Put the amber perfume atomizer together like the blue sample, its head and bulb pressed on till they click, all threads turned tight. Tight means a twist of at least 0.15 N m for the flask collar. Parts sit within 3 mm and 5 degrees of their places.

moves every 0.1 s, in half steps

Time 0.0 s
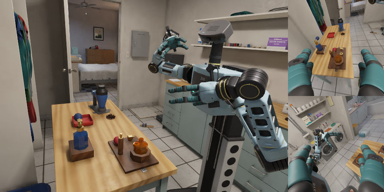C517 R539506482490531406411540523112t519434631i519566631m481566631r481434631e528542586 L540546400440542568580522556112t519566631i519434631m481434631r481566631e615585375

R503500502 L502498501
B501499505
B503496519
B506492537
B509489551
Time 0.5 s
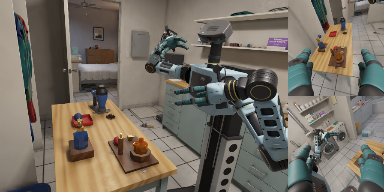C517 R538506478497531405410540516112t519434631i519566631m481566631r481434631e521542583 L546545396435542563575522562112t519566631i519434631m481434631r481566631e620585377

B511487559
B512486562
R500498503 L502500504 B511487559
B509489550
B506492535
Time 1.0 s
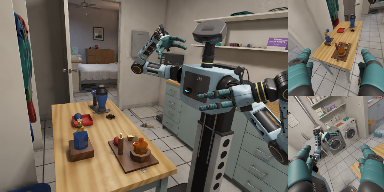C517 R535506468517531407408540496112t519434631i519566631m481566631r481434631e496542566 L560546390423542548560522577112t519566631i519434631m481434631r481566631e638585387

B503496517
hold
hold
hold
hold
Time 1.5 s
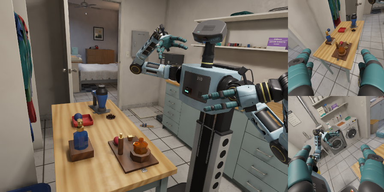C517 R535506467519531407408540495112t519434631i519566631m481566631r481434631e493541564 L561546390423542547559522578112t519566631i519434631m481434631r481566631e640585388

hold
hold
hold
hold
Le483510499
Le463520499
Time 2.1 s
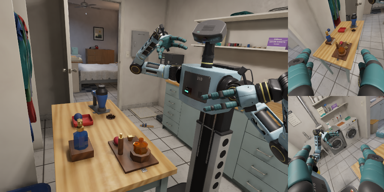C517 R535506467519531407408540495112t519434631i519566631m481566631r481434631e493541564 L561546390423542547559522578112t519566631i519434631m481434631r481566631e639585388

Le446528498
Rt500501500i500499500m500499500r500501500 Lt500499500i500501500m500501500r500499500e438528497
R498504504500496503500t500512500i500488500m500488500r500512500 L495500507499498499500t500488500i500512500m500512500r500488500
R493508507500488506500 L485504511499498496500
R487514509501482510500t500511500i500489500m500489500r500511500 L472510520499494493500t500489500i500511500m500511500r500489500
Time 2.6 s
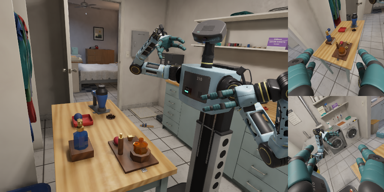C517 R534507467521532407408538493098t519443632i519558632m481558632r481442632e493543564 L560546390423543546559521578099t519557631i519442632m481442632r481558632e630590388

R484516509501480510500t500510499i500490499m500490499r500510499 L458516528499492490500t500489500i500511500m500511500r500489500
R480522511502474514500t500511500i500490500m500490500r500510500 L441522536499486487500t500489500i500511500m500511500r500489500
R471530513503464519500t500511500i500489500m500489500r500511500 L429526544499484484500t500489500i500511500m500511500r500489500
R463540515503454524500t500512500i500489500m500489500r500511500 L422530548499482482500t500489500i500511500m500511500r500489500
R457548518505446528500t500512500i500489500m500489500r500511500 L417530549499482482500t500489500i500511500m500511500r500489500
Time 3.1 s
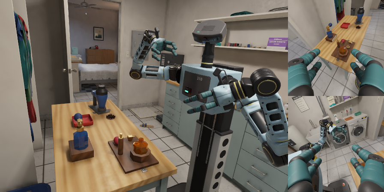C517 R529513470538537415408527471068t519459631i519543631m481543631r481457631e492552562 L546551397424552539553515583068t519541631i519457631m481457631r481543631e630585385

R453552519503440533500t500505500i500489500m500489500r500511500 L416530550499482482500t500489500i500511500m500511500r500489500
R453554519501438534500t500505500i500496500m500496500r500504500 L416532550499482482500t500488500i500511500m500511500r500489500
R453554519501438534500i500495500m500495500r500505500 L417532552499482482500t500488500i500512500m500512500r500488500
R455552519501438534500t500505499i500495499m500495499r500505499 L419532548499480482500t500494500i500512500m500512500r500488500e452410457
R455552519501438534500t500512498i500483497m500483497r500517497 L419532545499480482500t500494500i500506500m500506500r500494500e408462474
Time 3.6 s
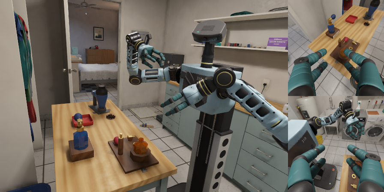C517 R518525474561550439427506432049t519468631i519533631m481533631r481467631e492559553 L527559408429565528543508590036t519525632i519473632m481473632r481527632e627566374

R454554518499438534500t500504499i500494499m500494499r500506499e493486460 L417532546499480484500i500506499m500506499r500494499e377502491
R454554518497438535500t500497500i500502500m500502500r500498500e492470477 L413532550498482483500t500495498i500506498m500506498r500494498e358514506
R454552518497438535500t500493501e492454488 L413530553498482483500t500489496i500516495m500516495r500484495
R455552519497438535500i500506501m500506501r500494501e494450497 L414530555498482480500t500499500i500502500m500502500r500498500
R457552521494438535500e494436503 L416530553498482480500t500503501i500498501m500498501r500502501
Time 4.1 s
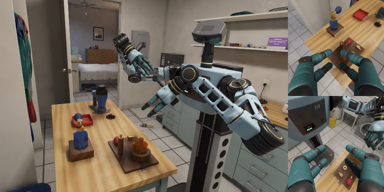C517 R508537478569566470468490406046t519468631i519531631m481531631r481469631e490553547 L507567418436575518531503595014t519516629i519485629m481485629r481515629e597567375

R457552521494438535500 L417530552497482481500
R457552521492438535500e503406519 L416530550498480483500
R457550521490438534500e509406519 L416532550498480483500
R457550521490440534500e512418513 L417536549498480480500
R457552521489440535500e510444502 L425546545498480480500
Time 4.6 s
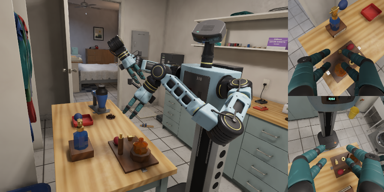C517 R497550483558581497520482404048t519468631i519532631m481532631r481468631e491535551 L488575428447585509517500599026t519521631i519479631m481479631r481521631e572566386

R457552521487438533500e507464499 L432558541498480480500
R458552520487438533500e507470502 L446572533498480480500
R460552518487438533500e510466507 L462580524498480480500
R460552518486438532500e513464518 L478578515498482483500
R460552521485438531500e511476520 L491568508498486486500
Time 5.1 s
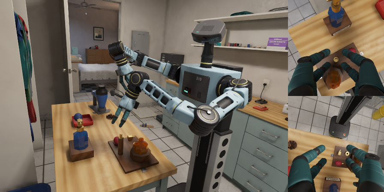C517 R486562488535593510566483426048t519468631i519532631m481532631r481468631e493527553 L476590435461592501502500600026t519521631i519479631m481479631r481521631e560566399

R460552521483438532500e506496527 L497548503499490490500
R460552521483438532500e503512533
R460552521482438530500e503520538 L503508500
R458554522482438530500e505524544
R458554522480438529500
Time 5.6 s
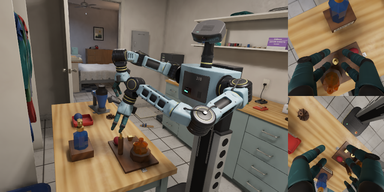C517 R476575492508599507594494468048t519468631i519532631m481532631r481468631e494529561 L476597435466594499498500600026t519521631i519479631m481479631r481521631e559567401

R460552521480438529500
R458552522479438527500
R458552522478438526500
R459552524478440526500
R461550522479442525500
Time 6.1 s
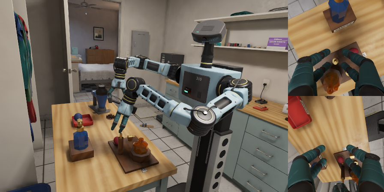C517 R466586496490599492599511511048t519468631i519532631m481532631r481468631e498537574 L476597435466594499498500600026t519521631i519479631m481479631r481521631e559568401

R468542519482452519500
R478528512488466514500
R486518508490478509500
R491512505493484507500
R491512505493486507500
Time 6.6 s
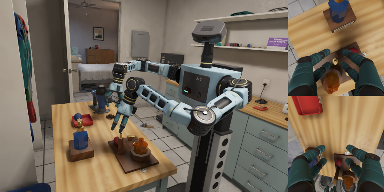C517 R459594499483596476589525539048t519468631i519532631m481532631r481468631e502542582 L476597435466594499498500600026t519521631i519479631m481479631r481521631e559568401

R493512507494486505500
R494510505496490504500
R497504503497494503500
hold
hold
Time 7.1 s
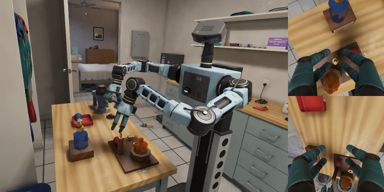C517 R457596500482594471585529544048t519468631i519532631m481532631r481468631e503543584 L476597435466594499498500600026t519521631i519479631m481479631r481521631e559568401

R504498499
hold
hold
hold
R506498497 L504498499
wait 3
L504502499
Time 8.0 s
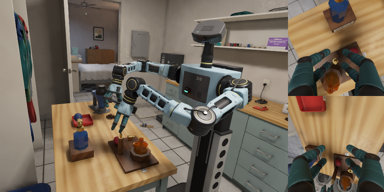C517 R458596500482594471585529544048t519468631i519532631m481532631r481468631e503543584 L476597435466594499498500600026t519521631i519479631m481479631r481521631e559568401

L504516499
L506532497501498501500
L504540496
L504536496
L504524499
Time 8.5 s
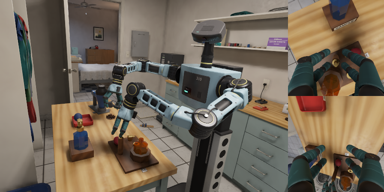C517 R458596500482594471585529544048t519468631i519532631m481532631r481468631e503543584 L476602435465594499497500600026t519521631i519479631m481479631r481521631e561570400

hold
hold
hold
Lt500496500i500504500m500504500r500496500
hold
Lt500496500i500504500m500504500r500496500
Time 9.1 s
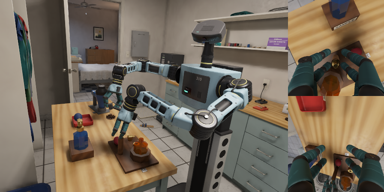C517 R458596500482594471585529544048t519468631i519532631m481532631r481468631e503543584 L476604435465594499497500600021t519519631i519481631m481481631r481519631e561571400

Lt500496500i500504500m500504500r500496500
Lt500496500i500504500m500504500r500496500
Lt500496500i500504500m500504500r500496500
Lt500496500i500504500m500504500r500496500
Lt500496500i500504500m500504500r500496500
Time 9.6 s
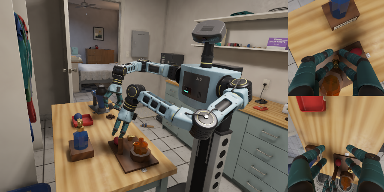C517 R458596500482594471585529544048t519468631i519532631m481532631r481468631e503543584 L476604435465594499497500600010t519513631i519487631m481486631r481513631e561571400

Lt500497499i500505498m500505498r500495498
Lt500493496i500512494m500513494r500487494
Lt500489494i500519490m500521489r500479489
Lt500489494i500518490m500522488r500478488
Lt500494497i500510495m500518491r500482491
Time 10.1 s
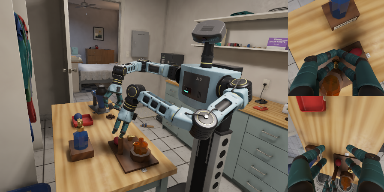C517 R458596500482594471585529544048t519468631i519532631m481532631r481468631e503543584 L476604435465594499497500600000t519507628i519496627m481489630r481511630e561571400

Lt500501501i500499500m500508497r500492497
Lt500505502i500494502m500502499r500498499
Li500494502
hold
Lt500496498i500506497m500511495r500489495
Lt500489495i500516492m500520490r500480490
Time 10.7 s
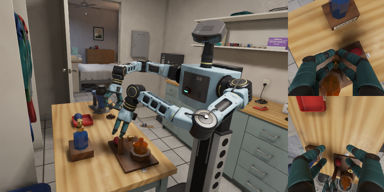C517 R458596500482594471585529544048t519468631i519532631m481532631r481468631e503543584 L476604435465594499497500600004t519511630i519491629m481488630r481512630e561571400

Lt500488494i500518491m500522489r500478489
Lt500491496i500513493
Lt500498499i500504498m500513494r500487494
Lt500505502i500494502m500503499r500497499
Lt500505502i500493503m500502500r500498500
hold
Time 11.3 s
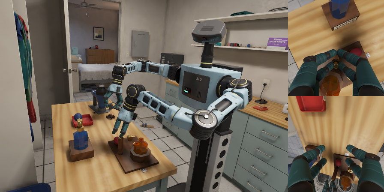C517 R458596500482594471585529544048t519468631i519532631m481532631r481468631e503543584 L476604435465594499497500600001t519511629i519493628m481488630r481512630e561571400

Lt500497499i500504499m500511496r500489496
Lt500489495i500515492m500520490r500480490
Lt500488494i500518490m500522488r500478488
Lt500491496i500513493m500521489
Lt500498499i500504498m500513494r500487494
Lt500505502i500494503m500503499r500497499
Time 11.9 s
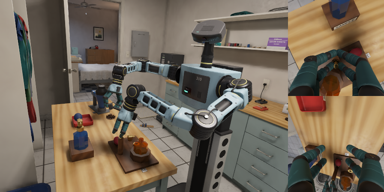C517 R458596500482594471585529544048t519468631i519532631m481532631r481468631e503543584 L476604435465594499497500600000t519507628i519496627m481489630r481511630e561571400

Lt500506502i500493502m500502499r500498499
Li500494502
Lt500497499i500504498m500511496r500489496
Lt500489496i500515493m500519491r500480491
Lt500487495i500518491m500522489r500478489
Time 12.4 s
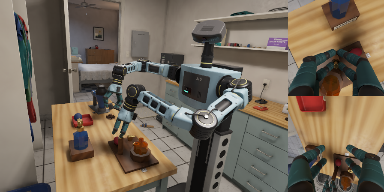C517 R458596500482594471585529544048t519468631i519532631m481532631r481468631e503543584 L476604435465594499497500600000t519508628i519495627m481489630r481512630e561571400

Li500513493
Lt500498499i500504498m500513494r500487494
Lt500505502i500494503m500503499r500497499
Lt500506502i500493503m500502499r500498499
hold
Lt500497498i500504497m500511495r500489495
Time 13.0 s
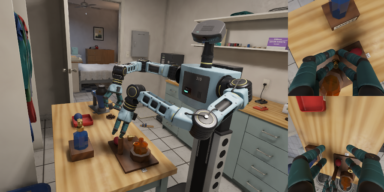C517 R458596500482594471585529544048t519468631i519532631m481532631r481468631e503543584 L476604435465594499497500600005t519512630i519491629m481488630r481512630e561571400

Lt500489495i500515492m500520490r500480490
Lt500487494i500518491m500522489r500478489
Lt500491496i500513493
Lt500498500i500503499m500513495r500487495
Lt500505502i500494503m500503499r500497499
Lt500505502i500492503m500502499r500498499
Li500494502
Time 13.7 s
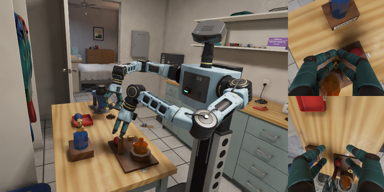C517 R458596500482594471585529544048t519468631i519532631m481532631r481468631e503543584 L476604435465594499497500600000t519510629i519494628m481488630r481512630e561571400

Lt500496499i500504498m500511496r500489496
L503496497t500489496i500515493m500519491r500480491
L503478497t500488494i500518491m500522489r500478489
L504456499i500513493
L503432500t500498499i500504498m500513494r500487494
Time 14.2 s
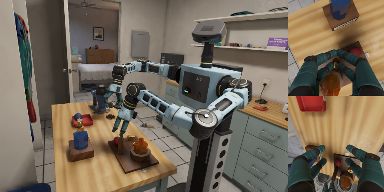C517 R458596500482594471585529544048t519468631i519532631m481532631r481468631e503543584 L476602434465594499497500600000t519507628i519496627m481489630r481511630e561570400

L503416500t500505502i500494502m500503499r500497499
L503404500t500506502i500493503m500502499r500498499
L509402498
L536416494t500497498i500504498m500511495r500489495
L567436487t500489495i500515492m500520490r500480490
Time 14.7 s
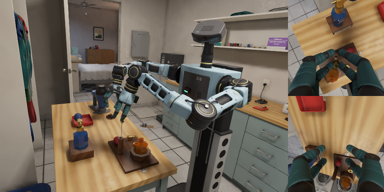C517 R458596500482594471585529544048t519468631i519532631m481532631r481468631e503543584 L478582434465594499497500600005t519512629i519491629m481488630r481512630e558561399

L596464483t500487495i500518491m500522489r500478489e546482438
L610486480i500513493e561482427
L601504483t500498500i500504499m500513495r500487495e559488437
L581512488500500497500t500505502i500494502m500503499r500497499e550498454
L548512493t500506502i500493502m500502499r500498499e529498476
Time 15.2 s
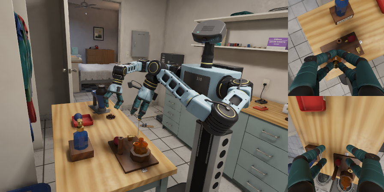C517 R458596500482594471585529544048t519468631i519532631m481532631r481468631e503543584 L498578431464593499497500600000t519508628i519495627m481488630r481512630e570558386

Li500494502
Lt500497498i500504498m500511495r500489495
Lt500489495i500515493m500520491r500480491
Lt500487494i500518491m500522489r500478489
L504498499t500491496i500513493
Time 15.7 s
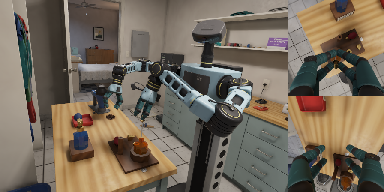C517 R458596500482594471585529544048t519468631i519532631m481532631r481468631e503542584 L501579431465594499497500600000t519507627i519496626m481489630r481511630e572558384

Lt500499500i500503499m500512495r500488495
Lt500505503i500493503m500502500r500498500
R503498500 Lt500506503i500493503
hold
Lt500497498i500504498m500510495r500489495
Lt500489495i500515493m500519491r500481491
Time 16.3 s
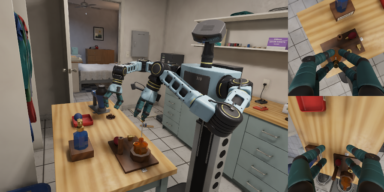C517 R458596500482594471585529544048t519468631i519532631m481532631r481468631e503542584 L501579431465594499497500600005t519512630i519490629m481488631r481512631e572558384

Lt500487494i500518491m500522489r500478489
Lt500491496i500513493m500520489r500479489
Lt500499500i500502499m500511495r500489495
Lt500505502i500493503m500502499r500498499
Lt500505502
Li500495502m500503499r500496499
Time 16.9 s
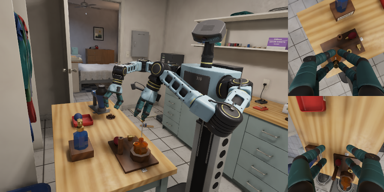C517 R458596500482594471585529544048t519468631i519532631m481532631r481468631e503542584 L501579431465594499497500600004t519511630i519491629m481488630r481513630e572558384

Lt500495498i500507497m500513495r500487495
Lt500488494i500517491m500521489r500479489
Li500517491m500522489r500478489
Lt500493497i500512494m500520490r500480490
Lt500499500i500502499m500511495r500489495
Lt500506502i500493502m500502499r500498499
Li500493502
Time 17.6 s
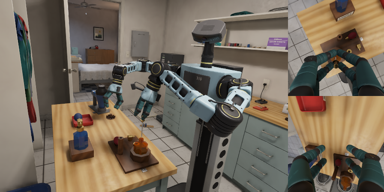C517 R458596500482594471585529544048t519468631i519532631m481532631r481468631e503542584 L501579431465594499497500600000t519508628i519495627m481489630r481512630e572558384

L503502500t500504501i500495502m500503499r500496499
L503510500t500495498i500507497m500513495r500487495
L501518499t500488495i500517492m500521490r500479490
L501526499t500488495i500517491m500522489r500478489
L503532500t500492497i500511494m500520490r500480490
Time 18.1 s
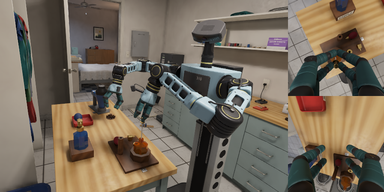C517 R458596500482594471585529544048t519468631i519532631m481532631r481468631e503542584 L501581431465594499497500600000t519507628i519496627m481489630r481511630e573559384

L503546500501500501500t500499500i500501499m500511495r500489495
L504556499t500506502i500493503m500502499r500498499
L504564499i500493503
L504564499t500504501i500495502m500503499r500496498
L503556500t500495498i500507497m500513495r500487494
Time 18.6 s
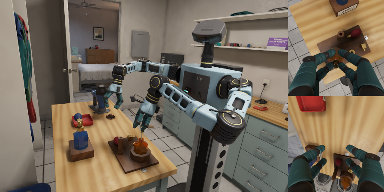C517 R458596500482594471585529544048t519468631i519532631m481532631r481468631e503542584 L501594431465594499497499600006t519512629i519490629m481488630r481513630e576565383

L503546500t500488495i500517491m500521490r500479489
L503536500t500488495i500517491m500522489r500478489
L504528499t500492497i500511494m500520490r500479490
Lt500499500i500501499m500510495r500489495
Lt500506502i500493503m500501499r500498499
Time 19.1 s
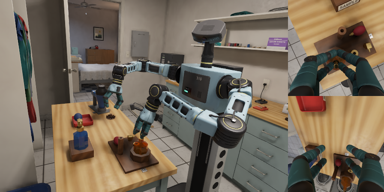C517 R458596500482594471585529544048t519468631i519532631m481532631r481468631e503542584 L501602431465594499497499600000t519507628i519496626m481489630r481511630e578568383

Li500493503
Lt500504501i500495502m500503499r500496499
Lt500495498i500507497m500513495r500487495
Lt500488495i500517491m500521490r500479490
Lt500488495i500517491m500522489r500478489
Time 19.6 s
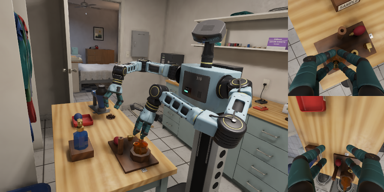C517 R458596500482594471585529544048t519468631i519532631m481532631r481468631e503542584 L501602431465594499497499600000t519510628i519493628m481488630r481512630e578568383

Li500512493
Lt500499500i500502499m500512495r500488495
Lt500506503i500493503m500502500r500498500
Lt500506502i500493503
Lr500497499
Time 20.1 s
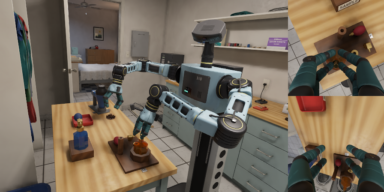C517 R458596500482594471585529544048t519468631i519532631m481532631r481468631e503542584 L501602431465594499497499600005t519512630i519491629m481488631r481513631e578568383

Lt500496498i500505498m500511495r500489495
Lt500489495i500515492m500520490r500480490
Lt500487495i500518491m500522489r500478489
Lt500491496i500513493m500521489
Lt500498499i500504498m500513494r500487494
Lt500505502i500494503m500503499r500497499
Lt500506502i500493503m500502499r500498499
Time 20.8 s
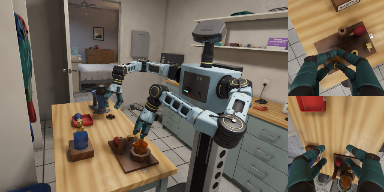C517 R458596500482594471585529544048t519468631i519532631m481532631r481468631e503542584 L501602431465594499497499600000t519508628i519495627m481489630r481512630e578568383

hold
Lt500499500i500501499m500507497r500492497
Lt500491497i500512495m500516493r500483493
Lt500487494i500518490m500522489r500478489
Li500515492
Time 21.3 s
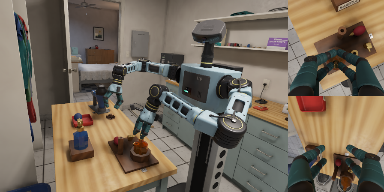C517 R458596500482594471585529544048t519468631i519532631m481532631r481468631e503542584 L501602431465594499497499600000t519507628i519496627m481489630r481511630e578568383

Lt500496498i500506497m500515493r500485493
Lt500503502i500496502m500505498r500495498
Lt500506502i500493503m500502499r500498499
Lt500505502
Lt500499499i500502499m500509496r500491496
Lt500491496i500513494m500518492r500482492
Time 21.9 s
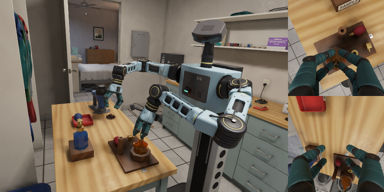C517 R458596500482594471585529544048t519468631i519532631m481532631r481468631e503542584 L501602431465594499497499600005t519512630i519491629m481488630r481512630e578568383

Lt500487494i500517491m500522489r500478489
Lt500495498i500508496m500515493r500485493
Lt500507502i500492502m500501499r500499499
Lt500516503i500481504m500490501r500510501
Lt500516503i500480504m500488501r500512501
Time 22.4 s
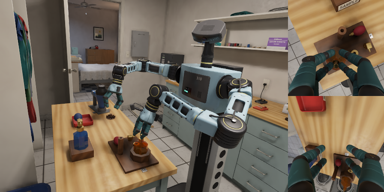C517 R458596500482594471585529544048t519468631i519532631m481532631r481468631e503542584 L501602431465594499497499600014t519517630i519487629m481485630r481515630e578568383

Lt500511502i500485503m500487501r500513501
Li500493501m500493501r500506501
Lt500501500m500498500r500502500
L503496500
L501478504t500499500i500501500m500501500r500499500
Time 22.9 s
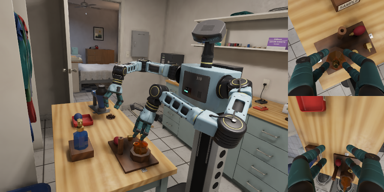C517 R458596500482594471585529544048t519468631i519532631m481532631r481468631e503542584 L501602431465594499497499600031t519524631i519476631m481476631r481524631e578568383

L501458510500498500500i500501500
L499456534500476494500
L498472559501452486500
L495490580504432480500e412476570
L495502586505426479500e416460572
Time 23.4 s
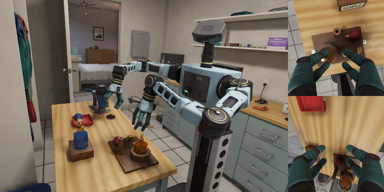C517 R458596500482594471585529544048t519468631i519532631m481532631r481468631e503543584 L500596441474596492467499595030t519523631i519477631m481477631r481523631e567564391

L496518575508422479500e432452562
L499536558511422482500e451466553
L500556535513422485500e472488537
L501574518516424485500e486516526
L500582506518426487500e499538517
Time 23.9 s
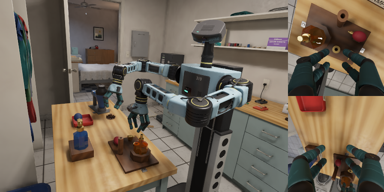C517 R458596500482594471585529544048t519468631i519532631m481532631r481468631e503543584 L499605452492599490423500564030t519523631i519477631m481477631r481523631e556559402

L501584501517430489500
L503572500514442495500
L504554499511456498500
L503532497507472499500
hold
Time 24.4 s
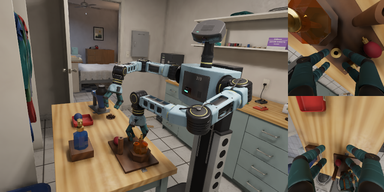C517 R458596500482594471585529544048t519468631i519532631m481532631r481468631e503543584 L499620452500600499404501527030t519523631i519477631m481477631r481523631e558568403

hold
hold
L503498500500492500500
L503498500500482500500
L503498500501466501500
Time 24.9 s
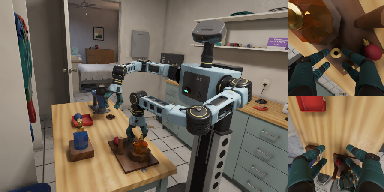C517 R458596500482594471585529544048t519468631i519532631m481532631r481468631e503543584 L499620452501600500402501521030t519523631i519477631m481477631r481523631e558568403

L503498500501454501500
L503498497499444501500
L503500497499440501500
L501500499500438500500
L503500500500438500500
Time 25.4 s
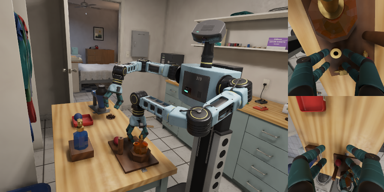C517 R458596500482594471585529544048t519468631i519532631m481532631r481468631e503543584 L499620452500600500403500474030t519523631i519477631m481477631r481523631e559570403

L503498500500438500500
L503498500500440500500
L501498499500444500500
L503500497500450500500
L503500497499462501500
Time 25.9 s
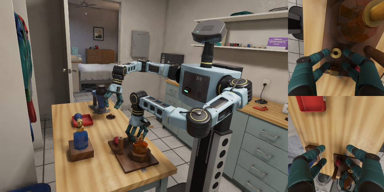C517 R458596500482594471585529544048t519468631i519532631m481532631r481468631e503543584 L499620452500600500423500436030t519523631i519477631m481477631r481523631e559571404

L504500499499474501500
hold
L503498500500494500500
hold
hold
hold
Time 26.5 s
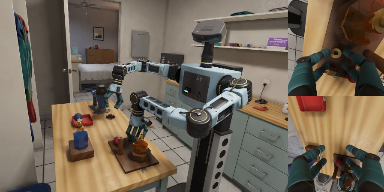C517 R458596500482594471585529544048t519468631i519532631m481532631r481468631e503543584 L499620452500600499429499429030t519523631i519477631m481477631r481523631e559572405

L503518497
L503536497
L504546499
L503540500
L503526500
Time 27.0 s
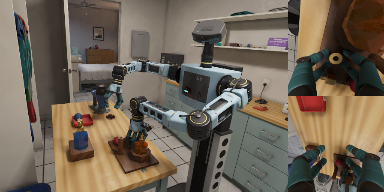C517 R458596500482594471585529544048t519468631i519532631m481532631r481468631e503543584 L499628452500600499429500429030t519523631i519477631m481477631r481523631e560574405

hold
hold
hold
Lt500495500i500506500m500506500r500495500
Li500510500m500510500
Lt500495500i500505500m500505500r500495500
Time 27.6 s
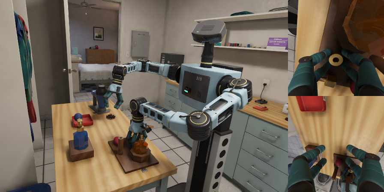C517 R458596500482594471585529544048t519468631i519532631m481532631r481468631e503543584 L499629452500600499429499429020t519519631i519483631m481483631r481519631e560575405

Lt500495500i500505500m500505500r500495500
Lt500495500i500503500m500503500r500495500
Lt500498499i500504499m500504499r500497499
Lt500494497i500511496m500511496r500490496
Lt500489495i500518492m500518492r500482492
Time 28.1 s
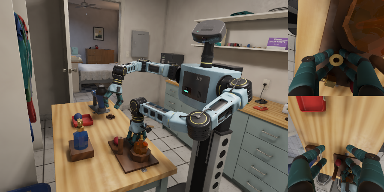C517 R458596500482594471585529544048t519468631i519532631m481532631r481468631e503543584 L499629452500600499429499429009t519514630i519488630m481488630r481514630e560575405

L503496500t500487494i500521490m500521490r500479490
L503476500t500488495m500518491
L503450500501496501500i500516492r500483492
L501420499501474501500r500485493
L503400497500450500500
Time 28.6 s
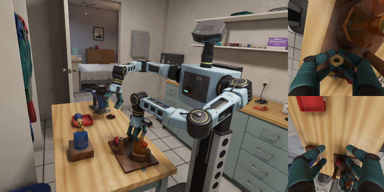C517 R458596500482594471585529544048t519468631i519532631m481532631r481468631e503543584 L499619452499600500436499423002t520510629i519492629m481492629r481510629e559573404

L503388497500428500500t499491497i500514493m500515493e482450495
L505384493500418500500e482430487
L508396473500412500500t499492497i500514493m500513494r500485493e491414470
L515418451500412497500t499493497i500513494m500512494r500487494e509414454
L523448422500410497500t499494498i500511495m500510496r500489495e531444442
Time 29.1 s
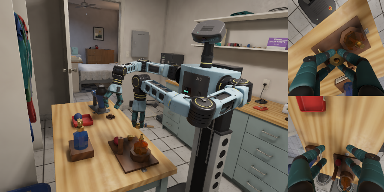C517 R458596500482594471585529544048t519468631i519532631m481532631r481468631e503543584 L500599448499600499487499401003t520510629i519491629m481492629r481510629e558558399

L528474403501414499500t499496498i500509496m500508496r500491496e548478437
L525496409501426499500i501508496m501507497r501492496e545496448
L520510430501442499500t499497499i501507497m501506498r501493497e538508462
L511510462499464499500m500506497
Lt499495498i500510496m500508496r500490496
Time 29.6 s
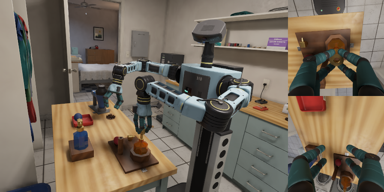C517 R458596500482594471585529544048t519468631i519532631m481532631r481468631e503542584 L504597431500600500540500408004t520511630i519491629m481492629r481511629e566556389

L504502496t499494498m500510496r500489496
Lm500509496r500490496
hold
L503500500t499496499i500509497m500507497r500491497
L501508501501500499500i500508497m500506497r500492497
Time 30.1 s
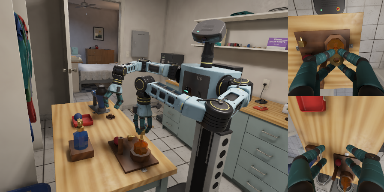C517 R458596500482594471585529544048t519468631i519532631m481532631r481468631e503542584 L505597431500600499541499409004t520511630i519491630m481492629r481511630e567556388

L503518503t499497499i500507498m500505498r500493498
L503524503t499498499i500505498m500504498r500495498
L503526500i500504499m500503499r500496499
L503526500500500500500t499499500i500503499m500502500r500497499
L504524499t499499500i500502499m500501500r500498499
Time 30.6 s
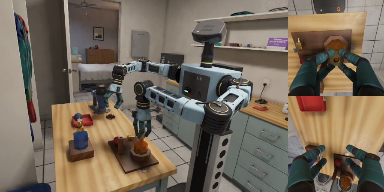C517 R458596500482594471585529544048t519468631i519532631m481532631r481468631e503542584 L505603431501600500541499409005t519512630i519490630m481491630r481512630e567558389

L503522500t499500500
L501520499i500501500m500501500r500499500
Lt499501500m500499500
hold
Lr500499500
Lt499500500i500501499m500501500
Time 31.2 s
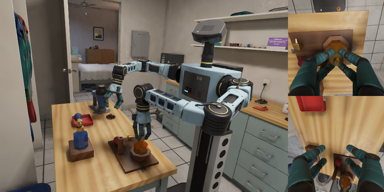C517 R458596500482594471585529544048t519468631i519532631m481532631r481468631e503542584 L504606431501600500541499409006t519512630i519490631m481490630r481512630e567560389

Lt499499500i500502499m500502499r500497499
L504504499500508500500i500503499
L504504499500544500500t499498500m500503499r500496499
L504502499500586500500i500503499m500502499r500497499
L506502500500616500500
L506504500500626500500t499500500i500502500m500501500r500498500
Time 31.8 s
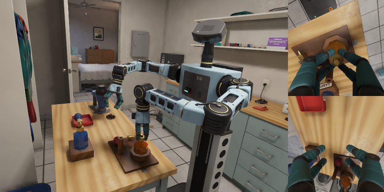C517 R458596500482594471585529544048t519468631i519532631m481532631r481468631e503542584 L505606431501600499500499400005t519512630i519490630m481491630r481512630e567559389

L504504499500628500500i500501500m500500501r500499500
L504502499500630500500t499501500i500500499m500499501r500500501
L504504499500630500500i500499500
L504504499500630500500t499501500m500498500r500501500
L506504497500630500500
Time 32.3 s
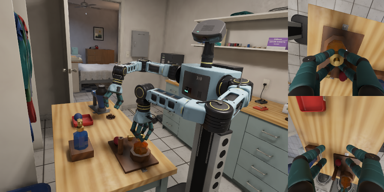C517 R458596500482594471585529544048t519468631i519532631m481532631r481468631e503542584 L505606431500600499422499437006t519512630i519489630m481490630r481512631e567557388

L506504497500630500500m500499500r500500499
L503502497500630500500t500499500i500503499m500502499r500497499
L503502497500630500500t500496499i500507498m500506498r500493498
L503502497500630500500t499495498i500509497m500508497r500491497
L503502497499630501500t499496498
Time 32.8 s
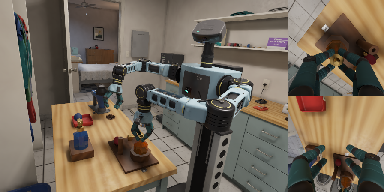C517 R458596500482594471585529544048t519468631i519532631m481532631r481468631e503542584 L505606431499600499405499532005t520511630i519490630m481491630r481512630e568555387

L503502497500628500500t499497499i500506498m500505498r500494498
L503502497500628500500t499498499i500505498m500504498r500495498
L501502499500630500500m500503499
L501502499501630501500t499499500i500504499r500496499
L501502499500630500500t499498500i500505498
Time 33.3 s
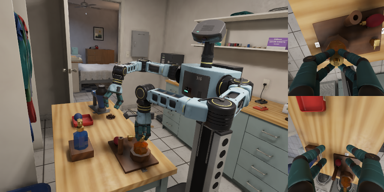C517 R458596500482594471585529544048t519468631i519532631m481532631r481468631e503542584 L505606431498600500485499599005t519511630i519490630m481491630r481512630e568554386

L501502499500630500500t499498499m500505498r500494498
L501502499500630500500r500495498
L501502499500630500500t499499499i500504498m500503499r500496498
L501502499500630500500r500496499
L501502501500630500500t499497499i500506498m500505498r500493498
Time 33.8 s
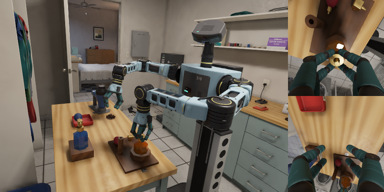C517 R458596500482594471585529544048t519468631i519532631m481532631r481468631e503542584 L504606431500600501575500567006t519512630i519490630m481491630r481512630e568553387

L501502501500630500500t499494498i500510496m500509496r500490496
L503502500500628500500t499493498i500511496m500510496r500489496
L503502500500628500500t499494498
L503502500500622500500t499495498i500509496m500508496r500491496
L503502500500586500500t499497499i500507497m500506497r500493497
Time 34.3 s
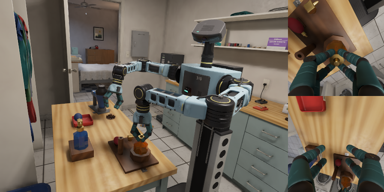C517 R458596500482594471585529544048t519468631i519532631m481532631r481468631e503542584 L504606431501600501597500475004t519511630i519490630m481491630r481511630e567552387

L503502500500544500500t499498499i500506498m500505498r500494498
Li500505498m500504499r500495499
Lt499498500r500496499
Lr500495498
Lt499498499
Lt499500499i500502499m500501499r500498499
Lt499505500i500495500m500494500r500504500
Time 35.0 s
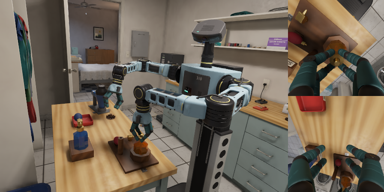C517 R458596500482594471585529544048t519468631i519532631m481532631r481468631e503542584 L504606431501600501590499457005t519512630i519490630m481491630r481512630e567551387

Lt499508501i500490501m500490501r500508501
Lt499508501i500490501m500489501r500508501
Lt500507501i500491501m500490501r500508501
L503498500500492500500t500503501i500496501m500496501r500504501
L504498499500454500500t500500501i500499500r500501500
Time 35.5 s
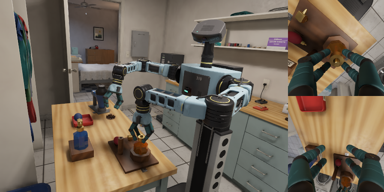C517 R458596500482594471585529544048t519468631i519532631m481532631r481468631e503542584 L504607431501600501592499460026t518521631i519479631m481479631r481521631e567552387

L503498497500412500500t500499500
L503500497500382500500m500501500
L503500497500372500500
L503500497500368500500
L504498499500368500500
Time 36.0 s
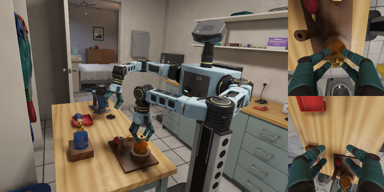C517 R458596500482594471585529544048t519468631i519532631m481532631r481468631e503542584 L504607430501600501588499548024t518520631i519480631m481480631r481521631e568553387

L504498499500368500500
L504498499501368501500
L504500499500368500500
L504500499499368501500
L506500500499368501500
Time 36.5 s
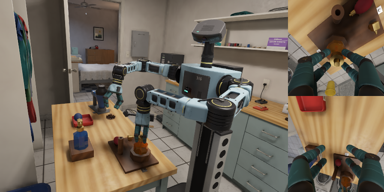C517 R458596500482594471585529544048t519468631i519532631m481532631r481468631e503542584 L505607430499600501514499599024t518520631i519480631m481480631r481521631e568554387

L506500500500368500500e501500499
L506498500500368500500
L503498500500368500500
L504498502500368500500
L504500502500368500500
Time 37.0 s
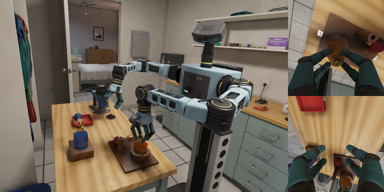C517 R458596500482594471585529544048t519468631i519532631m481532631r481468631e503543584 L505607431499600500423499564024t518520631i519480631m481480631r481521631e568555387

L504500502500368500500
L501500501500368500500
L501500501500368500500
L501498501500368500500
L501498501500368500500
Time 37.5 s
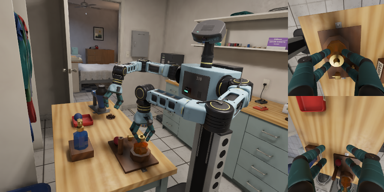C517 R458596500482594471585529544048t519468631i519532631m481532631r481468631e503543584 L505607431500600499410499457024t518520631i519480631m481480631r481521631e568556387

L501500501500368500500
L503500500500368500500
L501500499500368500500
L501498499500368500500
L501500499500368500500
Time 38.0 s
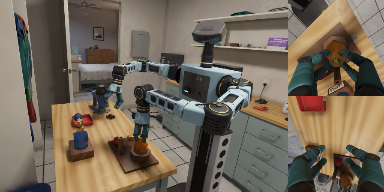C517 R458596500482594471585529544048t519468631i519532631m481532631r481468631e503543584 L505607431501600499490499401024t518520631i519480631m481480631r481521631e567559388

L500498500500368500500
L500498500500374500500
L501500499500412500500
hold
hold
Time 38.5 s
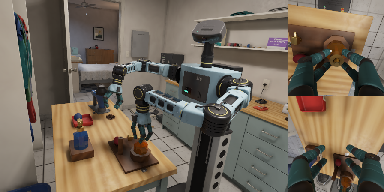C517 R458596500482594471585529544048t519468631i519532631m481532631r481468631e503543584 L504607431502600500556499417024t518520631i519480631m481480631r481521631e567561389

hold
hold
Lt500495500i500505500m500505500r500496500
hold
Lt500495500m500505500r500496500
Lt500496500i500505500m500505500r500496500
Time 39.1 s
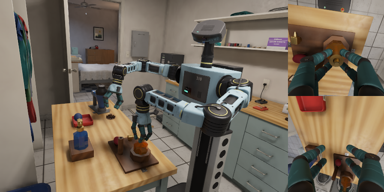C517 R458596500482594471585529544048t519468631i519532631m481532631r481468631e503543584 L504607431502600500555499417015t518516631i519484631m481484631r481517631e567561389

L503498500t500499500i500501500m500501500r500498500
Lt500495498i500506498m500507498r500494498
Lt500491497i500513495m500513495r500488496
Lt500492497i500510496m500511496r500490496
L503498500500524500500t500492497i500510496m500511495r500490496
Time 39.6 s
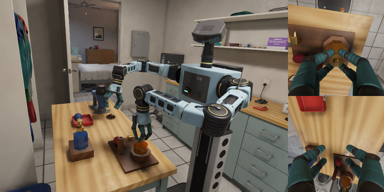C517 R458596500482594471585529544048t519468631i519532631m481532631r481468631e503543584 L504607431502600500555499416007t519512630i519489630m481489630r481512630e567561389

L503498500500568500500i500510496m500511495r500490496
L504498502500606500500
L506498500500626500500
L506498500500630500500t500493497i500511495m500511495r500489495
L506498500500632500500t500492497i500512495m500512495r500488495
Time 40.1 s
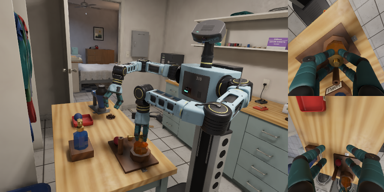C517 R458596500482594471585529544048t519468631i519532631m481532631r481468631e503543584 L505607431501600499485499401006t519512630i519489630m481490630r481512630e567559389

L504498499500632500500
L504498499500632500500
L504498499500632500500t499493497i500511495m500511495r500489495
L504498499500632500500
L506498497500632500500t499494498i500509496m500509496r500490496
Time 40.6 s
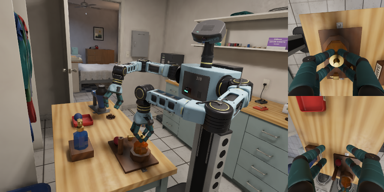C517 R458596500482594471585529544048t519468631i519532631m481532631r481468631e503543584 L505607431500600498408499462005t519511630i519490630m481490630r481512630e568557388

L506498497500632500500
L503498497500632500500t499495498r500491496
L503498497500632500500m500508496
L503498497500632500500i500508497r500492497
L503498497501632501500
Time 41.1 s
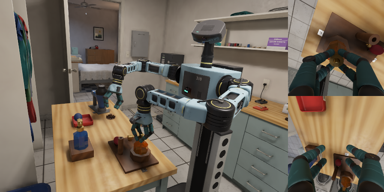C517 R458596500482594471585529544048t519468631i519532631m481532631r481468631e503543584 L505607431499600499426500567005t519511630i519490630m481490630r481512630e568555387

L503498497501632501500r500491497
L503498497500632500500i500509496
L503498497500632500500
L501498499500632500500
L501498499500632500500
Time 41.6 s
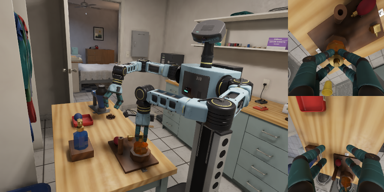C517 R458596500482594471585529544048t519468631i519532631m481532631r481468631e503543584 L505607431499600501509499600005t519511630i519490630m481490630r481512630e569554386

L501498499500632500500
L501498499500632500500
L503498500500634500500
L503498500500634500500
L501498501500632500500
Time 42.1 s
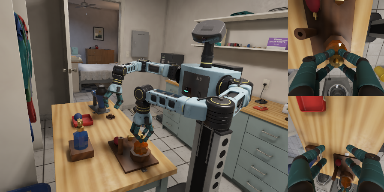C517 R458596500482594471585529544048t519468631i519532631m481532631r481468631e503543584 L504607431500600501594499534005t519511630i519490630m481490630r481512630e568553387

L501498501501632499500
L503498500501632499500
L503498500500608500500
L503498500500564500500
hold
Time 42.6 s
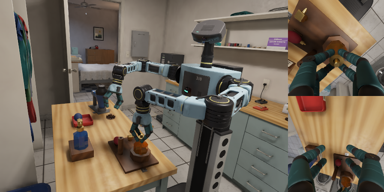C517 R458596500482594471585529544048t519468631i519532631m481532631r481468631e503543584 L504607431502600501591499458005t519511630i519490630m481490630r481512630e567552387

Lt500496498i500506497m500506497r500494497
Lt500497499i500504498m500505498r500495498
hold
Lt499498499i500504498m500504498r500496498
Lt499502500i500499500m500499500r500501500
Lt499507501i500493501m500493501r500506501
Lt500508501i500492501m500491501r500507501
Lt500508501i500491501m500491501r500507501
Li500495501
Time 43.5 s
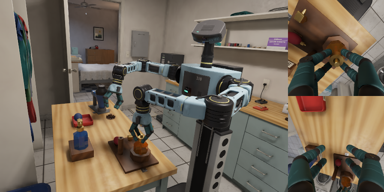C517 R458596500482594471585529544048t519468631i519532631m481532631r481468631e503543584 L504607431502600501591498458021t519519631i519482631m481482631r481518631e567552388

Lt500501500m500498500
Lr500501500
L503500500501476501500
L503500497501432501500i500501500
L503498497500394500500
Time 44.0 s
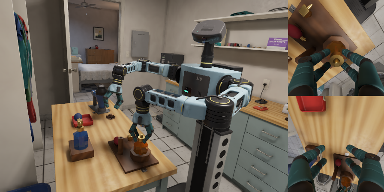C517 R458596500482594471585529544048t519468631i519532631m481532631r481468631e503543584 L504607431501600501596499472025t519521631i519479631m481480631r481520631e567552387

L503498497500374500500
L504500499500370500500
L504500499499368501500
L504500499500368500500
L504498499500368500500e503498497
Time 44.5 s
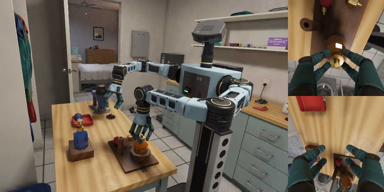C517 R458596500482594471585529544048t519468631i519532631m481532631r481468631e503543584 L504607431500600502568499573024t519521631i519480631m481480631r481521631e568553387

L504498499500368500500
L504498499500368500500
L504500499500368500500
L506500500500368500500
L506498500499368501500
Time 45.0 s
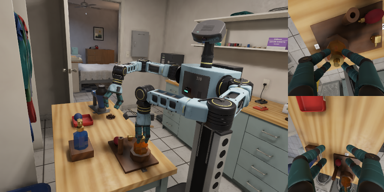C517 R458596500482594471585529544048t519468631i519532631m481532631r481468631e503543584 L505607431499600501473499596024t519521631i519480631m481480631r481521631e569554386

L504498502499368501500
L503500500500368500500
L503500500500368500500
L503500500500368500500
L504498502500368500500
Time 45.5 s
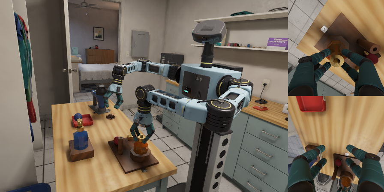C517 R458596500482594471585529544048t519468631i519532631m481532631r481468631e503543584 L505607431499600499404499527024t519521631i519480631m481480631r481521631e568555387

L503498503500368500500
L503498503500368500500
L501500501500368500500
L501500501500368500500
L501500499500368500500
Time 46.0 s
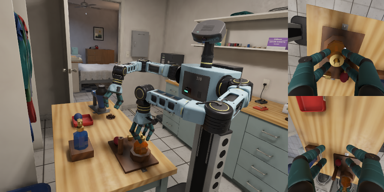C517 R458596500482594471585529544048t519468631i519532631m481532631r481468631e503543584 L505607431500600498427499432024t519521631i519480631m481480631r481521631e568557388

L501498499500368500500
L500498500500368500500
L500500500500368500500
L501500499500368500500
L501500499500368500500
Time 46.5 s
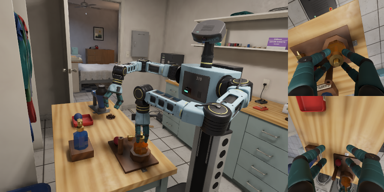C517 R458596500482594471585529544048t519468631i519532631m481532631r481468631e503543584 L504607431502600499521499402024t519521631i519480631m481480631r481521631e567560389

L501500499500392500500
L503500500500436500500
hold
hold
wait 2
Lt500495500i500506500m500505500r500495500
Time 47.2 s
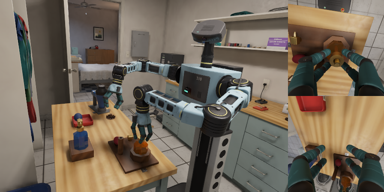C517 R458596500482594471585529544048t519468631i519532631m481532631r481468631e503543584 L504607431502600500556499417024t519521631i519480631m481480631r481521631e567561389

hold
Lt500495500
Lt500496500i500504500m500505500r500495500
Lt500496499i500507498m500506498r500494498
Lt500491496i500515493m500514494r500486494
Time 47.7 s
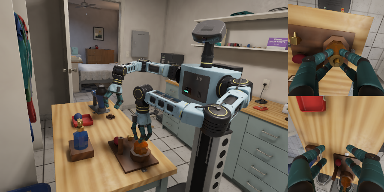C517 R458596500482594471585529544048t519468631i519532631m481532631r481468631e503543584 L504607431502600500556499417011t519514631i519487631m481486631r481515631e567561389

Lt500486494i500521489m500520490r500479490
Lt500488495i500518491m500517492r500481492
L503496500500524500500i500517491m500516492r500482491
L503496500501568501500t499495498i500510495m500509496r500489495
L503496500501606501500t499496498i500509496m500508497r500490496
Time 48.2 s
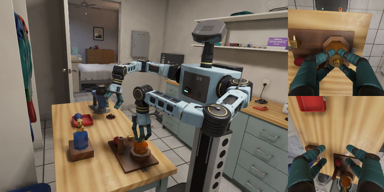C517 R458596500482594471585529544048t519468631i519532631m481532631r481468631e503543584 L504608431502600500542499409003t519510629i519491629m481490629r481512630e567561389

L506496500500626500500i500510496
L506498500500630500500t499494498i500512495m500510496r500488495
L506498500500632500500t499493497i500514494m500512494r500486494
L504496499500632500500i500514493m500513494r500485493
L504496499500632500500r500486494
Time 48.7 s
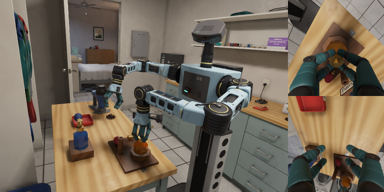C517 R458596500482594471585529544048t519468631i519532631m481532631r481468631e503543584 L505608431501600499456499410003t519511629i519491630m481490629r481512630e567558388

L504498499500632500500i500513494m500511495
L504498499500632500500i500512494r500487494
L504498499500632500500
L504496499500632500500
L504496499500632500500
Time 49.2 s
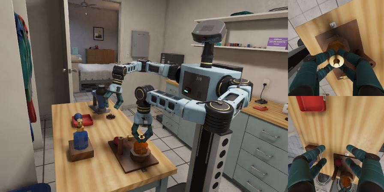C517 R458596500482594471585529544048t519468631i519532631m481532631r481468631e503543584 L505608431500600499400500501003t519511629i519491630m481490629r481512630e568556387

L504498499501632501500
L503498497501634501500
L503496497500634500500
L503496497500632500500
L501498499500632500500
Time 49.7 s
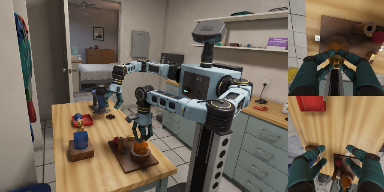C517 R458596500482594471585529544048t519468631i519532631m481532631r481468631e503543584 L505608431499600500450500586003t519511629i519491630m481490629r481512630e568555387

L501498499501632501500
L501496499501632501500
L501496499501632501500
L501496499500632500500
L503498500500632500500
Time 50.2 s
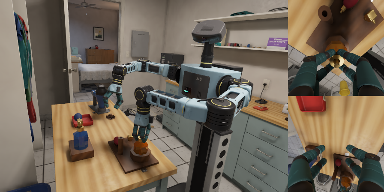C517 R458596500482594471585529544048t519468631i519532631m481532631r481468631e503543584 L504608431500600502548499588003t519511629i519491630m481490629r481512630e568554387

L503498500500632500500
L503498500501632501500
L503496500501632501500
L503496500500632500500
L503498500500632500500
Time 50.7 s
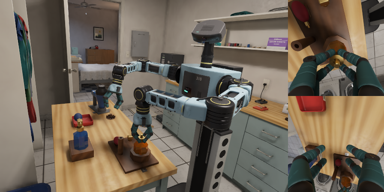C517 R458596500482594471585529544048t519468631i519532631m481532631r481468631e503543584 L504608431501600502599499515003t519511629i519491630m481490629r481512630e568553387

L503498500500608500500
L503496500500564500500
L503496500500526500500
Lt500495498i500510495m500509496r500489495
Lt500497499i500508497m500506498r500492497
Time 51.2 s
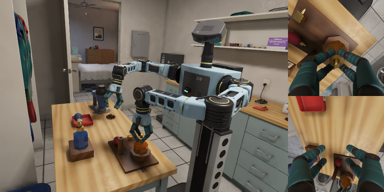C517 R458596500482594471585529544048t519468631i519532631m481532631r481468631e503543584 L504608431502600501591499458003t519511629i519491630m481490629r481512630e567552387

hold
Lm500507497
Lm500507497
hold
L504496499
Lt499497499i500507497m500506498r500492497
hold
Lm500505498r500493497
Li500506497
Lt499498499
Lt499500500i500502499m500502499r500497499
Lt500505500i500496500m500496500r500503500
Lt500508501i500491501m500492501r500507501
Lt500508501i500490501m500491501r500507501
Lt500506501i500491501m500492501r500507501
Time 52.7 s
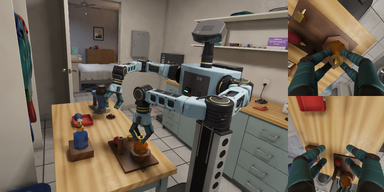C517 R458596500482594471585529544048t519468631i519532631m481532631r481468631e503543584 L505607431502600501591499458021t519519631i519482631m481482631r481519631e567552387

Lt500502500i500496500m500496500r500503500
Li500499500m500499500r500501500
L501498499500494500500
L501498499500458500500
L501498499500416500500
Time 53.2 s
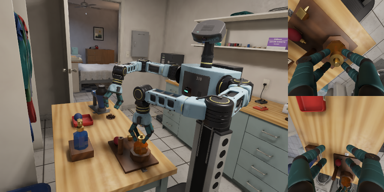C517 R458596500482594471585529544048t519468631i519532631m481532631r481468631e503543584 L504607431502600501594499465024t519520631i519479631m481479631r481521631e567552387

L504500499500386500500
L504500499500376500500e503498497
L504500499500374500500
L503498497499374501500
L503498497499374501500
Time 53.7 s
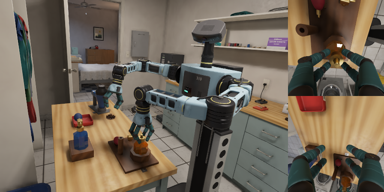C517 R458596500482594471585529544048t519468631i519532631m481532631r481468631e503542584 L504607431500600501579499561024t519520631i519479631m481480631r481521631e568552387

L504498499500374500500
L506500500501374501500
L506500500500374500500
L504500499500374500500
L504498499500374500500
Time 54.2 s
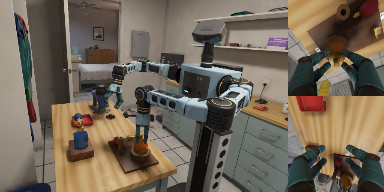C517 R458596500482594471585529544048t519468631i519532631m481532631r481468631e503542584 L505607431499600501503499600024t519520631i519479631m481480631r481521631e568553386

L504498499499374501500
L506498500499374501500
L504500502500374500500
L504500502500374500500
L503500500500374500500
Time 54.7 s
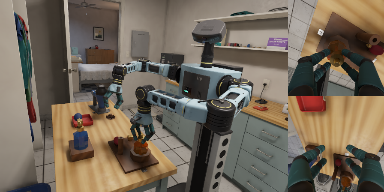C517 R458596500482594471585529544048t519468631i519532631m481532631r481468631e503542584 L505607431499600499419499558024t519520631i519479631m481480631r481521631e568555387

L503498500500374500500
L503498503500374500500
L503500503500380500500
L501500501500416500500
hold
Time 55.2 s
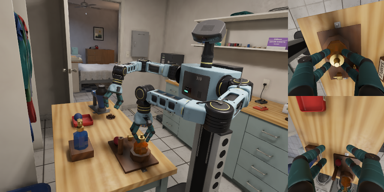C517 R458596500482594471585529544048t519468631i519532631m481532631r481468631e503542584 L505607431500600499405499469024t519520631i519479631m481480631r481521631e568557388

L503498500500488500500
hold
hold
Lt500496500i500505500m500504500r500495500
L503500497
Li500505500m500504500r500495500
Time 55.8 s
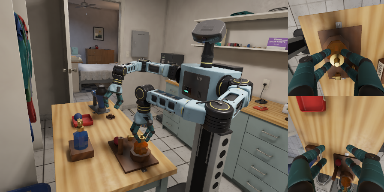C517 R458596500482594471585529544048t519468631i519532631m481532631r481468631e503542584 L505607431500600498406499467021t519518631i519481631m481481631r481519631e568557388

Lt500496500i500505500m500504500r500495500
Lt500496500m500504500r500499500
Lt500497499i500506498m500505498r500494498
Lt500496498i500509496m500508497r500490496
Lr500490496
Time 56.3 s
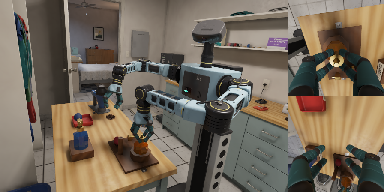C517 R458596500482594471585529544048t519468631i519532631m481532631r481468631e503543584 L505608431500600498406499467009t519514630i519488630m481488630r481514631e568557388

L504498502500508500500t500495498i500509496m500508497r500489495
L504498499500544500500t500494497i500510495m500509496r500487494
L504498499500586500500t500493497i500511495m500509496r500486494
L504498499500616500500t499492497i500513494m500511495r500484493
L504496499500626500500t499492497i500515493m500512494r500482492
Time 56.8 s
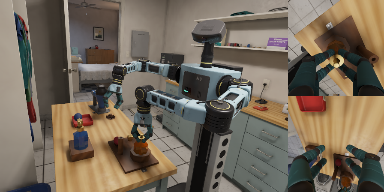C517 R458596500482594471585529544048t519468631i519532631m481532631r481468631e503543584 L505608431499600499402500519006t519512629i519489629m481490629r481512630e568556387

L503496497501628501500t499491496i500517491m500514493r500482491
L503496497501628501500i500517492
L503496497501628501500t499489496i500518492m500515493r500481491
L503496497500628500500
L503496497500630500500
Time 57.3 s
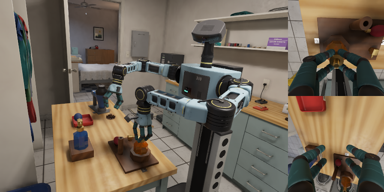C517 R458596500482594471585529544048t519468631i519532631m481532631r481468631e503542584 L505608431499600500462499592004t519511629i519491630m481491629r481511630e569555386

L501496499500630500500
L501496499501628501500
L503496500501628501500
L503496500501628501500t499491496i500516492m500514494r500483492
L501496499500622500500
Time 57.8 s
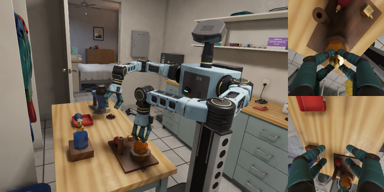C517 R458596500482594471585529544048t519468631i519532631m481532631r481468631e503542584 L505608431500600502557499582003t519510629i519490630m481492629r481511630e568554386

L503496500500584500500t499493497i500514493m500511495r500485493
L503496500500544500500t499495498i500512494m500508496r500487494
hold
Lt498497499i500511495m500506497r500488495
Lt498498499i500510496m500504498r500490496
Lt499499499
Lt499503500i500504498m500499500r500495498
Lt499510502i500495500m500490502r500505500
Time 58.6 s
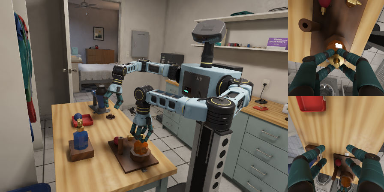C517 R458596500482594471585529544048t519468631i519532631m481532631r481468631e503542584 L504608430500600502577499564004t520509629i519489630m481493628r481512630e568553387

Lt499514502i500488501m500484503r500511501
Lt499514502i500487501m500483503r500512501
Lt499509501m500485502r500510501
Lt499503500i500495500m500494500r500505500
Li500499500
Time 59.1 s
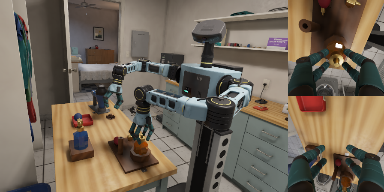C517 R458596500482594471585529544048t519468631i519532631m481532631r481468631e503542584 L504607431500600502578499563032t519525631i519476631m481476631r481523631e568553387

L504496499m500501500
L504478499m500501500
L501456501501498501500
L494446517503486503500
L484450536504474504500
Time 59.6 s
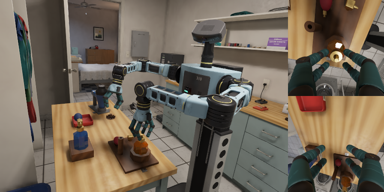C517 R458596500482594471585529544048t519468631i519532631m481532631r481468631e503542584 L504603431500600502577499564032t519524631i519476631m481475631r481525631e568551387

L472468561508456509500
L461484579509442513500
L457494592509434516500
L457500594509432519500
L459506592508432520500
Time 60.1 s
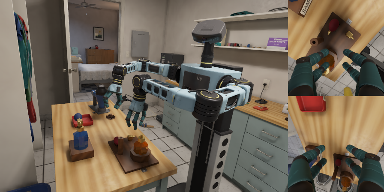C517 R458596500482594471585529544048t519468631i519532631m481532631r481468631e503542584 L495598448489599506542500591032t519524631i519476631m481476631r481525631e559550396

L463514583506432521500
L470528571503432521500
L476544557502432520500
L486564538501432521500
L492576524498436521500
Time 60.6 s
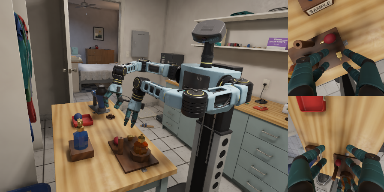C517 R458596500482594471585529544048t519468631i519532631m481532631r481468631e503542584 L488603463475597498496500600032t519524631i519476631m481476631r481525631e552553407

L500574511496446517500
L503560506497458514500
L504536502
L504516499498490504500
hold
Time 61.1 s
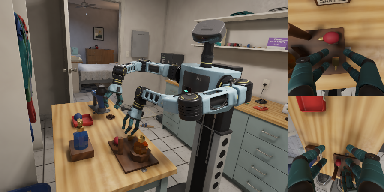C517 R458596500482594471585529544048t519468631i519532631m481532631r481468631e503542584 L487617465467593486463501593032t519524631i519476631m481476631r481525631e551558411

hold
L503500500
L503502500
L501516499501500501500
L501532499
L503542497
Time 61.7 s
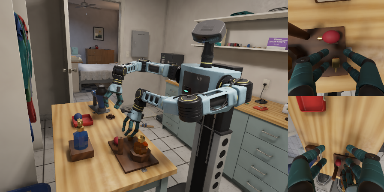C517 R458596500482594471585529544048t519468631i519532631m481532631r481468631e503542584 L486621465467593486462500593032t519524631i519476631m481476631r481525631e551560412

L501540499
L501526499
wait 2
L504498499
hold
Lt500496500i500505500m500505500r500496500
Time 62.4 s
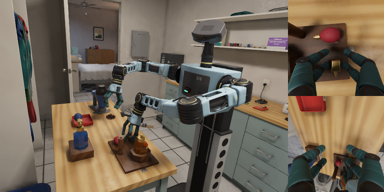C517 R458596500482594471585529544048t519468631i519532631m481532631r481468631e503542584 L486625465467593487463500593032t519524631i519476631m481476631r481525631e551562412

hold
Lt500496500m500505500r500496500
Lt500496500i500505500m500505500r500496500
Lt500496500r500496500
Lr500496500
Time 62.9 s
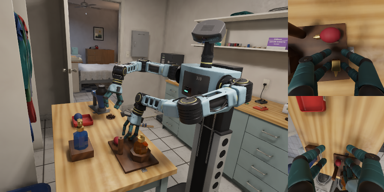C517 R458596500482594471585529544048t519468631i519532631m481532631r481468631e503542584 L486625465467593487462500593019t519518631i519483631m481482631r481519631e551562412

Lt500495499i500508498m500509497r500492498
Lt500489496i500518493m500519492r500482493
L503496500t500486494i500522489m500525488r500477489
L503478500t500503501i500495501m500500501r500499500
L503456500i500488505m500499501r500499501
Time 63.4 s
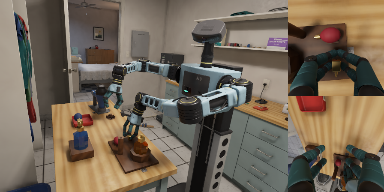C517 R458596500482594471585529544048t519468631i519532631m481532631r481468631e503542584 L486624465467593487463500593000t519509628i519496626m481484631r481517630e551562412

L503438497500510500500i500488505
L503430497500524500500
L503422497500540500500r500497500
L503418497500552500500m500502499r500496499
L505416493500560500500
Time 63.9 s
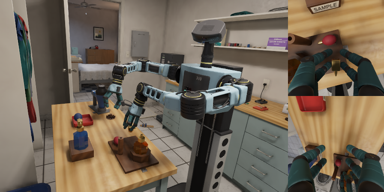C517 R458596500482594471585529544048t519468631i519532631m481532631r481468631e503542584 L486608465464593494483500599015t519516631i519484631m481482632r481518632e552554407

R504498496 L506418489500562500500m500503499
R509502481503500497500 L511428482501562499500r500496499
R516508461504500496500 L515440472501562499500m500504499
R521516434506500492500 L521454458501562499500
R528522415507500490500 L528466447500562500500
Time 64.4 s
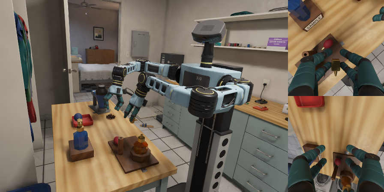C517 R459597496484595473585527544048t519468631i519532631m481532631r481468631e500542579 L488594462465593509526500597016t519516631i519484631m481482632r481517632e558548397

R532526399509500489500 L534478436500562500500m500505498r500496498
R534526395510500488500 L538488429500560500500
R535528394510500488500e464498387 L541496424501560499500
R537530395510500488500 L543498422501562499500m500505498
R532544408510500488500 L543500420500562497500r500495498
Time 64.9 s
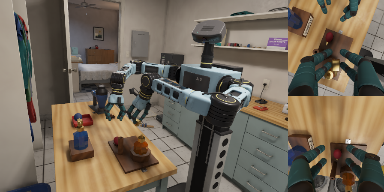C517 R467604472494598482588514546048t519468631i519532631m481532631r481468631e491542555 L497590446474593526571500571016t519516631i519484631m481483631r481517631e571550384

R527560423510502488500 L541502424499560499500m500506498
R518568451507502490500 L532512443499550499500
R510562475506500492500 L520518465499540499500
R505540493 L509516483499524499500r500494499
R503518500
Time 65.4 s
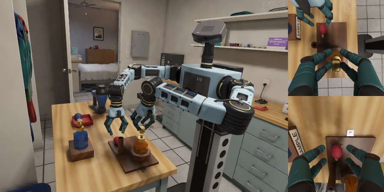C517 R471616461502599488588504546048t519468631i519532631m481532631r481468631e490548540 L503592434485593533591500542016t519516631i519484631m481483631r481517631e578552380

Lm500506499
L504500502500500500500m500507499
hold
Lm500507498
Lr500493498
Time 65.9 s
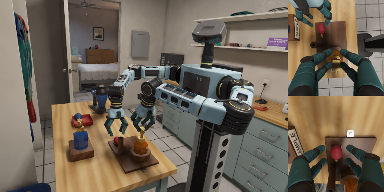C517 R471617461502599488588503547048t519468631i519532631m481532631r481468631e490549540 L503593434486593533592500540016t519516631i519484631m481483632r481517632e578553379

R500500503 L501500501
R498500504 L500500503
hold
L501500501m500507497r500492497
R501498501
hold
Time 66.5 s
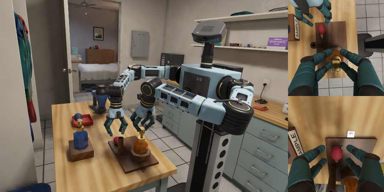C517 R470618461502599488588503547048t519468631i519532631m481532631r481468631e490549540 L503593434486593533592500540016t519516631i519484631m481483631r481517631e578553380

hold
R509508489 L501504501500502497500m500508497r500492497
R517520477499502499500 L501508501
R518532470 L500512500500502497500
R517536474 L503512500
R512536483e504512478 L503508500
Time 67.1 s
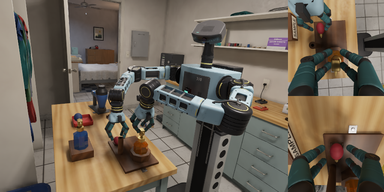C517 R473622456503599488589503546048t519468631i519532631m481532631r481468631e490551536 L503595434488593533592498539016t519516631i519484631m481483631r481517631e577553380

R507532493 Lm500509497
R504522499
hold
R501502501 Lr500491497
hold
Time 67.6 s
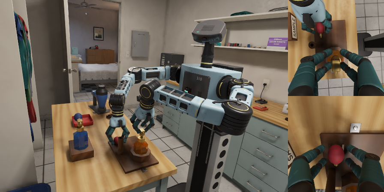C517 R474627456503599488589503546048t519468631i519532631m481532631r481468631e491553534 L503596434488594533592498539016t519516631i519484631m481483631r481517631e577553380

hold
Lt500492501i500507500m500491500r500508500
Lm500492499r500507499
Lt500493500i500507500
Lm500492500r500509500
Lm500496501r500505501
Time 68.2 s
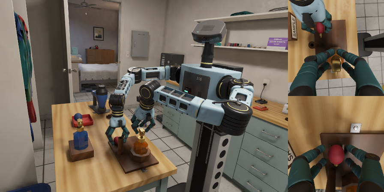C517 R474627455503599488589503546048t519468631i519532631m481532631r481468631e490553534 L503596434488594533592498539001t519508631i519491631m481475630r481524630e577553380

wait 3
Lr500499500
hold
hold
Rt500512500i500488500m500488500r500512500 L503482497
L507468490501500499500
Rt500503500i500498500m500498500r500502500 L512470475503498500500
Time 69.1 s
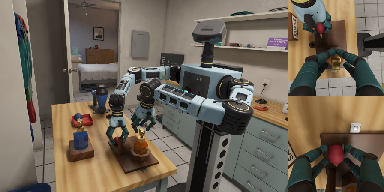C517 R474627455503599488589503546038t519473631i519528631m481528631r481472631e490553534 L503594434488593533592498539000t519508631i519492631m481473631r481527631e577553380

Rt500507498i500488497m500488497r500512497 L520484463
Rt500515495i500477491m500477491r500523491 L519500461503500500500
Rt500517494i500474490m500475490r500525490 L515512469
Rt500511497i500483494m500483494r500518494 L509518483
Ri500482493m500482493r500518493 L504518496
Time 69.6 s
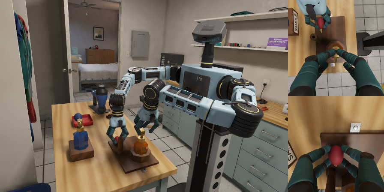C517 R474627455503599488589503546020t519481629i519518630m481518630r481482630e490553534 L507593426488593535592497539000t519508631i519492631m481473631r481527631e583553377

Rt500510497i500482493r500518493 L501516501
Rt500508497i500485494m500484494r500515494 L501514504
Rt500506498i500489496m500488496r500513496 L501516504
R500496500t500504499i500492498m500490497r500510497 L500520503
R500478500t500503499i500494498m500492497r500508497
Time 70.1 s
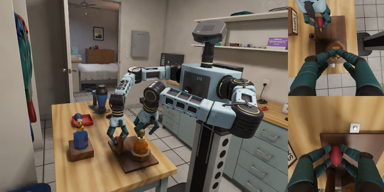C517 R474627456503599487589503546017t519483629i519516629m481517630r481483630e491553534 L506595427487593536592498539000t519508631i519492631m481473631r481527631e583554377

R500456500t500502500i500495499m500493498r500507498 Lt500499501i500500501
R500434500496502498500i500496498m500494498r500506498 L501512501t499499501i500499502
R501418501493502498500t500502500i500497499m500495499r500505499
R507404502489504497500m500495498
R517398501486504494500t500502499e499460531
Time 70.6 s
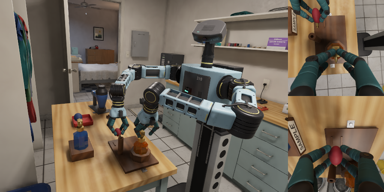C517 R474612455503599483589504544019t519482630i519517630m481518630r481482630e490547538 L506596427487592536592497539000t519508632i519492631m481473631r481527631e583554377

R547412495485506492500t500501500i500498500m500496499r500504499
R575438490485506492500i500499500m500497499r500503499
R597466484486506491500t500501500r500504499
R600486481488504492500i500498499
R582496471489502494500t500500499m500497499r500503499 Lt500500499i500499499
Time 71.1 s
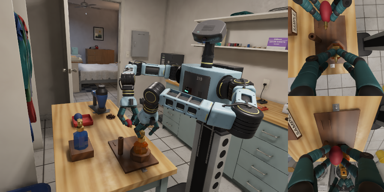C517 R487599453507596473592505540021t519481630i519518630m481518630r481481630e490543545 L506596427487592536592497539000t519508632i519492632m481473631r481527631e583554377

R558500466492502494500i500499499m500498499 Lt500500498
R532502473495502494500m500497499
Rt500504499i500494498m500492497r500508497 Li500498500
R504500496t500508498i500487496m500486495r500515495 Lt499499500i500498501
Rt500513496i500480492m500478491r500522491 Lt499498501i500498502
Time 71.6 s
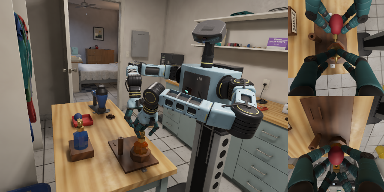C517 R497599448509594468592504538022t519481630i519519630m481519630r481480630e490544542 L506596427487592536592497539000t519509630i519492630m481473631r481527631e583554377

hold
Rt499510497i500482493m500480492r500520492
Rt499508497i500484494m500483493r500518493
Rt499507498i500485495m500484494r500517494
R500502500i500487496m500485495r500516495 Lt500501500i500501500
Li500501501
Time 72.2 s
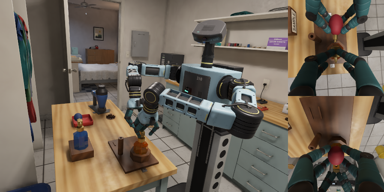C517 R497599448510594468592504538021t519481630i519518630m481519630r481480631e490544542 L506596427487592536592497539000t519508631i519492631m481473631r481527631e583554377

Rt499507498m500486495r500515495
Rt499506498i500488496r500514495 Lt499500501
Ri500489496m500487495 Li500499502
Rt500505499m500488496r500513496 Lt499498501i500498502
R501500499499498501500i500490497
R505502493497494500500
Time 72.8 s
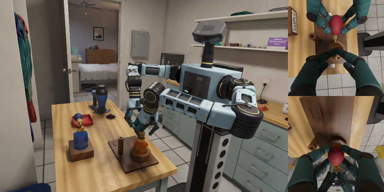C517 R497600448509594468592504539021t519481630i519518630m481519630r481480631e490544542 L506596427487592536592497539000t519508632i519493632m481473631r481527631e583554377

R506502489496494498500
R505502487t499505498i500491497m500489496r500512495e500498489
R505500487t499504499i501492498m501490497r501511496
R505500487i501493498m501491497r501510496
R506498486i501492498m501490497r501511497
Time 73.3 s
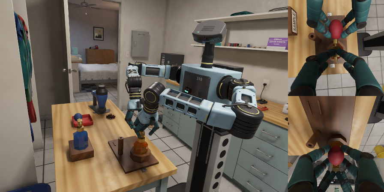C517 R498600445511594467591504541022t519481630i519519630m481520631r481480631e490544540 L506596427487592536592497539000t519508632i519492632m481473631r481527631e583554377

R506498486i501491497m501489496r501512496
R508496485i501491497
R509496481i501491497m501489496r501512496
R511496479
R511496479
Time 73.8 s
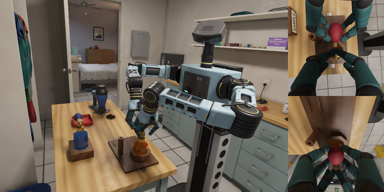C517 R499600444511594467591504541022t519481630i519519630m481519630r481480631e490544537 L506596427487593536592497539000t518507632i519493632m481473631r481527631e583554377

R509496483
Lt502502499i500498499
R508498488t500506498i500490496 Lt502503498i500496499
R505498493i500489496m500489496 Lt503504498i500494499
R504498499m500488496 Li500493500
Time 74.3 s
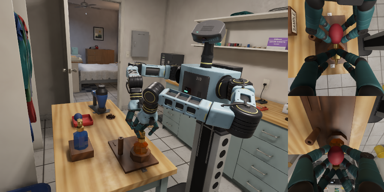C517 R499600443511594467591504541021t519481630i519518630m481519630r481480631e490544536 L506596427488593536592497539000t519508629i519493629m481473631r481527631e583555377

R503500503t499507498i500488496m500487495r500514495 Lt501503501i500492503
R501500507t499508498i500486496m500485495r500516495 Lt499501503i500495503
R498500510i500486495r500516494
R497500511 Lt497498502i500502502
Rt499507498i500488496m500486495r500515495 Lt495497501i500505501
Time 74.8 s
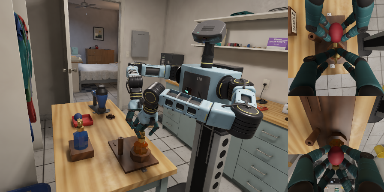C517 R499600444511594467591504541021t519481630i519518630m481519630r481480631e490544538 L506596427487592536592497539001t520509631i519491630m481473631r481527631e583555377

Rt500506498i500489496m500488495r500514495 Lt493496501i500506501
Rt500505498i500490497m500489496r500512496 Lt493496499i500506500
Ri500491497 Li500503500
Lt497498497i500499500
Rt499506498i500488496m500487495r500514495 Lt501499497i500497499
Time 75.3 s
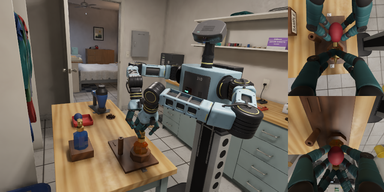C517 R499600444511594467591504541021t519481630i519518630m481519630r481480631e490544539 L507596427487592536592497539000t515507631i519494631m481473631r481527631e583554377

R497498503501498501500t499507498i500487496m500486495r500516495 L501502499t504500497i500494500
R499496501506498503500i500487495m500485494r500516494 L501488499t506500497i500494499
R500496500 L500474500t505500500i500492501e497484500
Rm500486495 L500466503t501501502i500496501e497480500
L503472503i500501501
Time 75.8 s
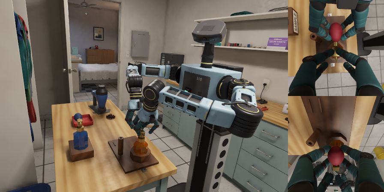C517 R499599444510595469591504542021t519481630i519518630m481519630r481480631e490543538 L506593426488593535592497539004t521508629i519488631m481473631r481527631e583552377

Lt498500502i500504501
Li500504500
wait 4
R503498503
hold
R503498503
hold
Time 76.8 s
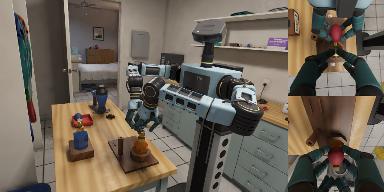C517 R499599444510595469591504542021t519481630i519518630m481519630r481480631e490543538 L506591426488593535592497539000t519508631i519491631m481473631r481527631e583551377

hold
Rt500504499i500492498m500491497r500509497 L517488492t500516500i500485500m500504500r500497500
Rt500501500i500499500m500498500r500502500 L535476482t500526500i500473500m500492500r500508500
Rt500498500i500502500m500502500r500498500 L557460464t500533500i500463500m500480500r500521500
Rt500496500i500504500m500504500r500496500 L571450453t500528499i500471499m500479500
Rt500492500i500509500m500509500r500492500 L578444449
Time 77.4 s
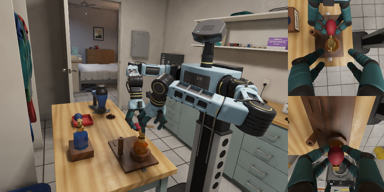C517 R499599444510595469591504542025t519479630i519520630m481521631r481478631e490543538 L515585421487593535592498540064t519540632i519460632m481459632r481541632e591549373

R501496501t500477501i500524500m500523500r500478500 L577446451r500507499
R501476501t500474501i500527500m500525500r500475500 L564456460
R501454504t500481500i500520500r500480500 L546466471
R501436521 L527480486r500501500
R498432542i500504500m500504500r500496500
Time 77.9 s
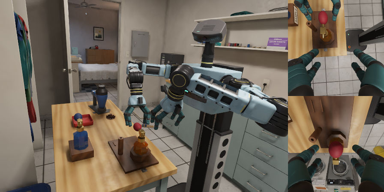C517 R499593445510595469591504542077t519453631i519546631m481547631r481453631e490541539 L527576412487593535592498540079t519548631i519452631m481453631r481548631e604547370

R498440575e504472570
R496452602 Lm500499500
R497462617
R498466616
R499474593 L501500501
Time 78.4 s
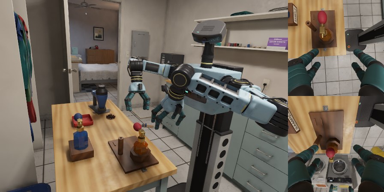C517 R498582465509594468591505542079t519452631i519548631m481548631r481452631e492537559 L528576412488593535592497539079t519548631i519452631m481452631r481548631e604547370

R499480569
R501488540
hold
hold
R501500501
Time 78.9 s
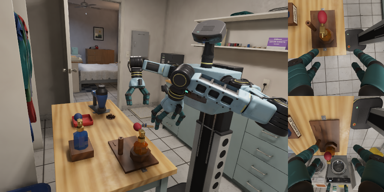C517 R498579474510594469591504542079t519452631i519548631m481548631r481452631e495537567 L528576412488593535592497539079t519548631i519452631m481452631r481548631e604547370

hold
hold
hold
hold
hold
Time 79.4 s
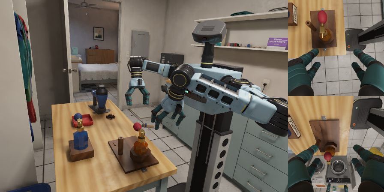C517 R498579474510595469591504542079t519452631i519548631m481548631r481452631e495537567 L528576412488593535592497539079t519548631i519452631m481452631r481548631e604547370

hold
hold
hold
hold
hold
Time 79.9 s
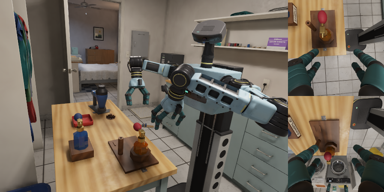C517 R498579474510595469591504542079t519452631i519548631m481548631r481452631e495537567 L528576412488593535592497539079t519548631i519452631m481452631r481548631e604547370

done
